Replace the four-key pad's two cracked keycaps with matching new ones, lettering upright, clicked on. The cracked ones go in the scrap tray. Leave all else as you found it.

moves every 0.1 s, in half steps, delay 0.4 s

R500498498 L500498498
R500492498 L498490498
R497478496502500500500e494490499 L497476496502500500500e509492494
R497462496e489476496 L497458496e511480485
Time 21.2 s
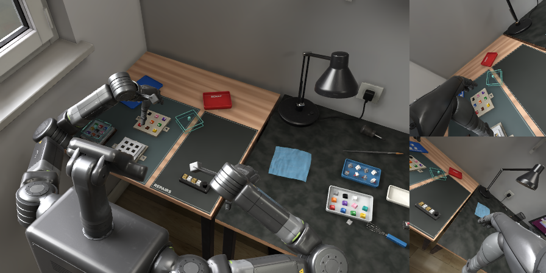C549 R520737405500600500547500588096t515488623i521606624m504606625r487607622l472604602e567724344 L450742494500600500453500412096t515512623i521394624m504394625r487393622l472396602e372733459

R497448495e489464494 L499446496e513466485
R497446496e489462498 L499446496500500500500e514464487
R498450500e489462498 L500450498e512464487
R500458500e491464494 L500458500e507464486
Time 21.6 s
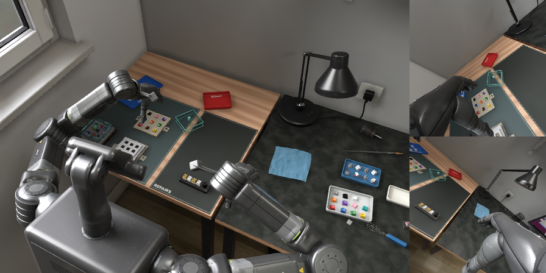C549 R520734405500600501547499588096t515488623i521606624m504606625r487607622l472604602e566723344 L450738494500600500453500412096t515512623i521394624m504394625r487393622l472396602e373733459

R500460500e492466491 L498462500e507466486
R500458500e491464494 L500460500e508464488
R500460498e491466494 L500460498e508464488
R500464498e491470494 L500464498e508468488
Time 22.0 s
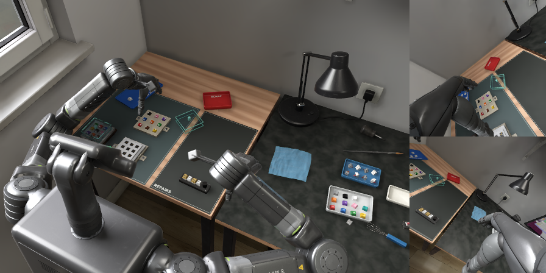C549 R520722405500600501547499588096t515488623i521606624m504606625r487607622l472604602e564715343 L450727494500600500453501412096t515512623i521394624m504394625r487393622l472396602e376725456

R500466500500500500500e491472496 L500466500e510472488
R498476500e490478492 L498478500498500500500e509478486
Re493494495 L498494500e508494490
R500498498
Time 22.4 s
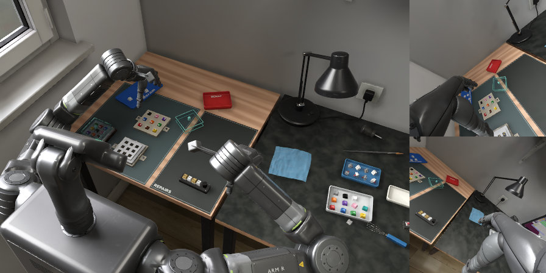C549 R520714405500600501547499588096t515488623i521606624m504606625r487607622l472604602e562707341 L450719494500600500453500412096t515512623i521394624m504394625r487393622l472396602e377717453

hold
hold
R498496498
B500500499
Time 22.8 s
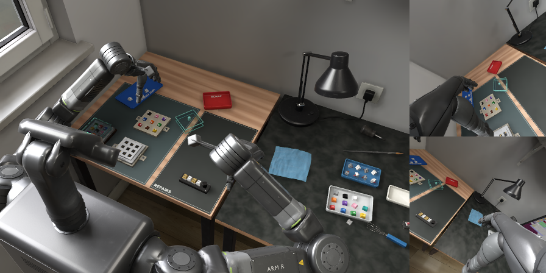C549 R520711405500600500547500588096t515488623i521606624m504606625r487607622l472604602e560703340 L450716494500600499453499412096t515512623i521394624m504394625r487393622l472396602e379713450

B502501492
B505503480
B508504466
B510505455
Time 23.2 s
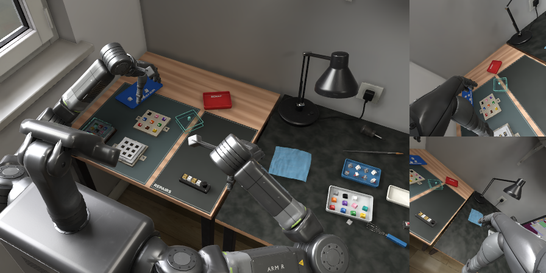C549 R520711405500600500547500588096t515488623i521606624m504606625r487607622l472604602e560703340 L450716494500600499453500412096t515512623i521394624m504394625r487393622l472396602e379713450

B513507445
B515508437
B516508430
B517508427
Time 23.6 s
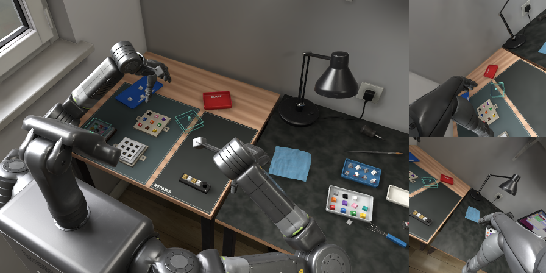C549 R525711401500600500553499585096t515488623i521606624m504606625r487607622l472604602e560703335 L462716495500600499446500416096t515512623i521394624m504394625r487393622l472396602e385713455

B517508426
B517508426
B516508432
B515507439
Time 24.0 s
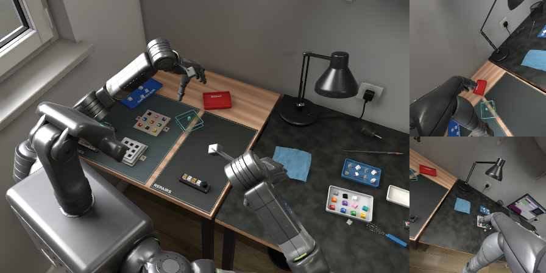C549 R535711389500600500569500572096t515488623i521606624m504606625r487607622l472604602e557703318 L491716494500600499431499428096t515512623i521394624m504394625r487393622l472396602e407713469

B512506447
B510505457
B507504469
B504502482
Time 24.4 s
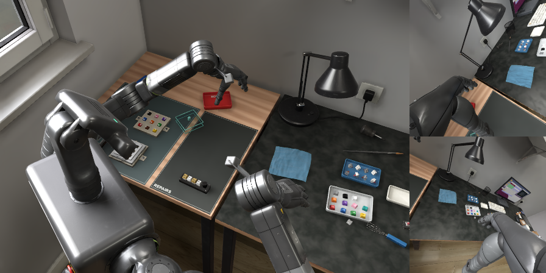C549 R543711374500600500583500556096t515488623i521606624m504606625r487607622l472604602e549703299 L523716485500600499417499444096t515512623i521394624m504394625r487393622l472396602e437713479

hold
hold
hold
hold
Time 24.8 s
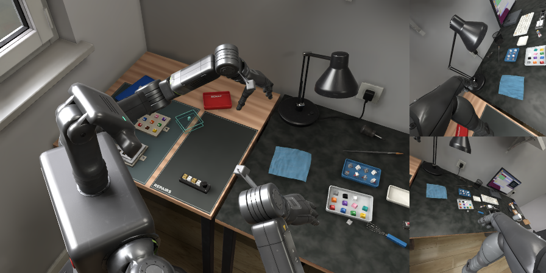C549 R546711364500600500589500546096t515488623i521606624m504606625r487607622l472604602e542703288 L540716477500600500411499455096t515512623i521394624m504394625r487393622l472396602e455713482

hold
Rt520490496m500488500l500492504
Rt520483491m500480501l498488506
Rt520485491m499482501l496483507
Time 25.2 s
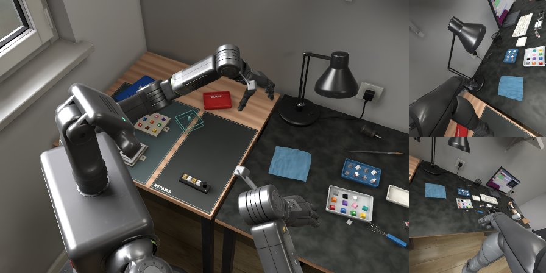C549 R546710364500600500589499545096t515488623i521606624m504606625r487607622l472604602e542703287 L540715477500600500411500455096t515512623i521394624m504394625r487393622l472396602e456713482

Rt519491492m499481498l498484505
Rt516497495m500481497
Rt515499495m501481496l501493501
Rt518499492m501482494l501494500
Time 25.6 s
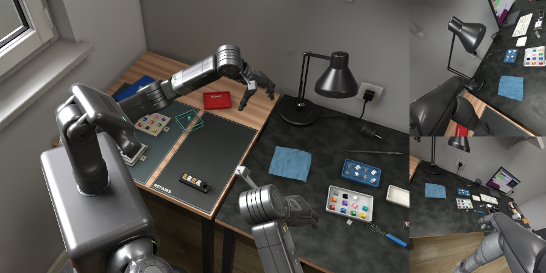C549 R546711364500600500589500545096t533476618i521606624m504592626r487607622l471595607e542703288 L540716477500600499411500455096t515512623i521394624m504394625r487393622l472396602e457713482

Rt518500492m501483493l501495500
Rt516502492m501484491l502495500
Rt511500493m501485490l502495499
Rt506498495m500486489
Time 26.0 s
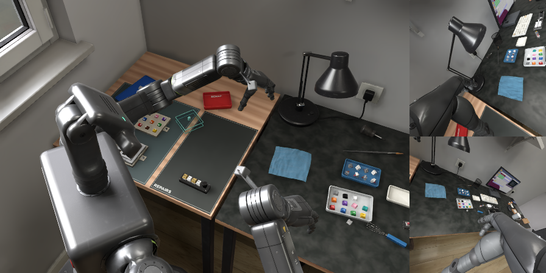C549 R546711364500600500589500545096t553472611i521606624m504569623r487607622l469581611e542703288 L540716477500600499411500455096t515512623i521394624m504394625r487393622l472396602e457713482

Rm500487488l501496499
Rm500489488l501497499
Rm501490487
R496496499m500491486
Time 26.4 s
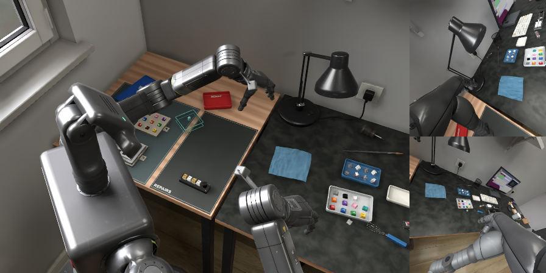C549 R546711364500600500589500545088t572474602i521606624m506548611r487607622l472573610e542703288 L540716477500600499411500455096t515512623i521394624m504394625r487393622l472396602e457713482

Rm500493486
Rm500496488
Rm500499491
Rm500501493
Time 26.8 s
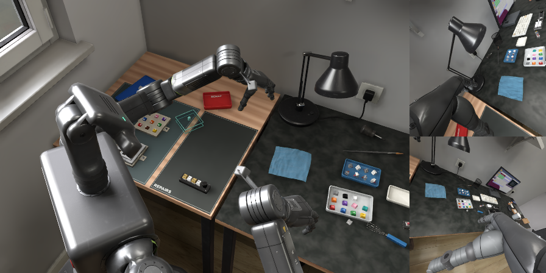C549 R546711364500600500589500545080t574475602i521606624m505534595r487607622l473570609e542703288 L540716477500600499411500455096t515512623i521394624m504394625r487393622l472396602e457713482

Rm500502494
Rm500502495 Lm500501500
Rm500503495 Li498500500m500515500r500508501l500501501
Rm500503495 Li496500500m500547485r500538496l502520507
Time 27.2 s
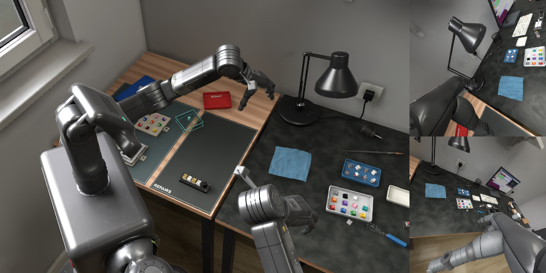C549 R546710364500600500589500545078t574475602i521606624m505529580r487607622l473570609e542703288 L540716477500600499411500455096t515512623i521394624m504394625r487393622l472396602e457713482

Rm500503495 Li495500500m501555465r502563471l505552498
Rm500503496 Lm502542453r502554450l507563471
Rm500504496 Li498500500m502518464r502527451l505542452
Rm500504496 Lr501505472
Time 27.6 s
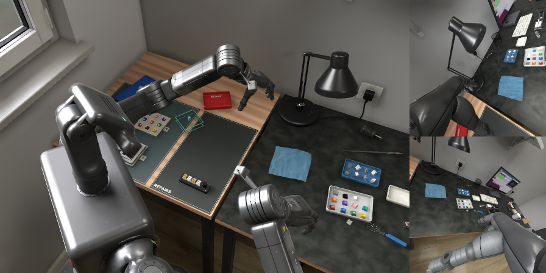C549 R546710364500600500589500545079t574475602i521606624m505532573r487607622l473570609e542703288 L540716477500600499411500455096t515512623i520394624m504403625r488398622l472397603e457713482

Rm500504496 Ll500500482
Rm500503497
R493502507500496500500 L489504496500498500500t500495501i500505501m500500499r500500499l501499498
R489510525502488500500e502492502 L476518491500494500500t500489501i500511501
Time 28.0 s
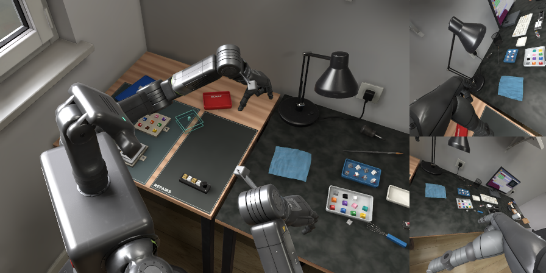C549 R546710364500600500589500545082t574475602i521606624m505536567r487607622l473570609e542703288 L540716477500600499411500455072t515512623i516396624m506456577r489460572l479463570e457713482

R481522545502478500500e504482501 L461534488500488500500t500488501i500511501
R474530561502468500500e507490513 L447544482500486500500t500489499i500512496
R469536570502464500500e510512527 L439550480500484500500t500489494i500513488
R468538572504462499500 L436556476500482500500t500488486i500514483
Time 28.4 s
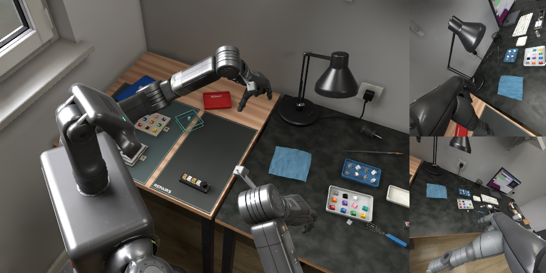C549 R545711365500600501588500548083t574475602i521606624m505540564r487607622l473570609e542703288 L539717476500600500411499454067t515509624i516398625m506456575r490460567l479461560e456714482

R467538570504462499500 L436558476500482500500t501489484i501511487
R465538566504462499500 L434558475500482500500t501491488i501510494
R464538563504462501500 L434556475500482500500t501489494i501510499
R464538563504462501500 L432556475500482502500t501490498i501506500
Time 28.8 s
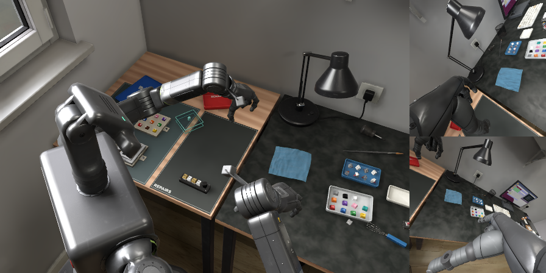C549 R540718379500600502574499567084t574475601i521606624m505540564r487607622l473570609e543702292 L527727473500600500417500444042t515493621i516417617m506456574r490460566l479461560e447721483

R461538561502462502500 L434556475500482502500t500496499i501505499
R461538559502462500500 L433558473500482500500t500499500
R463538557504462501500 L431558473498482500500i500502500
R462538553504464501500 L434554475500482502500t500498500
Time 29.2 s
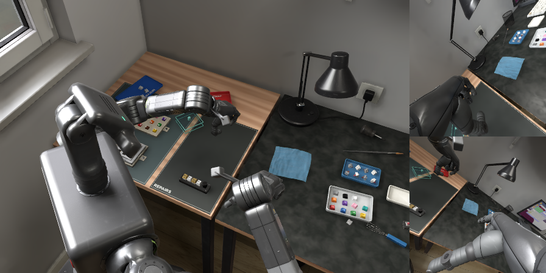C549 R533727394499600504552497585084t574475601i521606624m505540564r487607622l473570609e544709300 L513740467501600500426500433022t517480607i517430608m506456574r490460566l479461560e434729483

R461538549502464502500 L433554473500482502500t500497500e443514489
R463536546502462502500 L435556472500482500500t500496498i500505498m500500499r500500499l500500499
R463538546504462501500 L438558474500484500500t500498500i500501500m500500501l500501500
R462538543504464501500 L444556477500486500500t500497499i500503499m500500499l500500499
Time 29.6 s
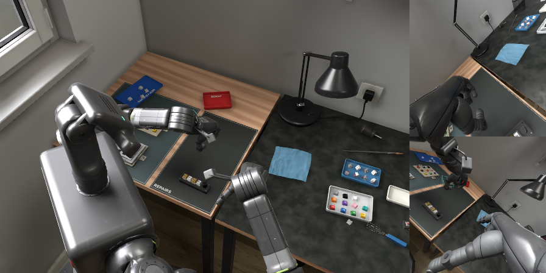C549 R525736407497600505525496597084t574475601i521606624m505540564r487607622l473570609e543715309 L499753462501600500436500424017t517477607i517433608m506456574r490460566l479461560e421736480

R463538540502464502500 L453556479500486502500t501499501i500498501m500500501l500500501
R465538538503462504500 L462558483500490502500l501500500
R466538535503462504500 L476554491500494500500r500500501l500500501
R466538533502462502500 L489548494t500501500
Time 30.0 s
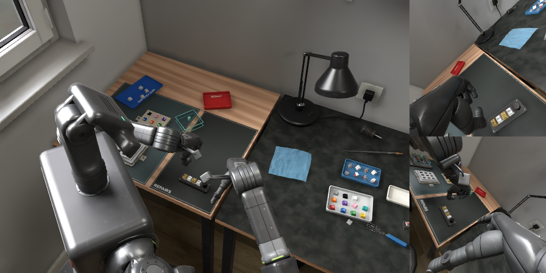C549 R516744418495600505497494600084t574475601i521606624m505540564r487607622l473570609e541720318 L485766457501600500446500416012t517473606i518435607m506457574r490460566l479461560e408739477

R466538533502462502500 L497534496
R470538531500462502500 L500516498
R471538528500462502500 Ll500500499
R471538526500462502500
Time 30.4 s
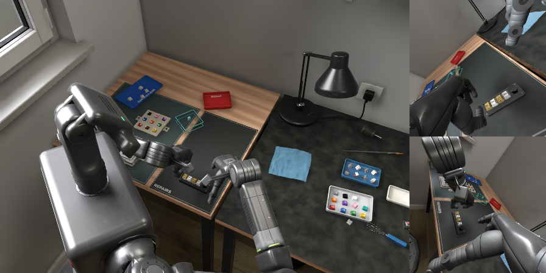C549 R508753426491600505469493595084t574474601i521606624m505540564r487607622l473570609e539723327 L477778454500600500452500412012t518472607i518434608m506457575r490460566l479461560e399740473

R472538524503462504500
R476538521503462504500
R478538521500464502500 Ll501500500
R478538521500464502500
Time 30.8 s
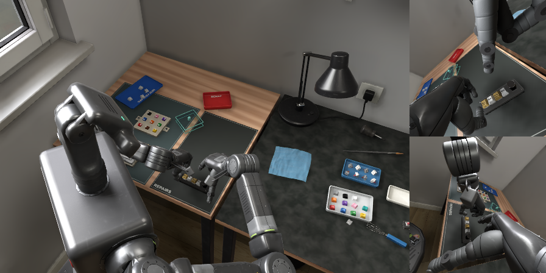C549 R501762433489599502444492582084t574474601i521606624m505540564r487607622l473570609e535726337 L477782454500600500452500412013t518473606i518434608m506456575r490460566l478461560e397741472

R481540516500468502500e475496550
R486540511500476500500e483490538 Le503496505
R495530505500488500500e490490522
hold
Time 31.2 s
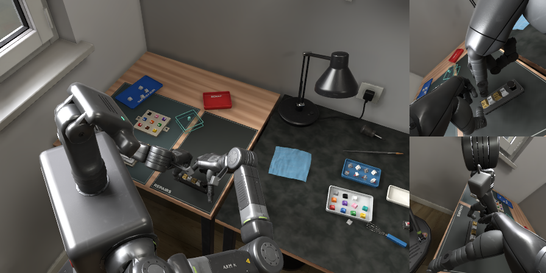C549 R496771439486599499423490563084t574474601i521606624m505540564r487607622l473570609e529728348 L477781454500600500452500412013t518473606i518434608m506456575r490460566l479461559e397741472

hold
R500498498
hold
hold
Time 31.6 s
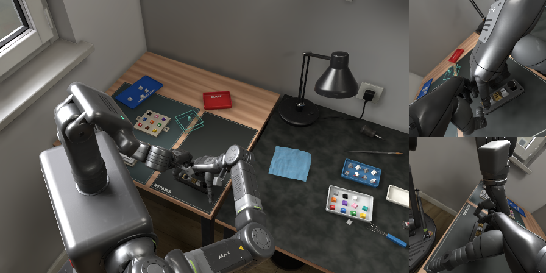C549 R493778441486599496415490551084t574474601i521606624m505540564r487607622l473570609e525727357 L477781454500600500452500412013t518473606i518434608m506456575r490460566l479461559e397741473

hold
R502498498
R504498497 L501496496
hold
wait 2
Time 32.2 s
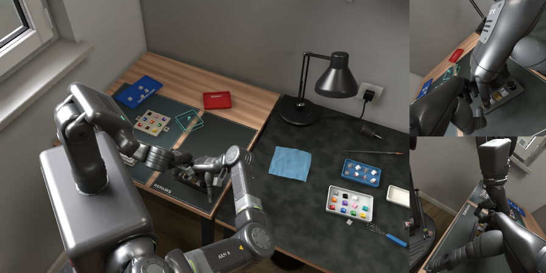C549 R493778441486599496415490551084t574474601i521606624m505540564r487607622l473570609e525727357 L477781454500600500452500412013t518473606i518434608m506456575r490460566l479461559e397740473

R507514494e504496499 L505512495
R513530491502500500500e507496496 L508526490
R511532492e502502498 L507530493500502502500
R503526495 L504524497
R500514498 L500512498500500500500
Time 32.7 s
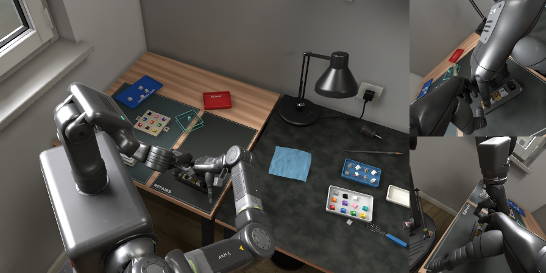C549 R493778441486599497415490551084t574474601i521606624m505540564r487607622l473570609e525727356 L477781454500600500452500412013t518473606i518434608m506456575r490460566l479461559e398741472

hold
R500500498 L500498498
hold
Lt500497500i500503500
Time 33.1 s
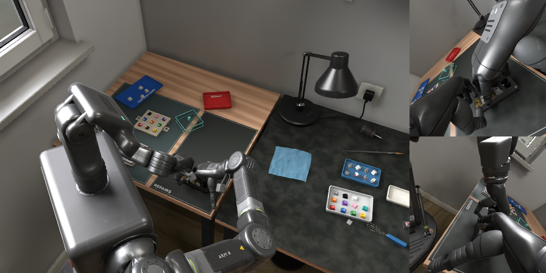C549 R495785440486599497415489551084t574474601i521606624m505540564r487607622l473570609e525727356 L479787453499600500451500413013t518473606i518434608m506456575r490460566l479461559e398743471

Lt500495500i500505500
Li500505500
Lt500497500i501505500
Lt500498500i500501500
Lt500501500
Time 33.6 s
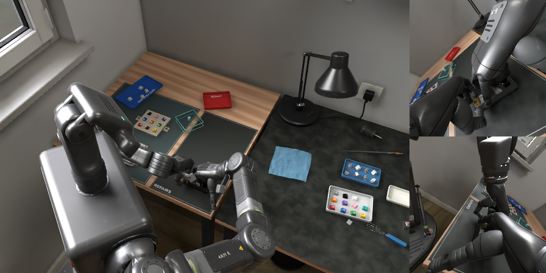C549 R495785440486599498415489551084t574474601i521606624m505540564r488607621l473570609e525727356 L478788453500600500451500413011t518472606i518435608m506456575r490460566l479461559e398743470

Lt500500499i500503498m500500499r500500499
Ri499501499r499499501 Lt500497497i501507496m500500497r500500497l500500497
Lt501494497i502508496
Lm500500497r500500497l501500497
Ri500498501r499499500 Lt500494498i501508497m500500497r500500497l501499498
Lm500500497r500500497l501499498
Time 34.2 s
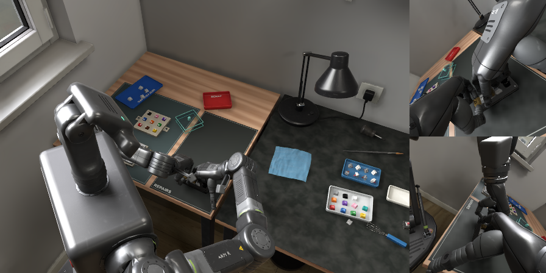C549 R495785440486599498415489551084t574474601i521606624m505540564r488607621l473570609e525727356 L478788453500600500451500413006t518469606i518438608m506457574r490460566l479461559e398743471

Rr499500499 Lt500494498m500500497r500500497l500500498
R502502498i501501500r500500499 Lm500500497r500500497l500500498
R502506498i501500500 Lm500500497l500500498
R504510497i502497501 L502496498m500500497r500499497l500499498
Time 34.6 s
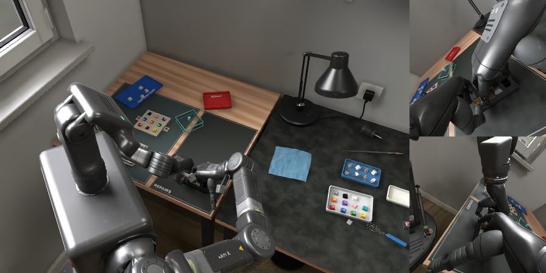C549 R495785440486599498415489551084t574474601i520606624m505540564r487607622l473570609e525727356 L478788453500600500451500413004t518467605i519441607m506456571r490460563l479461556e398743471

R503516495i501495502r500498501 L502494500
R503520493i500492502r500497503 L502490500t501494497m500499497l500499499
R503522493i499491503r499495504 L502488500t501493496i502509496r500499499l500499499
R501522494r498492505 L502486500
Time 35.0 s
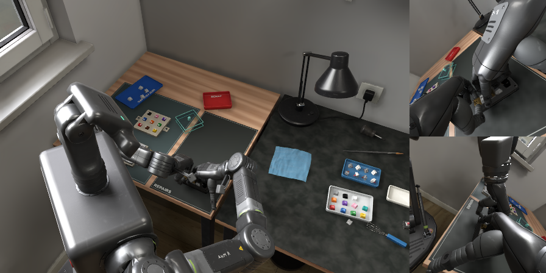C549 R495786440486599498415489551084t574474601i521606624m505540564r488608620l473570609e525728356 L478788453500600500451500413003t518467606i518441608m506456567r490460559l479460553e398743471

R500524492i498492502r497489504 L502484500t501492496i502509496r500499499
Ri497489503r496487504 L502480500r499499499
Ri496490502r495489502 L502478500t500491495i501510495
R505526493i496494502r495492501 L504476499r499498499
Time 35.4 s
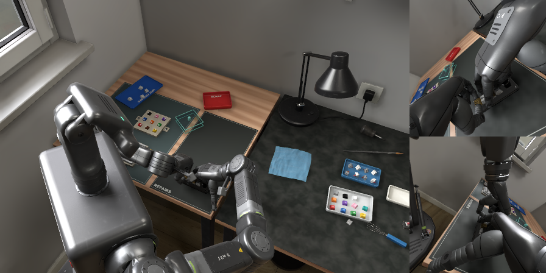C549 R496786440484599500415486551084t574474601i522607624m505540564r489610621l473570609e525729355 L479787453499600500451500413003t518467606i518442608m506456563r490459557l478459552e398743471

R507528493i497496501r495495500 L504474501
Ri499498500r497494500 L504472499t500489494i502512493
Ri501500500r500493501 L500490500
Ri504502499r503490502 L502496502
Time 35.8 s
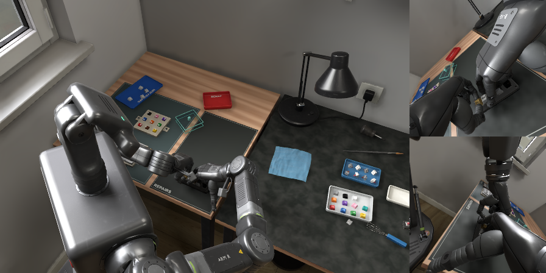C549 R495786440482598501415484550083t574474601i520604625m505540564r487608623l473570609e525729354 L478786453499600500451499413003t518466608i519442610m506455563r490458556l478458551e398743471

Ri506504498r505489503 L502496502
Ri507505498r506486504 L502494500
Ri506505498r505487504
Ri503504498r503487505
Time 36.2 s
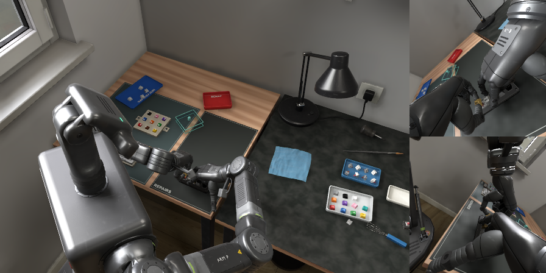C549 R495787440482598501415484550084t574474601i519606624m505540564r484609620l473570609e524729355 L478782453500600500451500413002t517466607i518443609m506455563r489457556l478458551e399742471

Ri499502499r500486505
Ri495500500r497485505
R496520491i492498500r495481505
R491504498i491496500r494480505 L500494500
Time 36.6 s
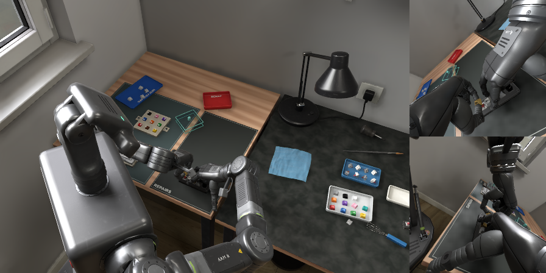C549 R496787440482598501416484551085t574474601i525609623m505540564r490611620l473570609e524729355 L479781453500600500451500413002t517466607i518443609m506455563r489457556l478458551e399742472

R489484504i492493501r494480504 L500486500t502490495i502510494
R496468503i496493502r497482503e515466513 L503468505
R510456498i502492503r501490501e524462505 L507454515500502500500
R531454494i506495502r504508498e524468497 L515456544500504500500
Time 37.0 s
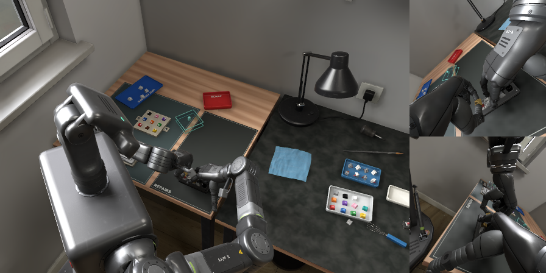C549 R496787440482598501416484551086t574474601i521609623m505540564r488610621l473570609e525729354 L479781453500600500451500413002t517466607i518443609m506455563r489457556l478458551e399742472

R551458490i506503500r504514497 L523470575500508502500
R561460490i503507498r503513497 L528482596502510502500
R558466492r501507498 L529494602502510500500e483440538
R534478495i500503499r501503499 L529498602500508500500
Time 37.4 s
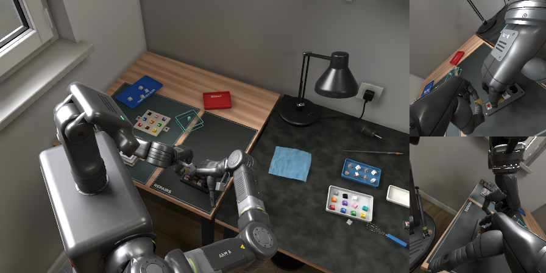C549 R495781440486599498415489551081t574474601i515600625m505540564r483591625l473570609e527725356 L479775455500600500451500413002t517466607i518443609m506455563r489457556l478458551e400741473

R511490496 L529496604500508500500
Rr500501500 L529496602502510500500
L529498602502510500500
L529498602502510500500
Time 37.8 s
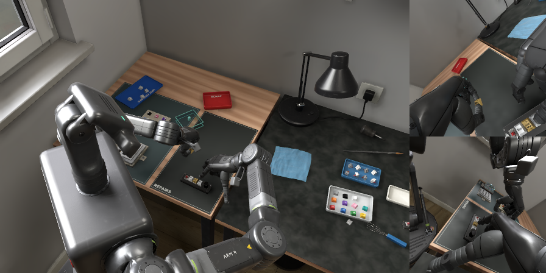C549 R507773438486599497415489551082t574474601i520601626m505540564r487605622l473570609e532719354 L485772474499600500445500416002t517466607i518443609m506455563r489457556l478458551e398730482

L529498602502510500500
L529498600502510502500
L529498600502510502500
L529498602502510500500
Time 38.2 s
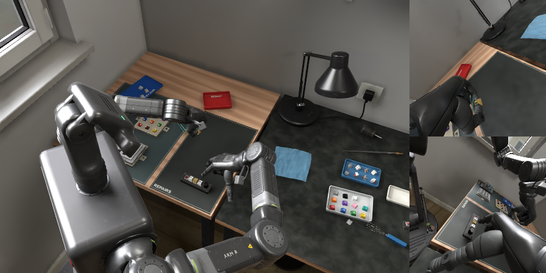C549 R509772438486599497415489551084t574474601i521606624m505540564r487607621l473570609e532719354 L492772497498600500439499420002t517466607i518443609m506455563r489457556l478458551e398723486

L527498603502510500500
L527500601502510502500
L529502600502510502500
L527516591502508500500
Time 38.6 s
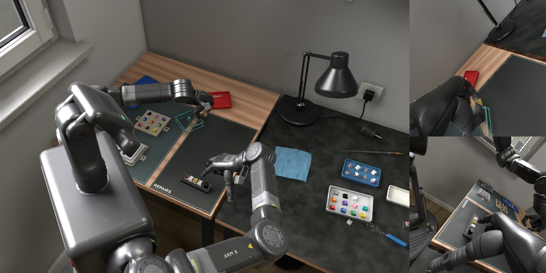C549 R509772438486599497415489551084t574474601i521606624m505540564r487607621l473570609e532719354 L498771520497600501434499425002t517466607i518443609m506455563r489457556l478458551e405722488

L524532577504508499500t503490495
L514550550
L507562523502502502500
L503564504
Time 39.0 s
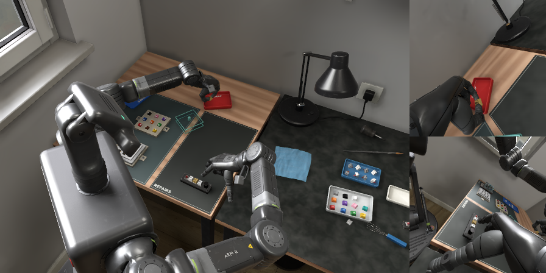C549 R509772438486599497415489551084t574474601i521606624m505540564r487607621l473570609e532719354 L504772543497600502428499430002t517466607i518443609m506455563r489457556l478458551e418721489

L502552498
L499530496
hold
hold
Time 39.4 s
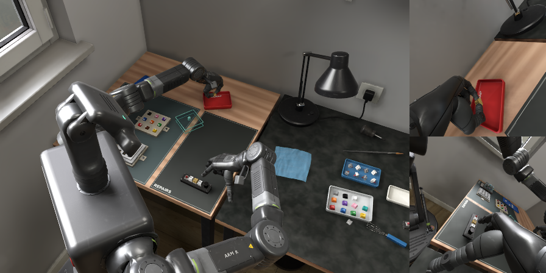C549 R509772438486599497415489551084t574474601i521606624m505540564r487607621l473570609e532719354 L508782556497600502426500433002t519466607i518443609m506455563r489457556l478458551e432722487

hold
hold
hold
L499496496
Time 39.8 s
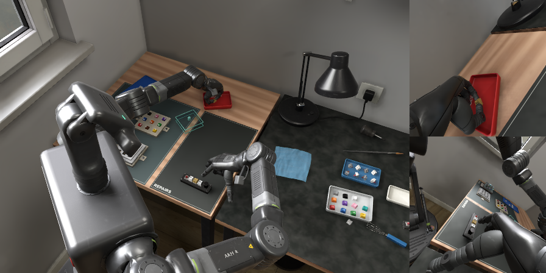C549 R509772438486599497415489551084t574474601i521606624m505540564r487607621l473570609e532719353 L508789556497600503426500433002t519466607i518443609m506455563r489457556l478458551e436724485

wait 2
L497496496t500492497i501508496
Lt500497499i501503499
Lt500501500i500499500
Lt500501500
Lt501502500i500498499
Lt501503500i500498499
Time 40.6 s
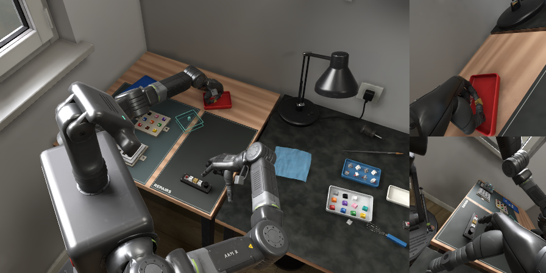C549 R509772438486599497415489551084t574474601i521606624m505540564r487607621l473570609e532719354 L508789555497600503426500433002t519466607i518443609m506455563r489457556l478458551e436724485

Lt500506499i499493499m500500502r500501501l500501501
Lt499507500i499493499m500501506l500500503
Lt498503499r500502506l500501504
Lt499499499i500498499m500500506r500501504l501503504
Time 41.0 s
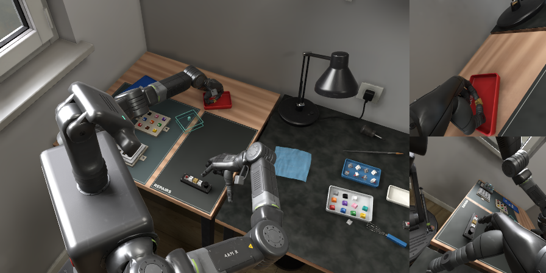C549 R509772438486599497415489551084t574474601i521606624m505540564r487607621l473570609e532719354 L508789555497600503426500433005t519468608i518441610m506455563r489457556l478458551e436724485

Lm500500506l501502505
L500494498i500501500r501502504
hold
Lt499499500m500500501r500501503l501500502
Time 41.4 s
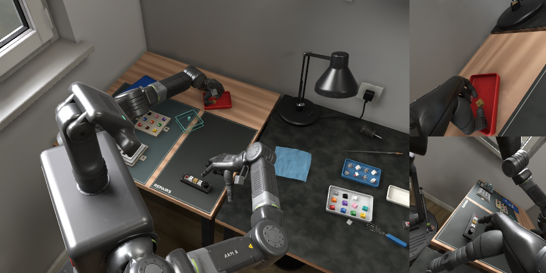C549 R509772438486599497415489551084t574474601i521606624m505540564r487607621l473570609e532719354 L508789555497600503426500433015t518475607i517434608m506456568r490458558l478459554e436724485

L499492496r500500502
L499470496
L497448496r500499501
R497498496 L497436496
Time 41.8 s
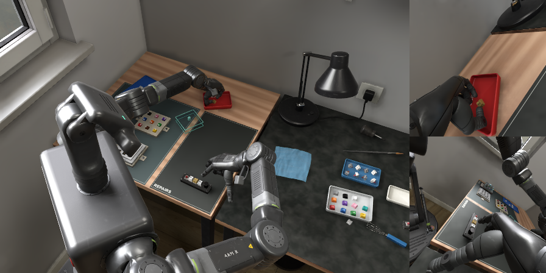C549 R509772438486599497415489551084t574474601i521606624m505540564r487607621l473570609e532719354 L508789556497600503426500433013t518473606i517434608m506456573r490461563l478461558e436724486

L499440496
L500460498
hold
hold
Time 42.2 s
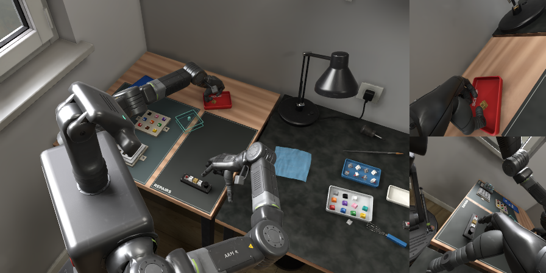C549 R509772438486599497415489551084t574474601i521606624m505540564r487607621l473570609e532719354 L508784556497600503426500433012t517472606i517434608m506457574r490461565l479461560e433723487

hold
hold
hold
Lt501503505i499496506
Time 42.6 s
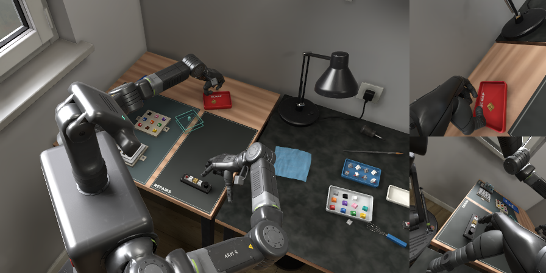C549 R509772438486599497415489551084t574474601i521606624m505540564r487607621l473570609e532719353 L508776556497600503426500433011t517472606i517434608m506457574r490460566l479461560e431721488

Lt501513514i498484515
Lt502525518i498470516
Lt499530513i499467508
R500498498 Lt499528504
Lt497516498i501490498
Lt498508498
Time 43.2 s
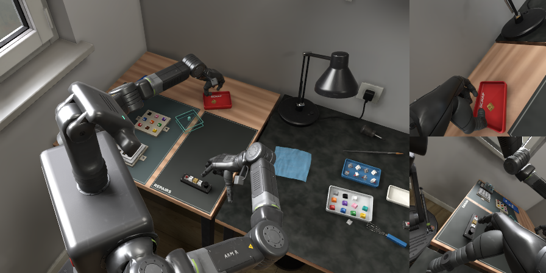C549 R508772438486599497415489551084t574474601i521606624m505540564r487607621l473570609e532719353 L508776556497600503426500433025t518479616i515423620m506456574r490460566l479461560e431721488

Li500499500
hold
L495496497t499493501i499509502
L480496502500502500500t500488502i500512502
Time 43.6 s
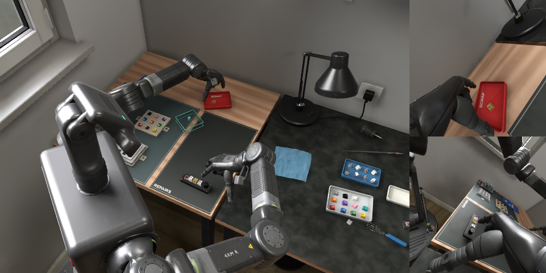C549 R509772438486599497415489551084t574474601i521606624m505540564r487607621l473570609e532719354 L508776556497600503426500433069t517510624i515395624m506456574r490460566l479461560e431721488

L458496506t500488501i500511501e463492510
L435496511500502498500t500488500i500511500
L417496515500504498500t500490500i500511500
L410496518t500489500i500511500
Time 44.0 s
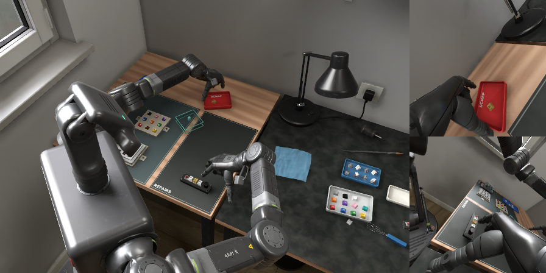C549 R509772438486599497415489551084t574474601i521606624m505540564r487607621l473570609e532719354 L507776556497600503426500433065t515508624i515400625m506456574r490460566l479461560e431721488

L410496518498504498500t500488500i500511500
L409496516t500489500i500511500
L409496516500502500500t500490500i500512500
L408496519500504500500t500491500i500512500
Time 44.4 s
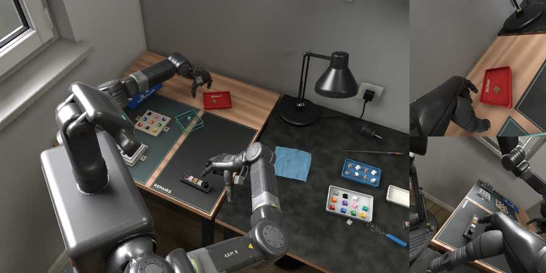C549 R508772438486599497415489551084t574474601i521606624m505540564r487607621l473570609e532719354 L492776559498600503424500435043t515494625i515414626m506456574r490460566l479461560e419719490

L408496519498504498500t500491500i500506500
L406496517498504498500t500497500
L407496517t500496499i501507499l500500499
L407498517500504500500t500498500i500503500l500499500
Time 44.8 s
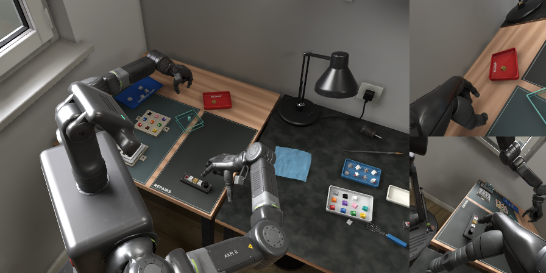C549 R509772438486599497415489551084t574474601i521606624m505540564r487607621l473570609e532719353 L473776563498600502423500437023t515481625i515428626m506456574r490460566l479461560e404716491

L411500516t500497499i500503499l500499500
L415504515498502498500t500492498i500506498m500500499r500500499l500500499
L425508513498502498500t500499500i499500500m500500501r500500501l500501500
L449520508500502500500t500496499i500504499m500500499r500500499l500500499
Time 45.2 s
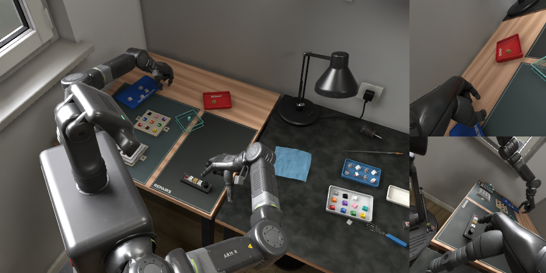C549 R508772438486599497415489551084t574474601i521606624m505540564r487607621l473570609e532719353 L453776568499600501421500439013t515474624i516436625m506456574r490460566l479461559e393711490

L470528502t500493498i501507498m500500497r500500497l500500498
L488518500t500501501i500497501m500500501r500500501l500500501
Lr500500502
L499496496m500500502r500500502
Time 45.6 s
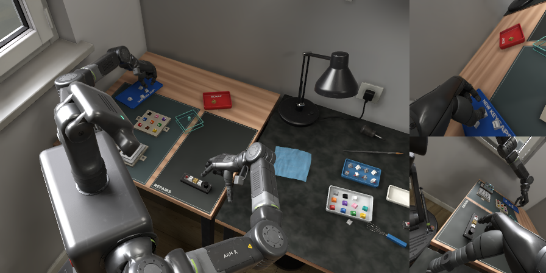C549 R508772438486599497415489551084t574474601i521606624m505540564r487607621l473570609e532719353 L435778572500600500420501440007t515470623i515439625m507457574r490460566l479461559e389710489

hold
hold
hold
L496508503500502500500
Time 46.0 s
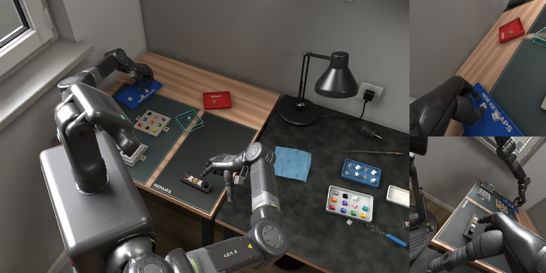C549 R509772438486599497415489551084t574474601i521606624m505540564r487607621l473570609e532719353 L433782573500600500420500440008t515470624i516437625m507457574r490460566l478461560e390713489

L495520505
L498520500498500500500
L500510498
hold
hold
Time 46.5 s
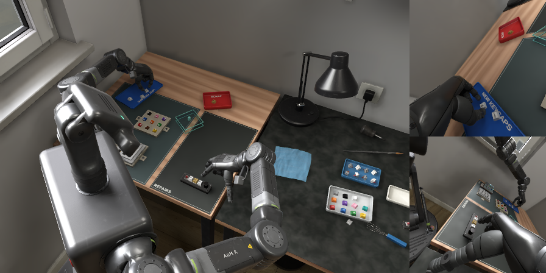C549 R508772438486599497415489551084t574474601i521606624m505540564r487607621l473570609e532719353 L432782573500600501419500441010t515471625i516436626m507456574r490460566l478461560e392713489

hold
Lt500494500i500506500
hold
Lt500494500i501507500
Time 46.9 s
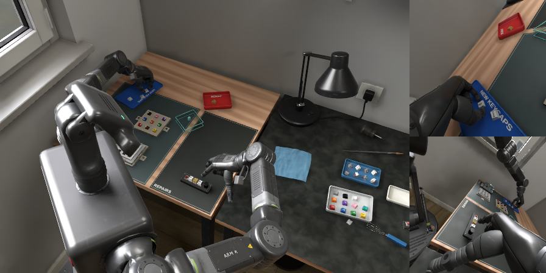C549 R508772438486599497415489551084t574474601i521606624m505540564r487607621l473570609e532719353 L432786574500600500419500441010t515471625i516436626m507456574r490460566l478461560e396716489

Lt500495500i501507500
Lt500498499i501503499l501500499
Lm500500499r500500499
Lt500499499
Li500501499l500500499
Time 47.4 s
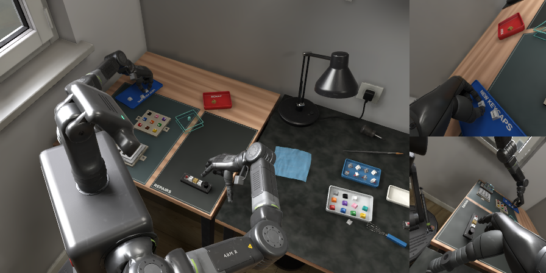C549 R509772438486599497415489551084t574474601i521606624m505540564r487607621l473570609e532719353 L432786574500600500419500441002t515466625i516441626m507457574r490460566l478461560e396716489

L499496496m500500499r500500499
hold
hold
hold
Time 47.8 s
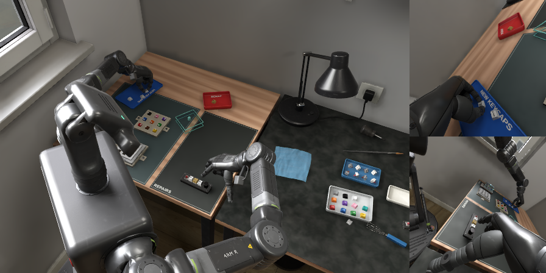C549 R508772438486599497415489551084t574474601i521606624m505540564r487607621l473570609e532719353 L432786574500600500419500441002t515466624i516442626m507456573r490460565l479461559e396716489

Le507510496
Le511518496
Le513522493
Lt501498500e515520495
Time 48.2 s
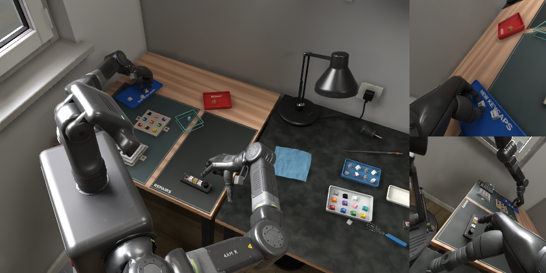C549 R508772438486599497415489551084t574474601i521606624m505540564r487607621l473570609e532719353 L432786574500600500419500441002t515466624i516441625m507456573r490460565l479461558e396716489

Le517518494
Le518516496
Le520516496
L499496496e520516496
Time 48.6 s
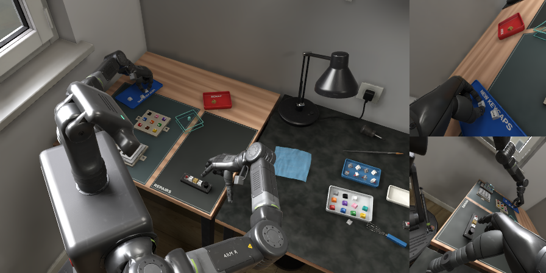C549 R508772438486599497415489551084t574474601i521606624m505540564r487607621l473570609e532719353 L432786574500600500419500441002t515466624i516441625m507456573r490460565l479461558e397719488

L499492496e516510497
L499488496e506504499
L499472496
L501454496
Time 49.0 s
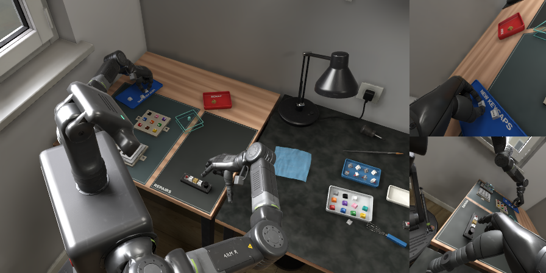C549 R509772438486599497415489551084t574474601i521606624m505540564r487607621l473570609e532719353 L432786574500600500419500441002t516466625i516441625m507456573r490460565l479461558e400723487

L509442486500498500500t500498499
L529442461500496500500
L546452437500494500500
L559474419500490500500
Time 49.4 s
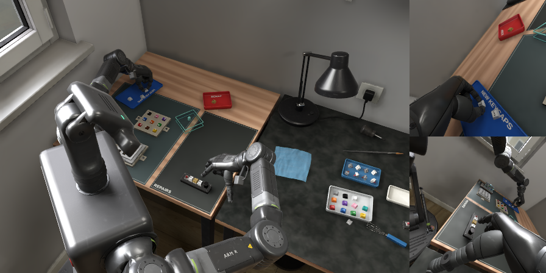C549 R508772438486599497415489551084t574474601i521606624m505540564r487607621l473570609e532719353 L432783574500600500419500441002t516466625i516441625m507456573r490460565l479461558e401725486

L566492411500490498500
L567498407500490498500
L565498407500490498500
L562498404500488500500
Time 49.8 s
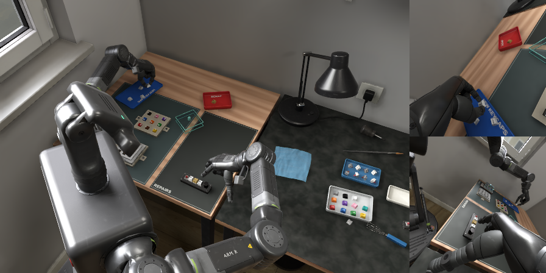C549 R508772438486599497415489551084t574474601i521606624m505540564r487607621l473570609e532719353 L438772567499600500421499439002t516466624i516441625m507456573r490460565l479461558e392728481

L558498402500488500500
L553498401498488498500e508540460
L551500400498490498500
L548500396500490500500
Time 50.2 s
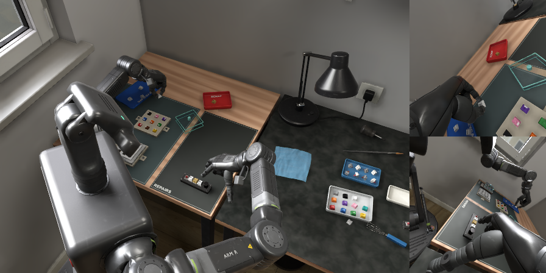C549 R508772438486599497415489551084t574474601i521606624m505540564r487607621l473570609e532719354 L451772547500600500426500433002t516466624i516441625m507456573r490460565l479461558e387737471

L544500395500488500500
L540500396498488500500
L538500394498490500500
L533500393500490500500
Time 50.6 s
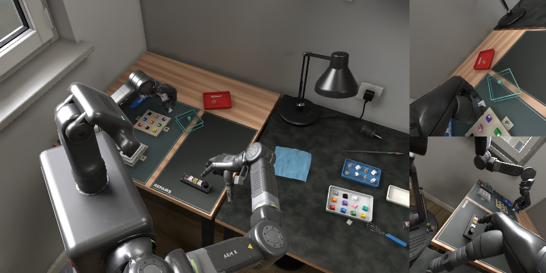C549 R508772438486599497415489551084t574474601i521606624m505540564r487607621l473570609e532719354 L463772526500600500433500426002t516466624i516441625m507456573r490460565l479461558e388746462

L529502390500488500500
L525502393500488500500
L522502389498488500500
L518502388498490500500
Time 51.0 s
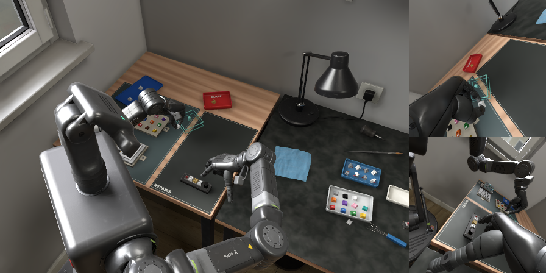C549 R508772438486599497415489551084t574474601i521606624m505540564r487607621l473570609e532719354 L472772503500600500439500421002t516466624i516441625m507456573r490460565l479461558e391753453

L514502391500490500500
L511506392500490502500
L507512405500490502500
L505522434500492500500
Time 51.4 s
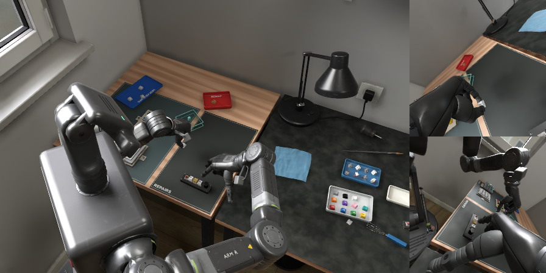C549 R508772438486599497415489551084t574474601i521606624m505540564r487607621l473570609e532719354 L478773479500600500447500415002t516466624i516441625m507456573r490460565l479461558e396759442

L503528463
L501518484498500500500
hold
hold
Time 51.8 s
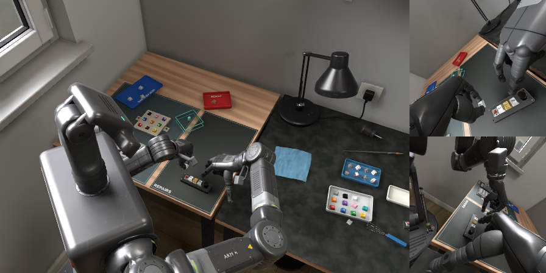C549 R508772438486599497415489551084t574474601i521606624m505540564r487607621l473570609e532719354 L480775457500600501454501411002t516466624i516441625m507456573r490460565l479461558e399764428

hold
hold
hold
hold
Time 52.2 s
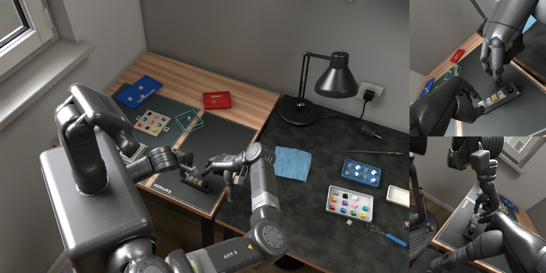C549 R508772438486599497415489551084t574474601i521606624m505540564r487607621l473570609e532719354 L480779452500600500455500411002t516466624i516441625m507456573r490460564l479461558e398764423

L502498502
L502500502
hold
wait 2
L502504500496500503500
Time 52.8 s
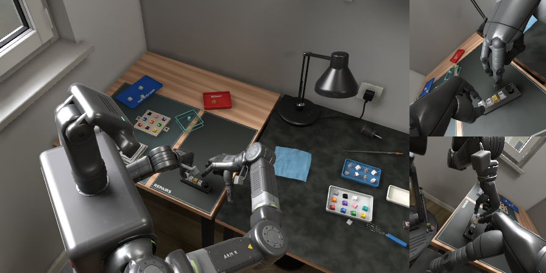C549 R508772438486599497415489551084t574474601i521606624m505540564r487607621l473570609e532719354 L480779452500600500455500411002t516466624i516441625m507456573r490460564l479461558e398764424

L502508502495500505500
L502508502
L502504500498500500500
L502502498
hold
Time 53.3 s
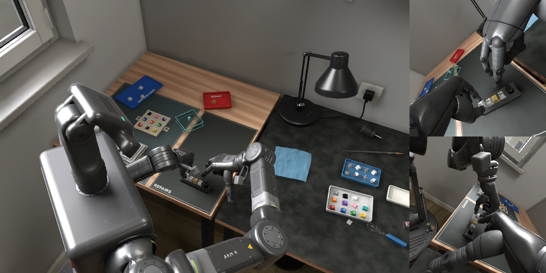C549 R508772438486599497415489551084t574474601i521606624m505540564r487607621l473570609e532719354 L480779452499600499455499411002t516466624i516441625m507456573r490460564l479461558e398764424

hold
L502498500
L500500500
L498500500
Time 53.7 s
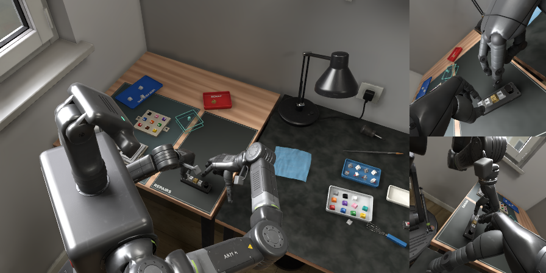C549 R508772438486599497415489551084t574474601i521606624m505540564r487607621l473570609e532719354 L481781453498600497455496411002t516466624i516441625m507456573r490460564l479461558e399764424

hold
L498500498
L499500496
hold
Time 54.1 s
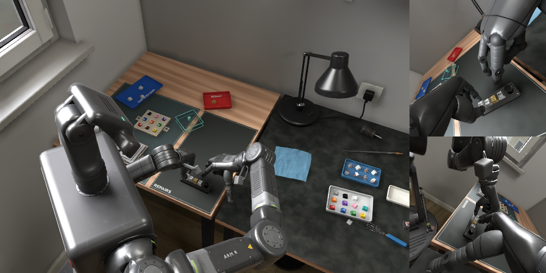C549 R508772438486599497415489551084t574474601i521606624m505540564r487607621l473570609e532719354 L481781453498600497455496411002t516466624i516441625m507456573r490460564l479461558e399764424

L501500496
hold
L502500498
L504500499
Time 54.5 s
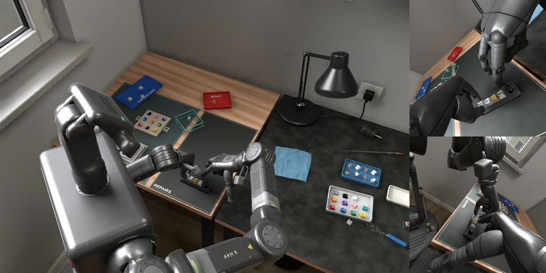C549 R508772438486599497415489551084t574474601i521606624m505540564r487607621l473570609e532719354 L480781453498600497455496411002t516466624i516441625m507456573r490460564l479461558e399764424

L502500500
L500502500
hold
L500504500
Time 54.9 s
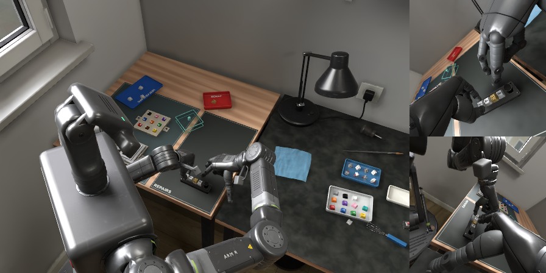C549 R508772438486599497415489551084t574474601i521606624m505540564r487607621l473570609e532719354 L481781452498600497455496411002t516466624i516441625m507456573r490460564l479461558e399764424

hold
L500502498
hold
hold
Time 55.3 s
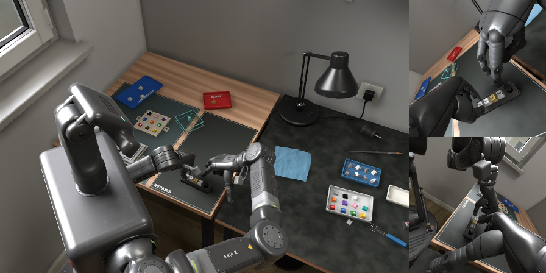C549 R508772438486599497415489551084t574474601i521606624m505540564r487607621l473570609e532719354 L481782453498600497455496411002t515466624i516441625m507456573r490460564l479461558e399764424

L500498498t500499500
L500496498i500501500
L500494498t500501500i500499500
L500490500t500501500i500499500
L501484504504506497500t500502500i500498500e495496515
L504482507507510494500t500503500i500497500e488494523
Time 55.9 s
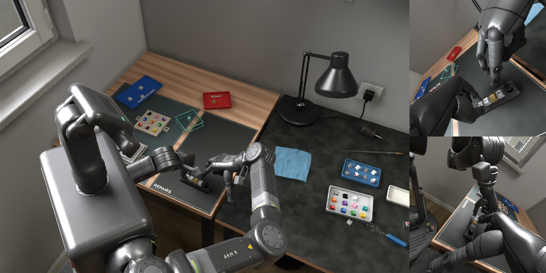C549 R508772438486599497415489551084t574474601i521606624m505540564r487607621l473570609e532719354 L481782453498600497455496411002t515466624i516441625m507456573r490460564l479461558e398764424

L507486515t500504500i499496500m500500501r500500501
L512496520i499496500l500500501
L509500514
L503504504
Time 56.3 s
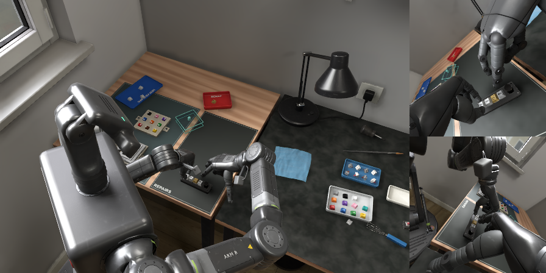C549 R508772438486599497415489551084t574474601i521606624m505540564r487607621l473570609e532719354 L481780453498600498453497412004t515467624i516440625m507456573r490460564l479461558e398764425

L500508498m499500501
L500512498
L500516498
L500520498
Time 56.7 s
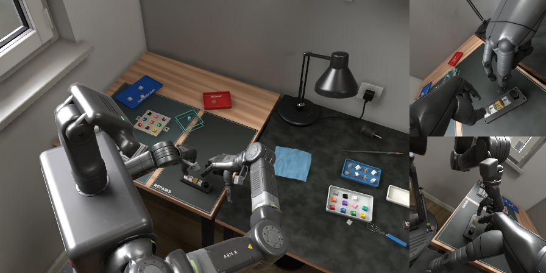C549 R508772438486599497415489551084t574474601i521606624m505540564r487607621l473570609e532719354 L483779457500600500451500413010t515471624i515436625m507456573r490460565l479461559e399764428

L500524500
L500528500
hold
L498526502t501502501
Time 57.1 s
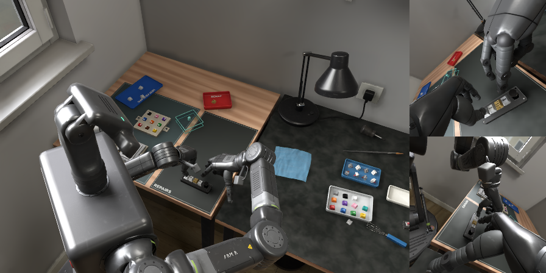C549 R508772438486599497415489551084t574474601i521606624m505540564r487607621l473570609e532719354 L483781457500600500451500413010t515471624i515435625m506456574r490460565l479461559e398763428

L498518502502500502500
L498506500
L500494500t501502502
L502482500t501503502
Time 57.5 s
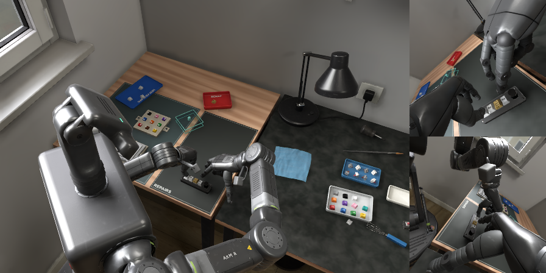C549 R508772437486599498415489551084t574474601i521606624m505540564r487607621l473570609e532719354 L483781456501600499451500413009t514470623i515435625m506456574r490460565l479461559e398763428

L502474498
L499474496t500501500
L500482498t499499499r500500501
hold
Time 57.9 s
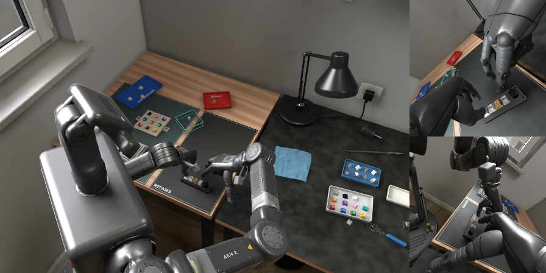C549 R508772438486599497415489551084t574474601i521606624m505540564r487607621l473570609e532719354 L483781457500600499451499413009t515470624i515435625m506456574r490460565l479461559e398764428

hold
L500498498
hold
hold
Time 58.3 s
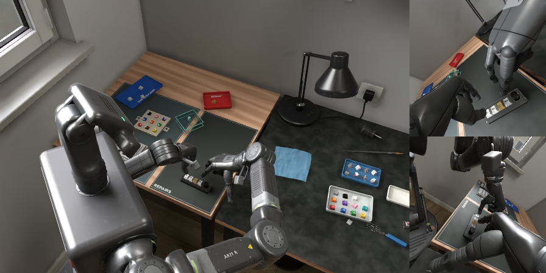C549 R508772438486599497415489551084t574474601i521606624m505540564r487607621l473570609e532719354 L483776457500600500451500413011t516472625i515435625m506456574r490460566l479461559e400764428

hold
Lt500501500i500498500
Lt500509502i499488502
Lt500524502i499473502
Lt500534500i500465499
Lt500531497i501472496
hold
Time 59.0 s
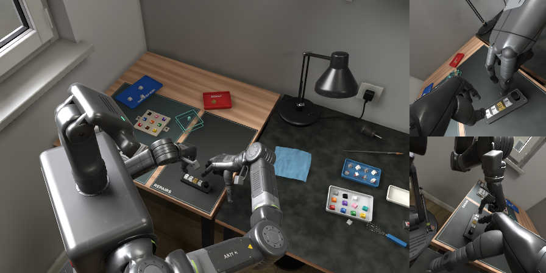C549 R508772438486599497415489551084t574474601i521606624m505540564r487607621l473570609e532719354 L483776457500600500451500413012t515472625i515435626m506456574r490460566l479461559e400764428

Lt500509498
hold
hold
R499500496 L503500495t500493501i499505501
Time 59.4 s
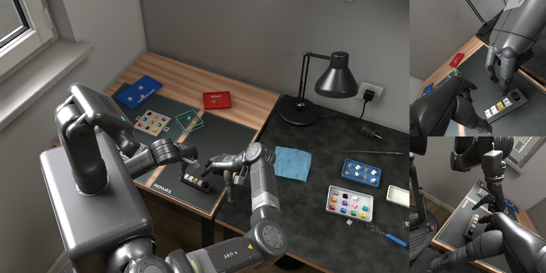C549 R508772438486599497415489551084t574474601i521606624m505540564r487607621l473570609e532719354 L483776457500600500451500413065t515507625i515398625m506456574r490460566l479461559e400764428

R497502495 L506500491t500488501i500511501
R495504495 L506500489t500485501i500512501
R495504495500502500500 L506502489i500513495
R494504493 L506502491i500513488
R494504493 L506500491500502500500i501513483
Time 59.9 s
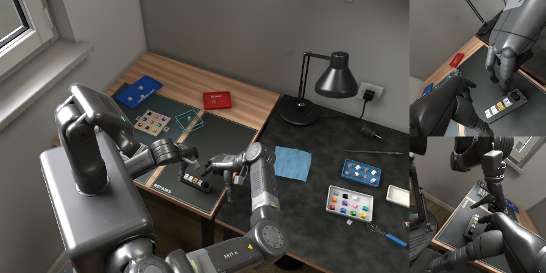C549 R508772438486599497415489551084t574474601i521606624m505540564r487607621l473570609e532719354 L483776456500600500451500413070t515511623i515396624m506456574r490460566l479461559e400764428

R495504495 L506500491t500501497i501510487
R495504495 L506502489t500497494i501510494
R495504495 L506502489t501490486i501510499
R495504495 L506502491t501489484i501505500
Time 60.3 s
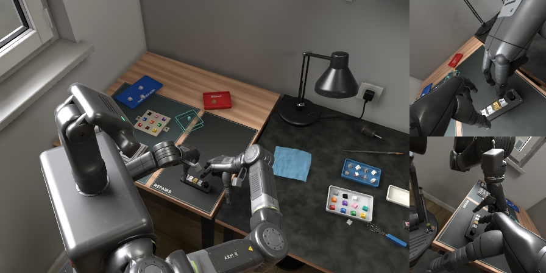C549 R507773437486599497415490552084t574474601i521606624m505540564r487607621l473570609e532720353 L484777455500600500451500413044t515495626i515415620m506456574r490460566l479461559e402764427

R497504495 L506502491t501490487i501505500
R497506496 L504504491t500491494
R497506496500502500500 L504504491t501491498
R497506496 L505504493t500498499i500503499e499498504
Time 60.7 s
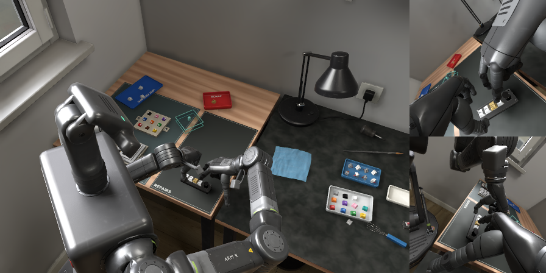C549 R506774436486599497415489552084t574474601i521606624m505540564r487607621l473570609e532721352 L485778453500600500450500414033t516491619i517429608m506456574r490460566l479461559e402765426

R497506496 L505504493t501492497i502510495m501500498r500500498l500500498e498498513
R497506496 L503506493t500499500i499500500m501500500r499500500l501500500e497498515
R497506496 L503506493t500497501i499497501l500500501e500498508
R499504496 L505506495t500499501m500500501r500500501l500500501e501498504
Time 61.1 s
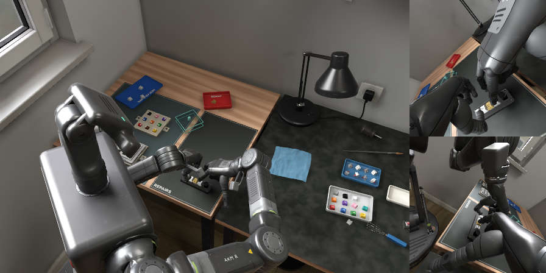C549 R505776436486599497416489552084t574474601i521606624m505540564r487607621l473570609e532722351 L486779451500600500450500413018t516478607i518433608m506456574r490460566l479461559e403765425

R499504496 L505506493e501498506
R497506496 L505506493e500498512
R498506498 L505504493
R498506498 L503504493
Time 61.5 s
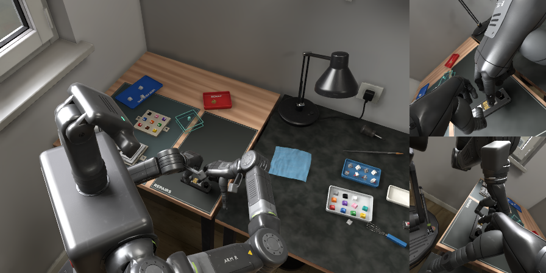C549 R505777435486599497416490553084t574474601i521606624m505540564r487607621l473570609e532723351 L487780450500600500450500413013t517474606i518436607m507456574r490460566l479461559e403764427

L501502496
hold
R500498498
hold
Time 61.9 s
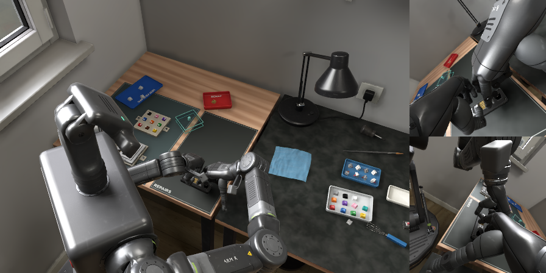C549 R504779435486599497416490553084t574474601i521606624m505540564r487607621l473570609e531723350 L488782449500600500450500413012t517472606i517434608m507456574r490460566l479461560e403764429

hold
R502512500498500500500 L500512498
R502526500 L500524498
R500528500 L500526498
R500522500 L500522498
R500512498 L500512498
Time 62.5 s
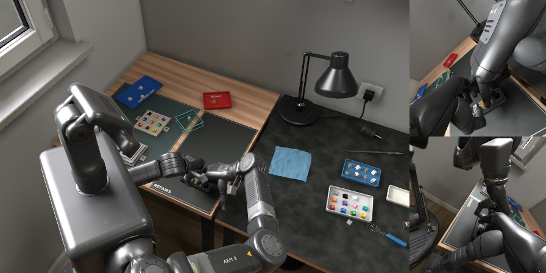C549 R504780435486599497416490553084t574474601i521606624m505540564r487607621l473570609e531724350 L488782448500600500450500413012t517472606i517433608m507456574r490460566l479461560e403764428

hold
Ri501500500
Rr501499501 Li500500501
Rr501498501 Lt500498501i500502501
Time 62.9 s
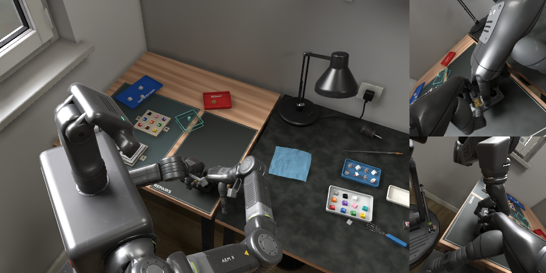C549 R504785435486599496416490553084t574474601i521606624m505540564r487607621l473570609e529726352 L488788448500600500450500413012t517472606i517433608m507456574r490460566l479461559e400764427

Ri501500500r501497502 Lt500495501i500504501
Li500505500
Ri500501500 Li501505500
Rr500497500 Lt500503499i500505500
Rr500497499 Lt501503499i500501500
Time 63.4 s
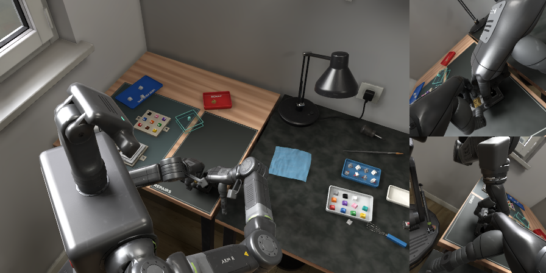C549 R504785435485599497416489553084t574474601i521605624m505540564r488607622l473570609e529726351 L488788448500600500450500413011t517472606i517434607m507456574r490460566l479461559e400764427

Rr500499498 Lt501499499i501502499m500500499r500500499l500500499
Rr500498499 Lt501494498i501504498m500500497r500500497l501500497
Ri499500500 Lt500493497i501506497
Ri499498500r500498502 Lm500500497r500500497l501499497
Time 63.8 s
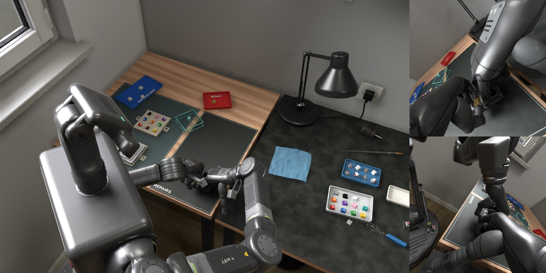C549 R504785435485599497416489553084t574474601i522606624m505540564r488607622l473570609e529726351 L488788448500600500450500413007t517470606i518439608m507456574r490460566l479461559e400764427

Ri499496501r500497503 Lt500493498i501507497m500500497r500500497l501499497
Ri499494502r500494504 Lm500500497r500500497
Ri499492503r500495504 Lm500500497r500500497l500500498
Ri500492503r500496503 Lm500500497r500500497l500500498
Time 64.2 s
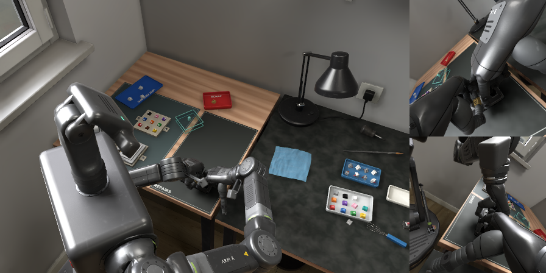C549 R504785435485599497416489553084t574474601i521606624m505540564r487607620l473570609e529726351 L488788448500600500450500413005t518468605i518440607m507456571r490460564l479461557e400764427

R502504498r500497501
R502506498i501499500r500501498 Li501508497m500500497r500499498l500499498
R504510497i502508498r500508495 L500498500
R505516495i502515495r500507495 L500496500
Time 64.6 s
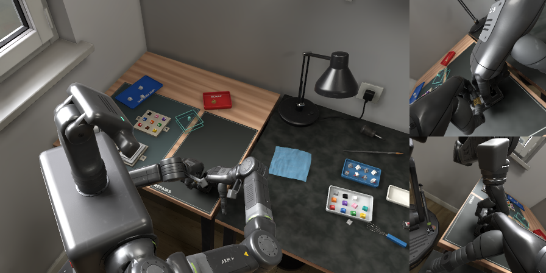C549 R504785435485599498416489553082t574474601i520601626m505540564r488606624l473570609e529726351 L488788448500600500450500413004t517467606i518440607m507456568r491460560l479460554e400764427

R503520493r499507495 L502494500t501494497m500499498r499499499l500499499
R499520494i501512495r499501497 L502492500
R497520496i500509496r499495501 L502490502500500500500
R496520499i499505498r499489506 L504486501t501492496i501509496r500499499
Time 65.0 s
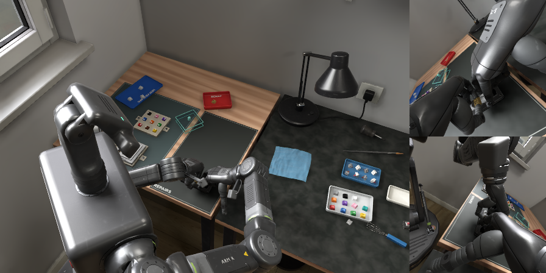C549 R504785435485599498416489553082t574474601i521602625m505540564r488609621l473570609e529726351 L488788448500600500450500413004t518467606i518440607m507456565r491459558l479459552e400764427

R496518499i497497501r499490506 L504484499
R497518496i497494502 L504484499
Ri497495502 L504480499t502492496i502509495r500499499
R499522494 L506478499
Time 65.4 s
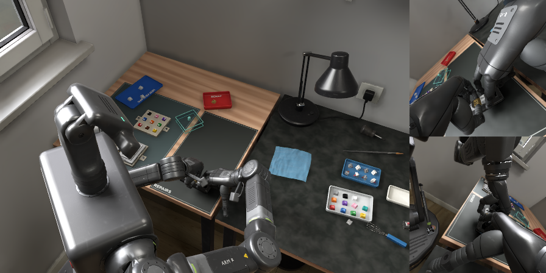C549 R505787434484599498416487553088t574474601i522613621m505540564r487614617l473570609e528727351 L488787448500600500450500413003t517467606i518441608m507455563r490459557l478458551e400764428

Ri498495502 L506476499
R499524494 L506476499t502491495i502510494
Ri497495502 L506476499
L500488500
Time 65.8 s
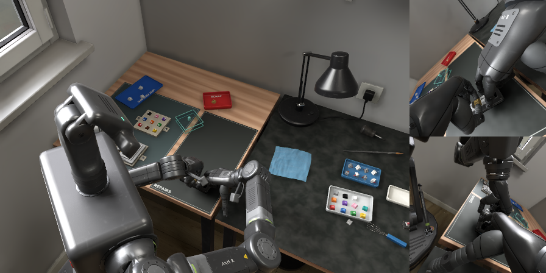C549 R505787435483598500416485552087t574474601i522611622m505540564r487613619l473570609e528728350 L488786448499600500450499413003t517466607i518442609m507455563r490458556l478458551e401764428

Ri498495502 L500494502
Rr500492503 L500496502
Ri498495502
hold
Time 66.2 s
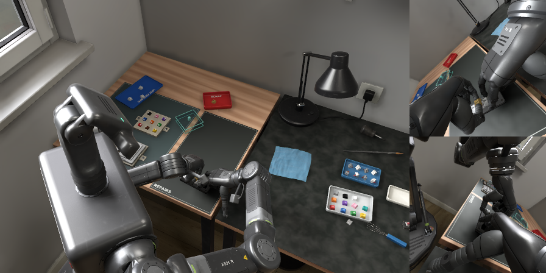C549 R505787434482598501416485552086t574474601i520610622m505540564r487613619l473570609e528728350 L488783448500600500450500413002t518466607i519442608m507455563r490457556l478458551e403764428

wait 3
Ri497494502 L503500504
hold
hold
L500500502
hold
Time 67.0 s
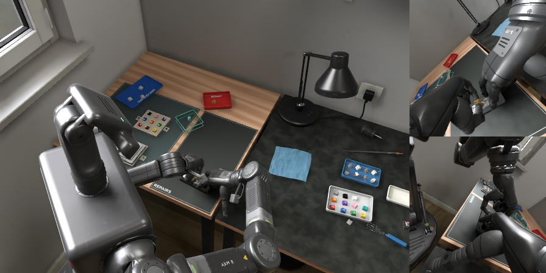C549 R505787434482598501416485552086t574474601i520610622m505540564r487612620l473570609e528728350 L488782448500600500450500413002t518466607i519442608m507455563r490457556l478458551e403764428

R500520498
R494504501e505484513 L500496502
R489484506 L500488502
R495466505i498497501r501495502 L503468505
R506454499i499498501r500497501 L505452515500502500500e529500523
R531454494 L514458546500504502500e531494543
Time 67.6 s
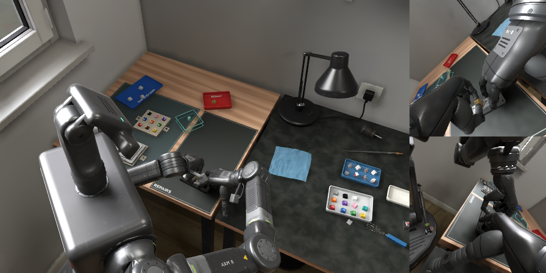C549 R505787435482598500416485552086t574474601i520609623m505540564r486612620l473570609e528728350 L488782448500600500450500413002t518466607i519442608m507455563r490457556l478458551e403764428

R551460492 L522470579500508502500e530490557
R562464492r500499500 L526484599500510502500e523486563
R557468490 L528494607500510500500e519484562
R535476493 L528498607502508500500t500491495e516480560
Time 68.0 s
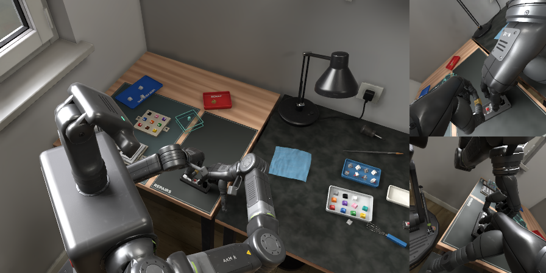C549 R505780435486599497416489553083t574474601i517604625m505540564r486605622l473570609e531724351 L489775452500600500449500414002t518466607i519442608m507455563r490457556l478458551e407765430

R511490496 L527498605502508500500
L527496605502510500500
L527498605502510500500
L527498605502510500500
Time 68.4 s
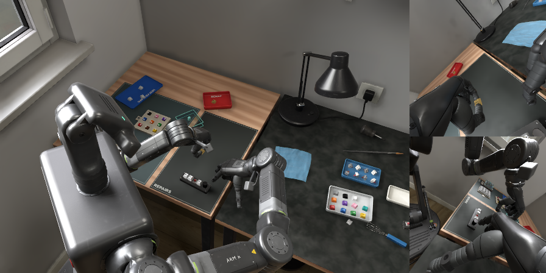C549 R517772433486599497416490553082t574474601i517602625m505540564r486604623l473570609e534719350 L495772473499600500443499418002t518466607i519442608m507455563r490457556l478458551e412762443

L525498603502510502500
L526498605502508502500
L527498605502508500500
L527498603502510500500
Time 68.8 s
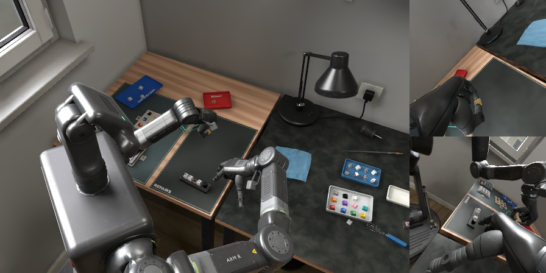C549 R518772433486599496416490553082t574474601i517602625m505540564r486604623l473570609e535718350 L502772497498600501438499422002t517466606i519442608m507455563r490457556l478458551e417756456

L526498605504510499500
L525498603504510499500
L525500601502510502500
L525512595502508502500
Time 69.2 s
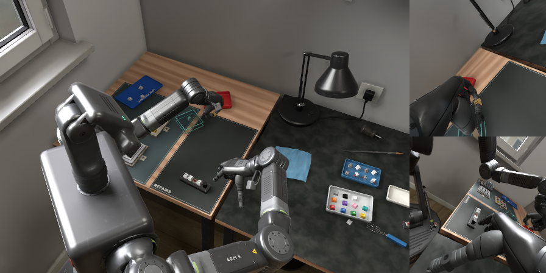C549 R518772433486599496416490553082t574474601i517602625m505540564r486604623l473570609e535718350 L508772520497600501432499426002t517466606i519442608m507455563r490457556l478458551e425749467

L523526581504508499500
L513546554504506499500
L508562529
L504564507
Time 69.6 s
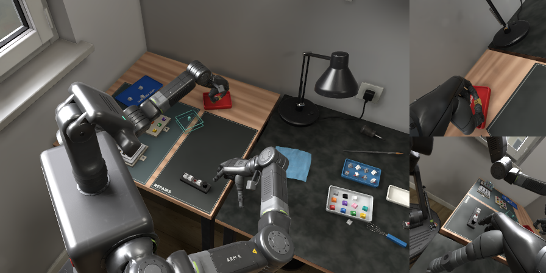C549 R518772433486599496416490553082t574474601i517602625m505540564r486604623l473570609e535718350 L513773543497600502427499432002t517466606i519442608m507455563r490457556l478458551e436737476

L502556498
L499534496
hold
hold
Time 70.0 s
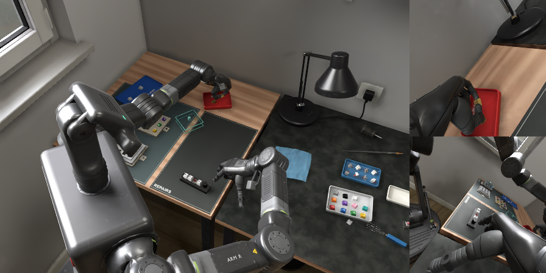C549 R518772433486599496416490553082t574474601i517602625m505540564r486604623l473570609e535718350 L516783555497600502425500434002t517466606i519442608m507455563r490457556l478458551e447727480

hold
hold
Lt501493497i501508496
Lt500497499i500503499
Lt500501500i500499500
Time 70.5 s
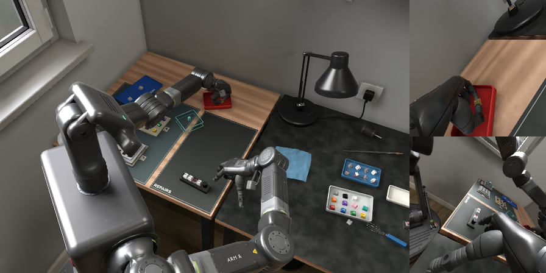C549 R518772433486599496416490553082t574474601i517602625m505540564r486604623l473570609e535718350 L516790555497600503425500434002t517466606i519442608m507455563r490457556l478458551e450726479

Lt500501500
Lt500502500i500498500
Lt500503500i500498499
Lt500505500i500494499m500500501r500500501l500500501
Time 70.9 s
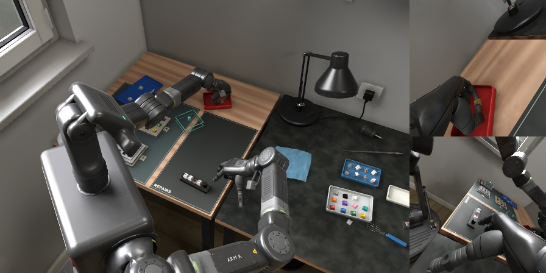C549 R518772433486599496416490553082t574474601i517602625m505540564r486604623l473570609e535718350 L516790555497600503425500434003t517467607i518442609m507455563r490457556l478458551e450726479

Lt500505500i499494499m500501505r500500503l500502504
Lt500502500m500502507r500503505l500501503
Lm500501507r500502506l501502505
Lm500500506r500501503l500500503
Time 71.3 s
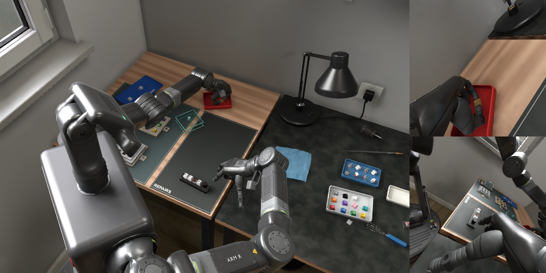C549 R518772433486599496416490553082t574474601i517602625m505540564r486604623l473570609e535718350 L516790555497600503425500434007t517469607i518439608m507455563r490457556l478458551e450726479

Lr500500502l500500503
Lm500500503r500500502l500500502
L499494496
L499492496r500500502l500500501
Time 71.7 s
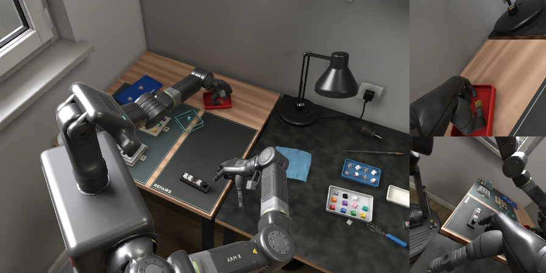C549 R518772433486599496416490553082t574474601i517602625m505540564r486604623l473570609e535718350 L516790555497600503425500434012t517472607i517434608m507457570r490460562l479460556e450726479

L497472496r500500502l500500501
L497450496r500500502
L498438498
L499438496
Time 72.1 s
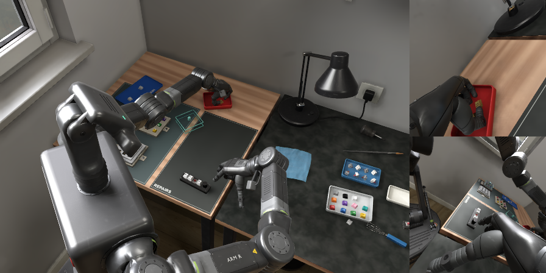C549 R518772433486599496416490553082t574474601i517602625m505540564r486604623l473570609e535718350 L517790554497600503425500434012t517472607i517433608m507457574r490460564l478460558e450726479

L499458496l501501501
hold
L500494498
L500496498
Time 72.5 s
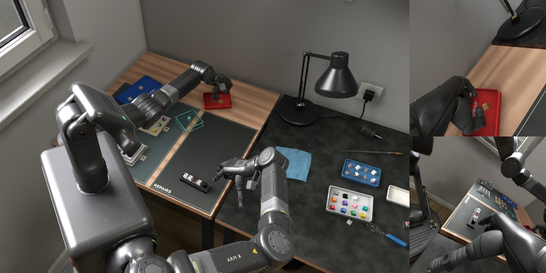C549 R518772433486599496416490553082t574474601i517602625m505540564r486604623l473570609e535718350 L516780555497600504425500434012t517472607i517433608m507457574r490460566l478460559e447727480

hold
hold
hold
hold
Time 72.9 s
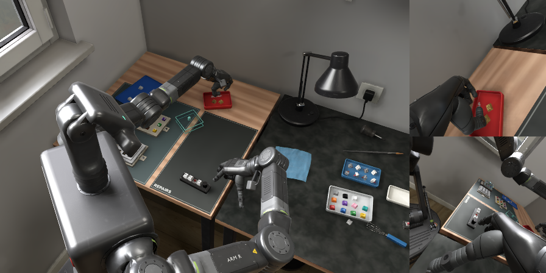C549 R518772433486599496416490553082t574474601i517602625m505540564r486604623l473570609e535718350 L516776555497600503425500434012t517472607i517433608m507457574r490460566l479461560e446727480

L499496496
L496494493
L496494493
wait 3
Lt501502504i499497506
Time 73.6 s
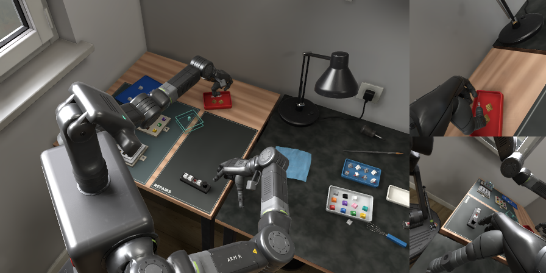C549 R518772433486599496416490553082t574474601i517602625m505540564r486604623l473570609e535718350 L516776554497600503425500434012t517472607i517433608m507457574r490460566l479461560e446727480

Lt501513513i498485515
Lt501526517i498470516
Lt499533512i499467508
Lt499527504
Lt498514499i501490498
Lt498506499i500497500
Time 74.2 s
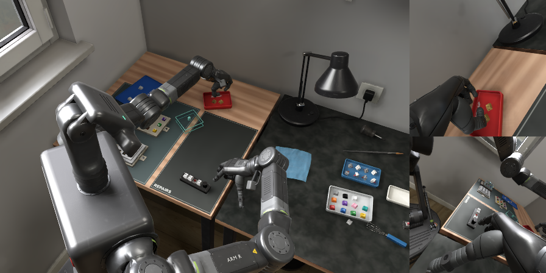C549 R518772433486599496416490553082t574474601i517602625m505540564r486604623l473570609e535718350 L516776554497600503425500434018t518476612i516428616m507457574r490460566l479461560e445728480

hold
hold
L476496501500502500500t500493501i500509502
L450496504500504500500t500487501i500515502
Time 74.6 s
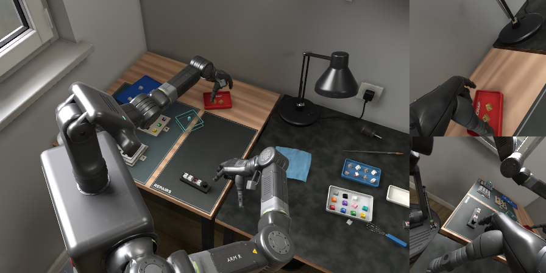C549 R518772433486599496416490553082t574474601i517602625m505540564r486604623l473570609e535718350 L516776554497600503425500434068t517510624i515396624m507457574r490460566l479461560e445727480

L422496506500506500500t500485501i500516501
L404496507498508498500t500487500i500512500
L396496511498508498500t499487500i500511500
L394496511498508500500t500486500i500512500
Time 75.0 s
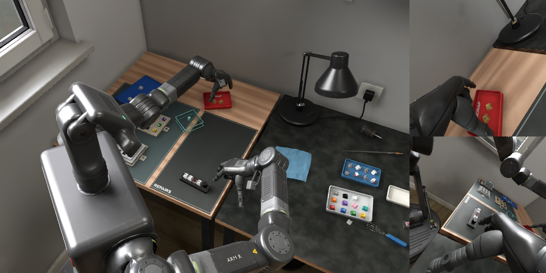C549 R518772433486599496416490553082t574474601i517602625m505540564r486604623l473570609e535718350 L515776554497600503425500434069t515510623i515396624m507457574r490460566l479461560e444728480

L396496509498508500500t500487500i500512500
L396498509498508498500t500489500i500512500
L396498509500508498500t500491500i500512500
L394496509500508500500t500492500i500506500
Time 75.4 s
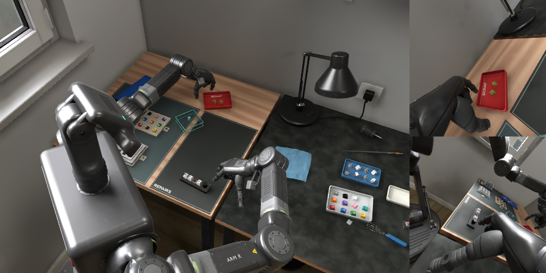C549 R517772433486599496416490553082t574474601i517602625m505540564r486604623l473570609e535718350 L495776557498600503421500438042t515493624i515415625m507457574r490460566l479461560e427733482

L396496509498508500500t500496500i500503500
L396498509498508500500t500497499i500506499r500500499l500500499
L396498509498508500500t500499500i500503500r499500500l500499500
L396498509498508498500t500498499i500503499
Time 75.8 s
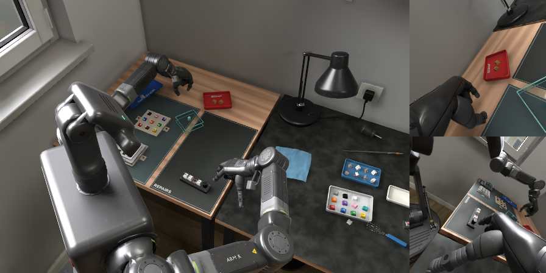C549 R518772433486599496416490553082t574474601i517602625m505540564r486604623l473570609e535718350 L472776559499600502418500443020t515478624i515430626m507457574r490460566l479461560e410733482

L400500508498508498500t500493499i501506499m500500498r500500499l500500499
L408506509498508500500t500501500i500499500m499500500r501500500l500501500
L436520505t500497499i500504499m499500500l500500499
L465530501t500502501i499496501r500500501l500500501
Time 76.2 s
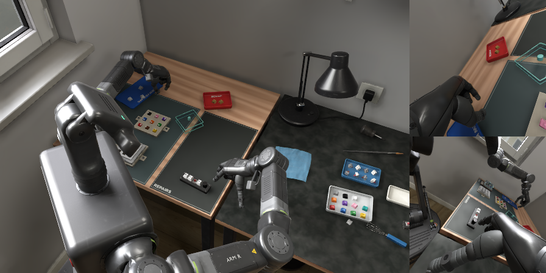C549 R518772433486599496416490553082t574474601i517602625m505540564r486604623l473570609e535718350 L449776562499600501414500448012t515473624i515436625m507457574r490460566l479461559e396731481

L487522497500502500500t500500501
hold
L500498498500500502500m500500501
hold
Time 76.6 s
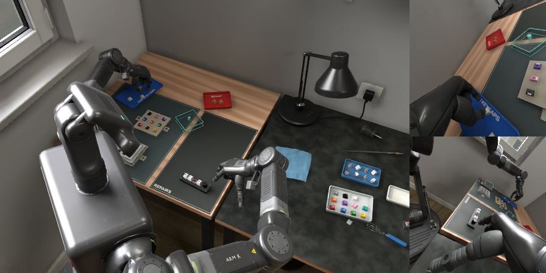C549 R517772433486599496416490553082t574474601i517602625m505540564r486604623l473570609e535718350 L430778564500600500412500453008t515471624i516438625m506457574r491460566l478461559e390728480

hold
hold
L500508498
L500520498502500498500
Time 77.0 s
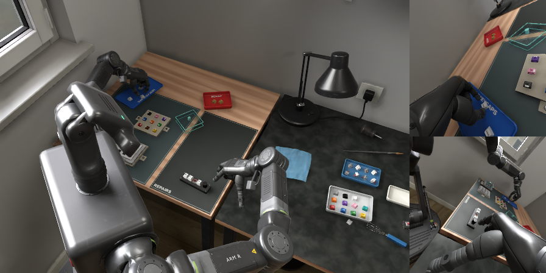C549 R518772433486599496416490553082t574474601i517602625m505540564r486604623l473570609e535718350 L429782564500600500411500454010t515471625i515436626m506457574r490460566l478461560e391729480

L500520498
L500510498
hold
hold
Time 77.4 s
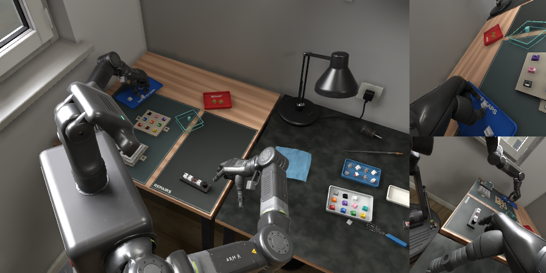C549 R518772433486599496416490553082t574474601i517602625m505540564r486604623l473570609e535718350 L429783564500600500412500453010t515471625i515436626m506457575r490460566l478461560e391729480

hold
Lt500494500i501506500
hold
Lt500494500i501506500
Lt500495500i501506500
Lt500498499i500502499
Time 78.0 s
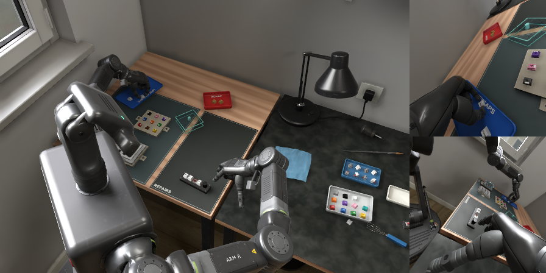C549 R517772433486599496416490553082t574474601i517602625m505540564r486604623l473570609e535718350 L429786564501600500412501453010t515471625i515436626m506457575r490460566l478461560e392730480

Li500502499m500500499r500500499l501500499
Lm500500498
Lr500500498
Ll500500499
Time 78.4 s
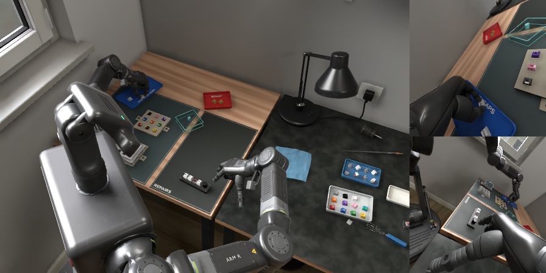C549 R517772433486599496416490553082t574474601i517602625m505540564r486604623l473570609e535718350 L429786564501600500412501453002t515466625i516441626m506457575r490460566l478461560e392730480

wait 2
L500490498
L500480498
L499464496
L505448493500498500500
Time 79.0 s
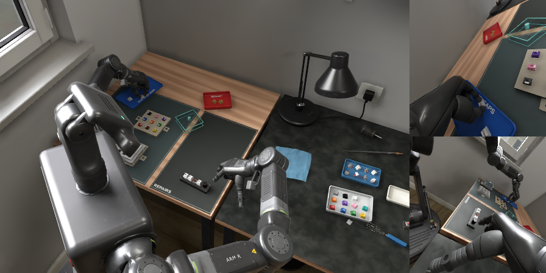C549 R517772433486599496416490553082t574474601i517602625m505540564r486604623l473570609e535718350 L429786564501600500412501453002t515466624i516442626m506457573r490460564l479461558e392730480

L524442477500488500500
L547444458500478500500
L564466444500470500500
L575486436500466500500
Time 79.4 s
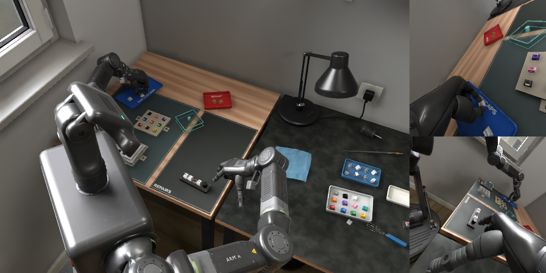C549 R518772433486599496416490553082t574474601i517602625m505540564r486604623l473570609e535718350 L429782564501600500412501453002t515466624i516442626m506457573r490460564l479461558e391729480

L580496431500464500500
L578496431500462498500
L575498428498462498500e529544470
L573498426498462498500
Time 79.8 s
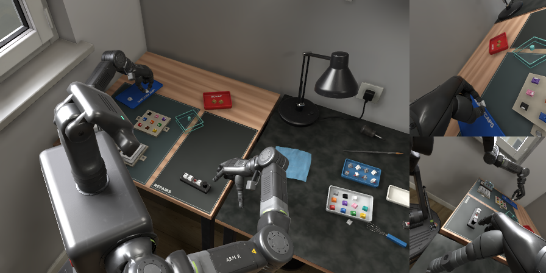C549 R517772433486599496416490553082t574474601i517602625m505540564r486604623l473570609e535718350 L437772557500600501419500441002t515466624i516442626m506457573r490460564l479461558e385732475

L573498426500462500500
L569498427500464500500
L566496423500464500500
L567498419500462500500
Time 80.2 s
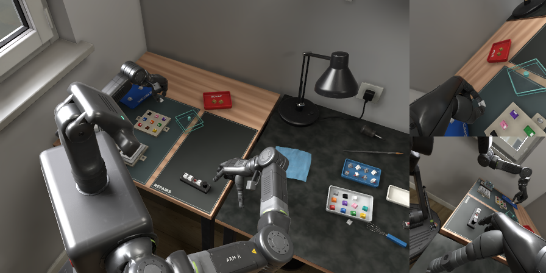C549 R518772433486599496416490553082t574474601i517602625m505540564r486604623l473570609e535718350 L454772542500600500438500421002t515466624i516442626m506457573r490460564l479461558e387741467

L565498417500462500500
L564496415500464500500
L564496415500464500500
R500498498 L562498414500464500500
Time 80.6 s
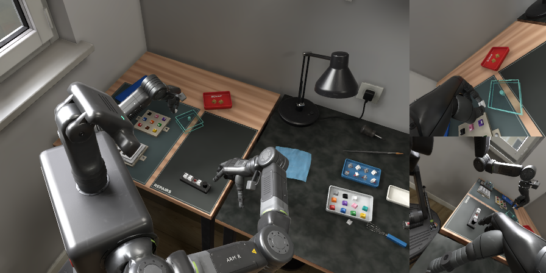C549 R518772433486599496416490553082t574474601i517602625m505540564r486604623l473570609e535718350 L469772526500600500462500407002t515466624i516442626m506457573r490460564l479461558e398750462

L560500412500464500500
L556506415500466500500
L545526432498474500500
L535544450498480500500
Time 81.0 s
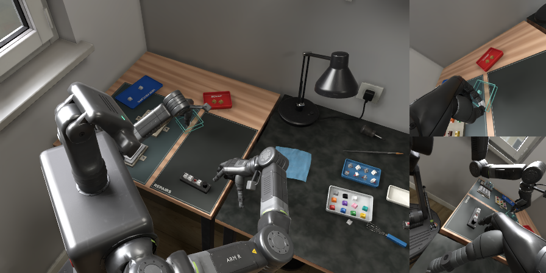C549 R518772433486599496416490553082t574474601i517602625m505540564r486604623l473570609e535718350 L483772508500600500489500401002t515466624i516442626m506457573r490460564l479461558e415757454

L517552472
L504548489500496500500e491506487
L497534496
L498518500
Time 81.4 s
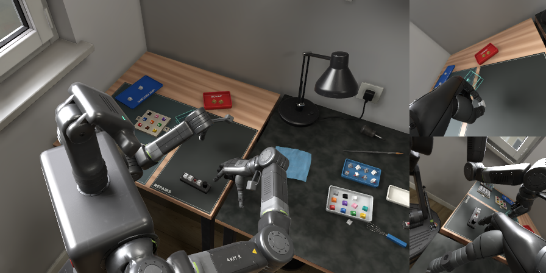C549 R518772433486599496416490553082t574474601i517602625m505540564r486604623l473570609e535718350 L495774490500600500514500401002t515466624i516442626m506457573r490460564l479461558e431760444

L500508500
L500504498
hold
hold
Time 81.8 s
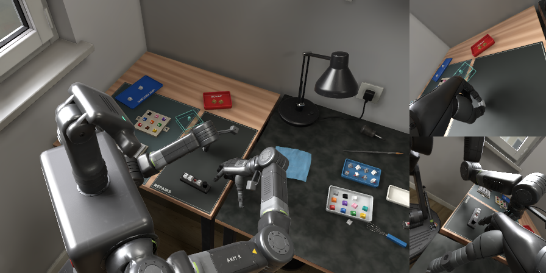C549 R518772433486599496416490553082t574474601i517602625m505540564r486604623l473570609e535718350 L498785487499600500519500402002t515466624i516442626m506457573r490460564l479461558e431762440

L500498498
hold
hold
hold
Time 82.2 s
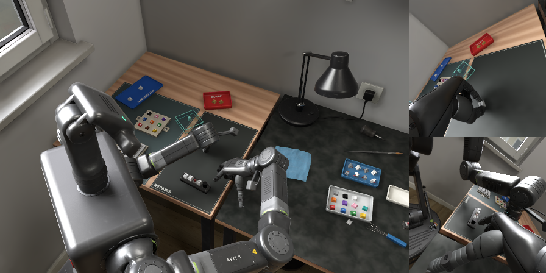C549 R518772433486599496416490553082t574474601i517602625m505540564r486604623l473570609e535718350 L498786487500600500519500402002t515466624i516442626m506457573r490460564l479461558e430762439

L500498498t500499500i500501500
Lt500499500i500501500
Lt500501500i500499500
L500494498t500502500i500498500
L500488498t500503500i500497500
L500482498t500503500i499496500
L498480498t500503500i499495500m500500501r500500501l500500501
L498482498502504500500
L500488498502522500500
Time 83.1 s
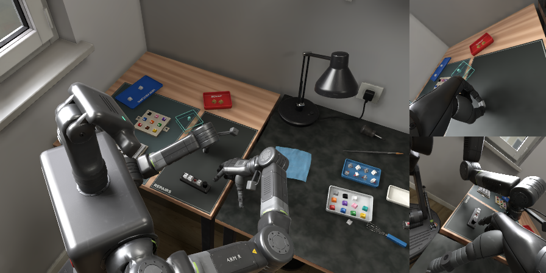C549 R518772433486599496416490553082t574474601i517602625m505540564r486604623l473570609e535718350 L498786487500600500519500402003t515467624i516441626m506457573r490460564l479461558e430762439

L500494498500546500500r500500501
L500496498500572500500
L500498498500594500500e407484554
L498498498500602500500
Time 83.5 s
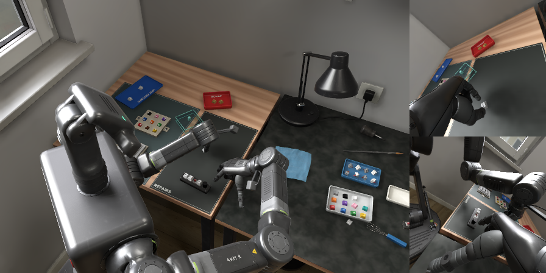C549 R518772433486599496416490553082t574474601i517602625m505540564r486604623l473570609e535718350 L498783487500600500518500402009t515470624i515436626m506457574r490460565l479461559e431762440

L498498498500604500500
L500498498500606498500
L502496498498602498500
L500494498498584498500
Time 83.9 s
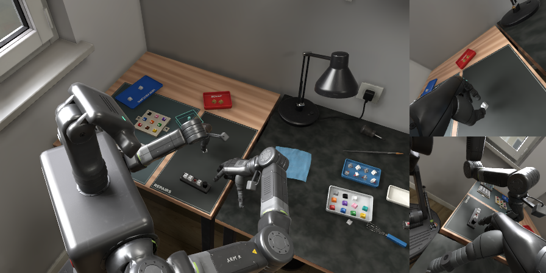C549 R518772433486599496416490553082t574474601i517602625m505540564r486604623l473570609e535718350 L498783487499600500468500405009t515471624i515436626m506457574r490460566l479461559e417760447

L500496498500558498500
L500496500500532498500
hold
hold
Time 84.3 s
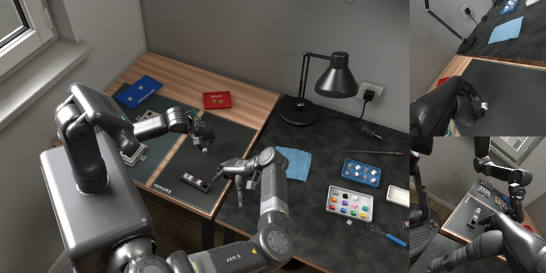C549 R518772433486599496416490553082t574474601i517602625m505540564r486604623l473570609e535718350 L498783487499600500411500455009t515471624i515436626m506457574r490460566l479461559e400749464

hold
hold
hold
hold
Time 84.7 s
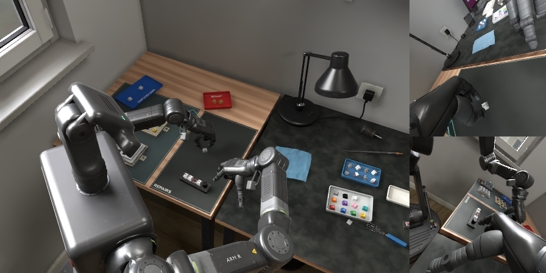C549 R518772433486599496416490553082t574474601i517602625m505540564r486604623l473570609e535718350 L498782487500600500402500481009t515471624i515436626m506457574r490460566l479461559e397743471

L499500496
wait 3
L500512498500504502500
L497522496500506502500
L497520496
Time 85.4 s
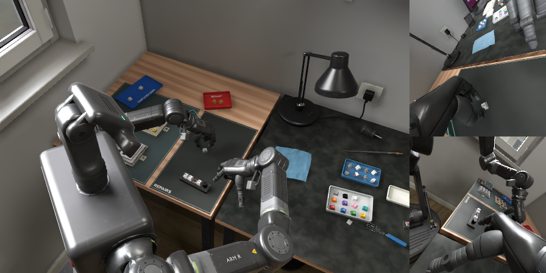C549 R518772433486599496416490553082t574474601i517602625m505540564r486604623l473570609e535718350 L498783487500600500402500481009t515471624i515436626m506457574r490460566l479461559e397743470

L500510498
hold
hold
Lt500497500i500503500
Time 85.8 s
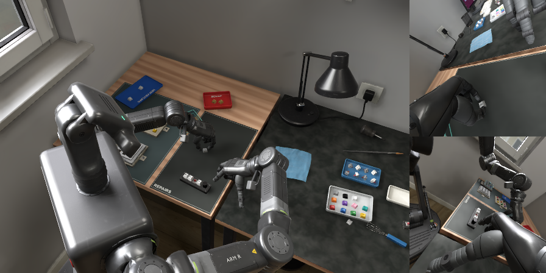C549 R518772433486599496416490553082t574474601i517602625m505540564r486604623l473570609e535718350 L497786487499600500401499483009t515471624i515436626m506457574r490460566l479461559e398743470

Lt500495500i500505500
Lt500495500i500505500
Lt500495500i501507500
Lt500495500i501507499
Lt500495500i501508499
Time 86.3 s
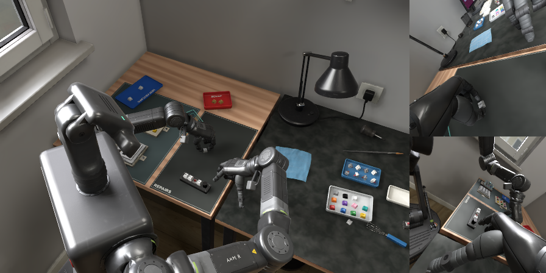C549 R518772433486599496416490553082t574474601i517602625m505540564r486604623l473570609e535718350 L498787487500600500401500484008t515469624i515437626m506457574r490460566l479461559e397743470

Lt500499499i500505498
Li501504499m500500499r500500499
Ll500500499
hold
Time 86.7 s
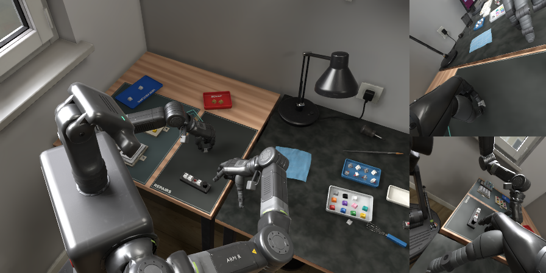C549 R518772433486599496416490553082t574474601i517602625m505540564r486604623l473570609e535718350 L498787487500600500401500484001t515465625i516441626m506457574r490460566l479461559e398743470

hold
L497494496
L497486496
L499466496
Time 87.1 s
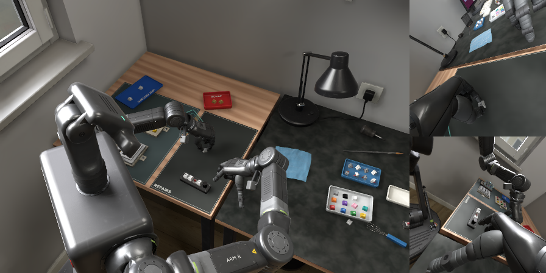C549 R518772433486599496416490553082t574474601i517602625m505540564r486604623l473570609e535718350 L498787487500600500401500484002t515466624i516442626m506457573r490460565l478461559e397743470

L501450494500496500500
L498450478500484500500
L496460460500474500500
L495476448500468500500
L495490444502464500500
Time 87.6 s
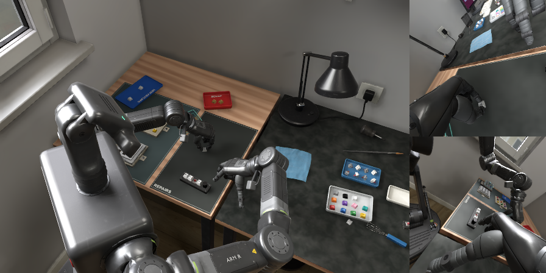C549 R518772433486599496416490553082t574474601i517602625m505540564r486604623l473570609e535718350 L497784486500600500401500483002t515466624i516442626m506457573r490460565l478461558e397743471

L493498444500464500500
L491498445500464500500
L489498445500464502500
L487498446500464502500
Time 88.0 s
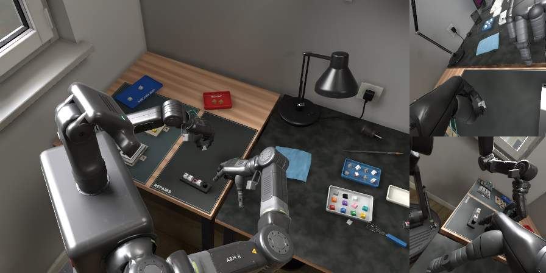C549 R518772433486599496416490553082t574474601i517602625m505540564r486604623l473570609e535718350 L497775480500600500406500467002t515466624i516442626m506457573r490460565l478461558e398745468

L484498442500464500500
L481498438500464500500
L479500439500464500500
L478504441500468502500
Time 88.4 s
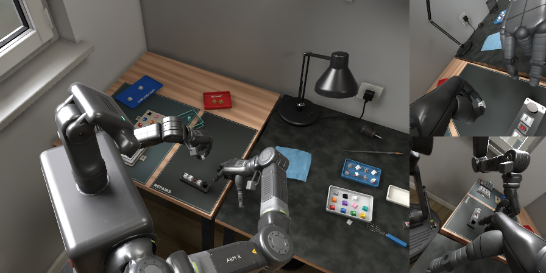C549 R518772433486599496416490553082t574474601i517602625m505540564r486604623l473570609e535718350 L495775468500600500418500443002t515466624i516442626m506457573r490460565l478461558e401754457

L483514455502476502500
L488520472502484500500
L493516485500492500500
hold
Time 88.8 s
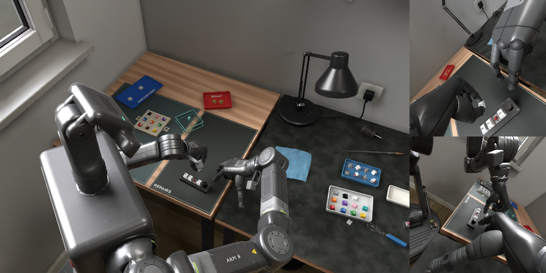C549 R518772433486599496416490553082t574474601i517602625m505540564r486604623l473570609e535718350 L491775455500600500437500422002t515466624i516442626m506457573r490460565l478461558e404760444

hold
hold
hold
hold
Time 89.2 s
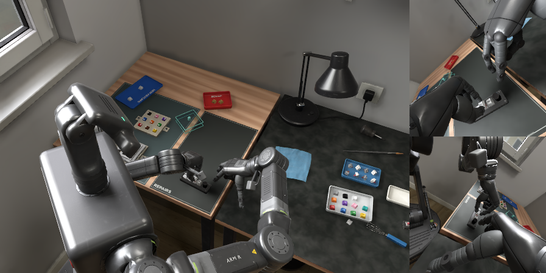C549 R518772433486599496416490553082t574474601i517602625m505540564r486604623l473570609e535718350 L488779448500600500448500414002t515466624i516442626m506457573r490460565l478461558e403763436

L502502498504500499500
L501504496508498498500
L501506496
hold
L502502498
hold
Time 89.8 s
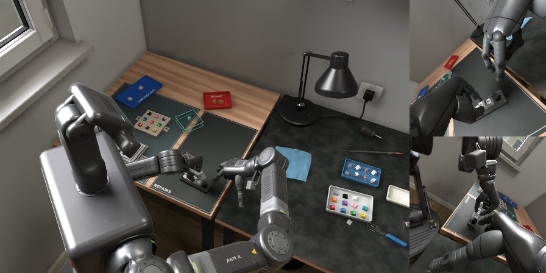C549 R518772433486599496416490553082t574474601i517602625m505540564r486604623l473570609e535718350 L488779448500600501448501415002t515466624i516442626m506457573r490460565l478461558e403763436

hold
L500498500
hold
L498500500
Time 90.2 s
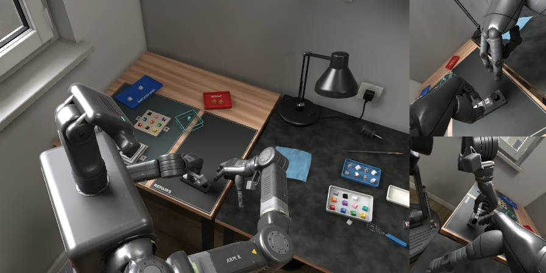C549 R518772433486599496416490553082t574474601i517602625m505540564r486604623l473570609e535718350 L488780448501600504449503414002t515466624i516442626m506457573r490460565l478461558e403763435

hold
L498500498
hold
L499498496
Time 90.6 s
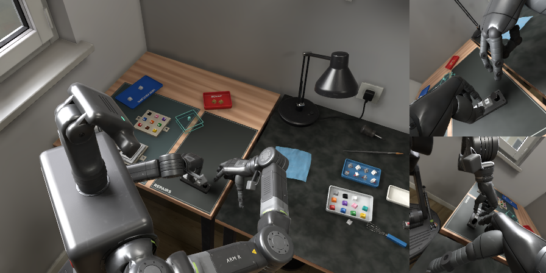C549 R518772433486599496416490553082t574474601i517602625m505540564r486604623l473570609e535718350 L488781448501600503449503414002t515466624i516442626m506457573r490460565l478461558e403763436

L501498496
hold
L502500498
hold
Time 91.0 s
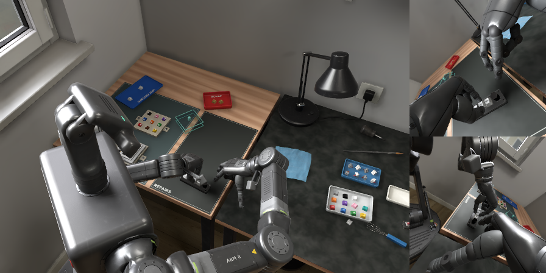C549 R518772433486599496416490553082t574474601i517602625m505540564r486604623l473570609e535718350 L488781448501600503449503414002t515466624i516442626m506457573r490460565l478461558e402763436

L502500500
L500502500
hold
L500504498
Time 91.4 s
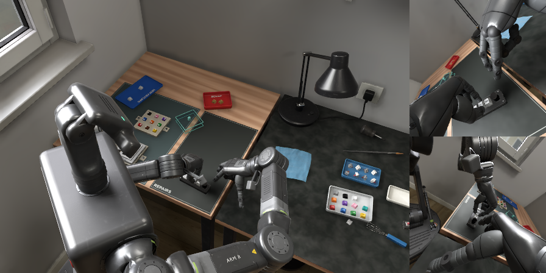C549 R518772433486599496416490553082t574474601i517602625m505540564r486604623l473570609e535718350 L488781448501600503449503414002t515466624i516442626m506457573r490460565l478461558e402763435

L500504498
hold
hold
L500498500t501498500i500502499
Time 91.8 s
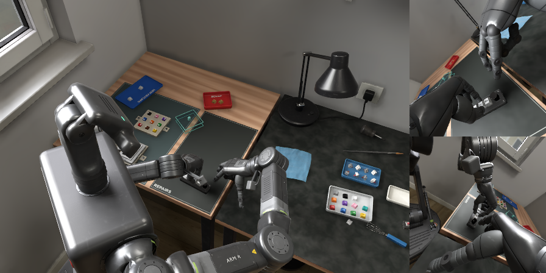C549 R518772433486599496416490553082t574474601i517602625m505540564r486604623l473570609e535718350 L488781448501600503449503414002t515466624i516442626m506457573r490460565l478461558e402763435

L500496500t500499500i500501500
L500494498t500501500i500499500
L500490500t500501500i500498500
L501486506496504501500t500502500i500498500
L504482511492506502500t500503500i500497500
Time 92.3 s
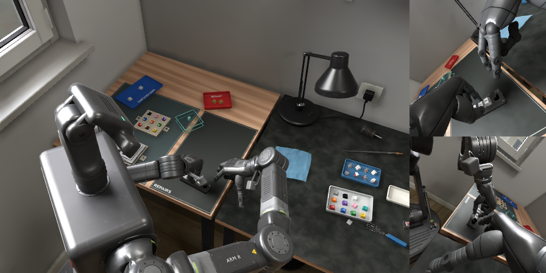C549 R518772433486599496416490553082t574474601i517602625m505540564r486604623l473570609e535718350 L488782448501600503449503414002t515467624i516442626m506457573r490460565l478461558e402763435

L509486516t500505500i499493500
L512496520t500503500m500500501r500500501l500500501
L509502514t500501500i499496500
L503502504
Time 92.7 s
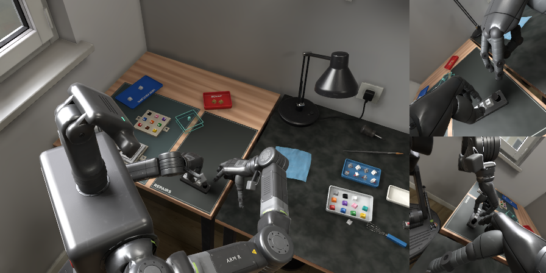C549 R518772433486599496416490553082t574474601i517602625m505540564r486604623l473570609e535718350 L488780449500600501447501415005t515468625i516440626m506457573r490460565l478461558e402763436

L500508498i500500499
L500514498l501500500
L500516498
L500520498t501500500e491496504
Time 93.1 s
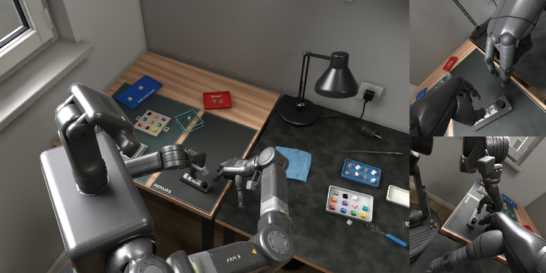C549 R518772433486599496416490553082t574474601i517602625m505540564r486604623l473570609e535718350 L490779453500600500447500415011t515471625i515435626m506457574r490460566l478461559e405762438

L498524500i499500500
L498528502
L498530500t502500501
L498528500
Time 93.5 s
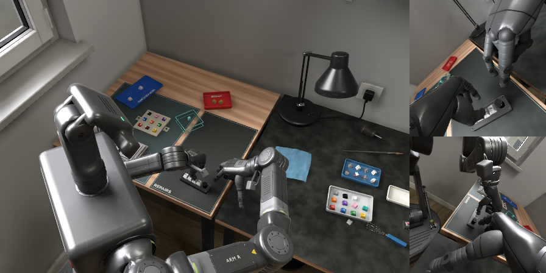C549 R517772433486599497416490553082t574474601i517602625m505540564r486604623l473570609e534718350 L490781452500600500447500415010t514471624i516435625m506457574r490460566l479461559e404762438

L500518500
L500508500t502501501
L500496500t502501501
L500484498t502501501
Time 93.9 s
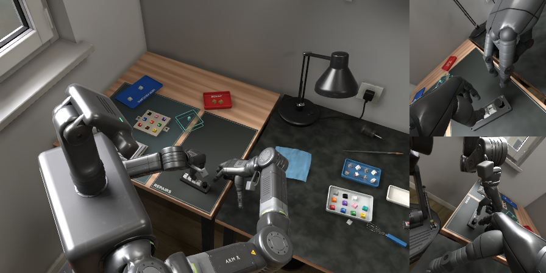C549 R517772433486599497416490553082t574474601i517602625m505540564r486604623l473570609e534718350 L490781452501600499447500416010t514471624i515435625m506457574r490460566l479461559e404762439

L501474496
L501472496
L500482498t499500499
hold
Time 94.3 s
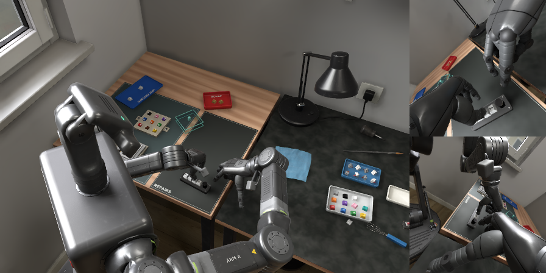C549 R518772433486599496416490553082t574474601i517602625m505540564r486604623l473570609e534718350 L490780453499600499447499415010t515471625i515435625m506457574r490460566l479461559e404762439

hold
hold
L500498498
hold
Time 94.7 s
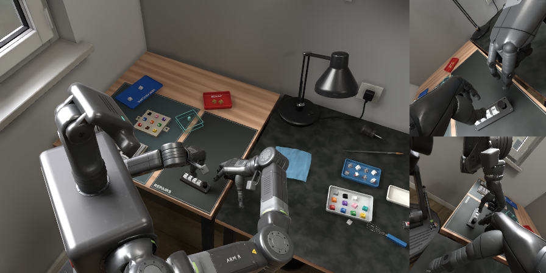C549 R518772433486599496416490553082t574474601i517602625m505540564r486604623l473570609e534718350 L490776452500600500447500415010t516471624i515435625m506457574r490460566l479461559e406762439

hold
R504490491 L495484497t500506500i500493500
R507482484 L489468494t500512500i500488500
R511478482 L486462493t500514500i500486500
R511478482 L486464493
R509478482 L486466493
R509478482 L486464493
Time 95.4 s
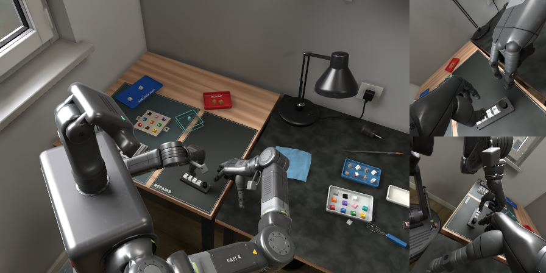C549 R518771432486599496416490553082t574474601i517602625m505540564r486604623l473570609e535718349 L490774452500600500447500415015t515474624i515432625m506457574r490460566l479461559e407762439

R509478482 L487462495
R509480482 L487466495
R506486489 L493480495
L497492496
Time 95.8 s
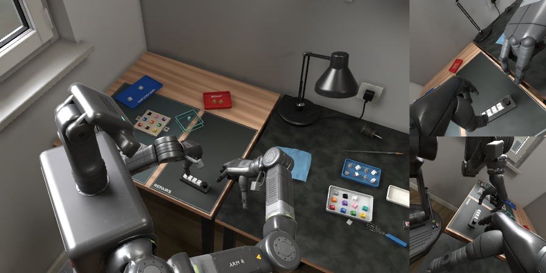C549 R520766429486599496416490553082t574474601i517602625m505540564r486604623l473570609e537716345 L487767451500600500447500415033t515486624i515420625m506457574r490460566l479461559e408762440

hold
hold
hold
hold
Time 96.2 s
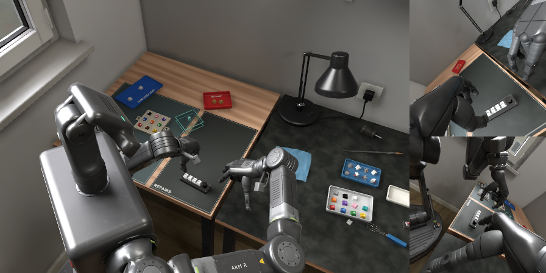C549 R522763426486599497416490553082t574474601i517602625m505540564r486604623l473570609e539715342 L485761450500600500447500415033t515487624i515420625m506457574r490460566l479461559e411762441

hold
hold
hold
hold
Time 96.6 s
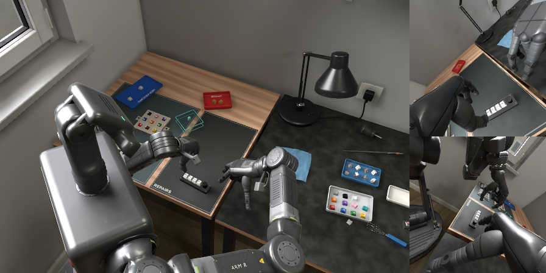C549 R522763426486599496416490553082t574474601i517602625m505540564r486604623l473570609e539715342 L484761450500600500447500415033t515487624i515420625m506457574r490460566l479461559e411762441

hold
hold
hold
hold
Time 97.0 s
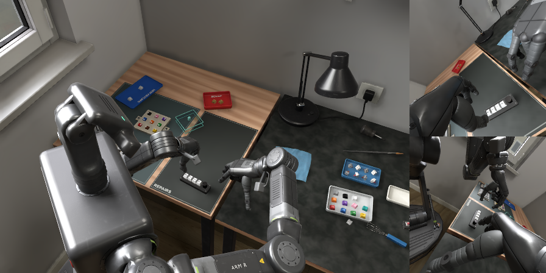C549 R522763426486599496416490553082t574474601i517602625m505540564r486604623l473570609e539715342 L484761450500600500447500415033t515487624i515420625m506457574r490460566l479461559e411762441

done
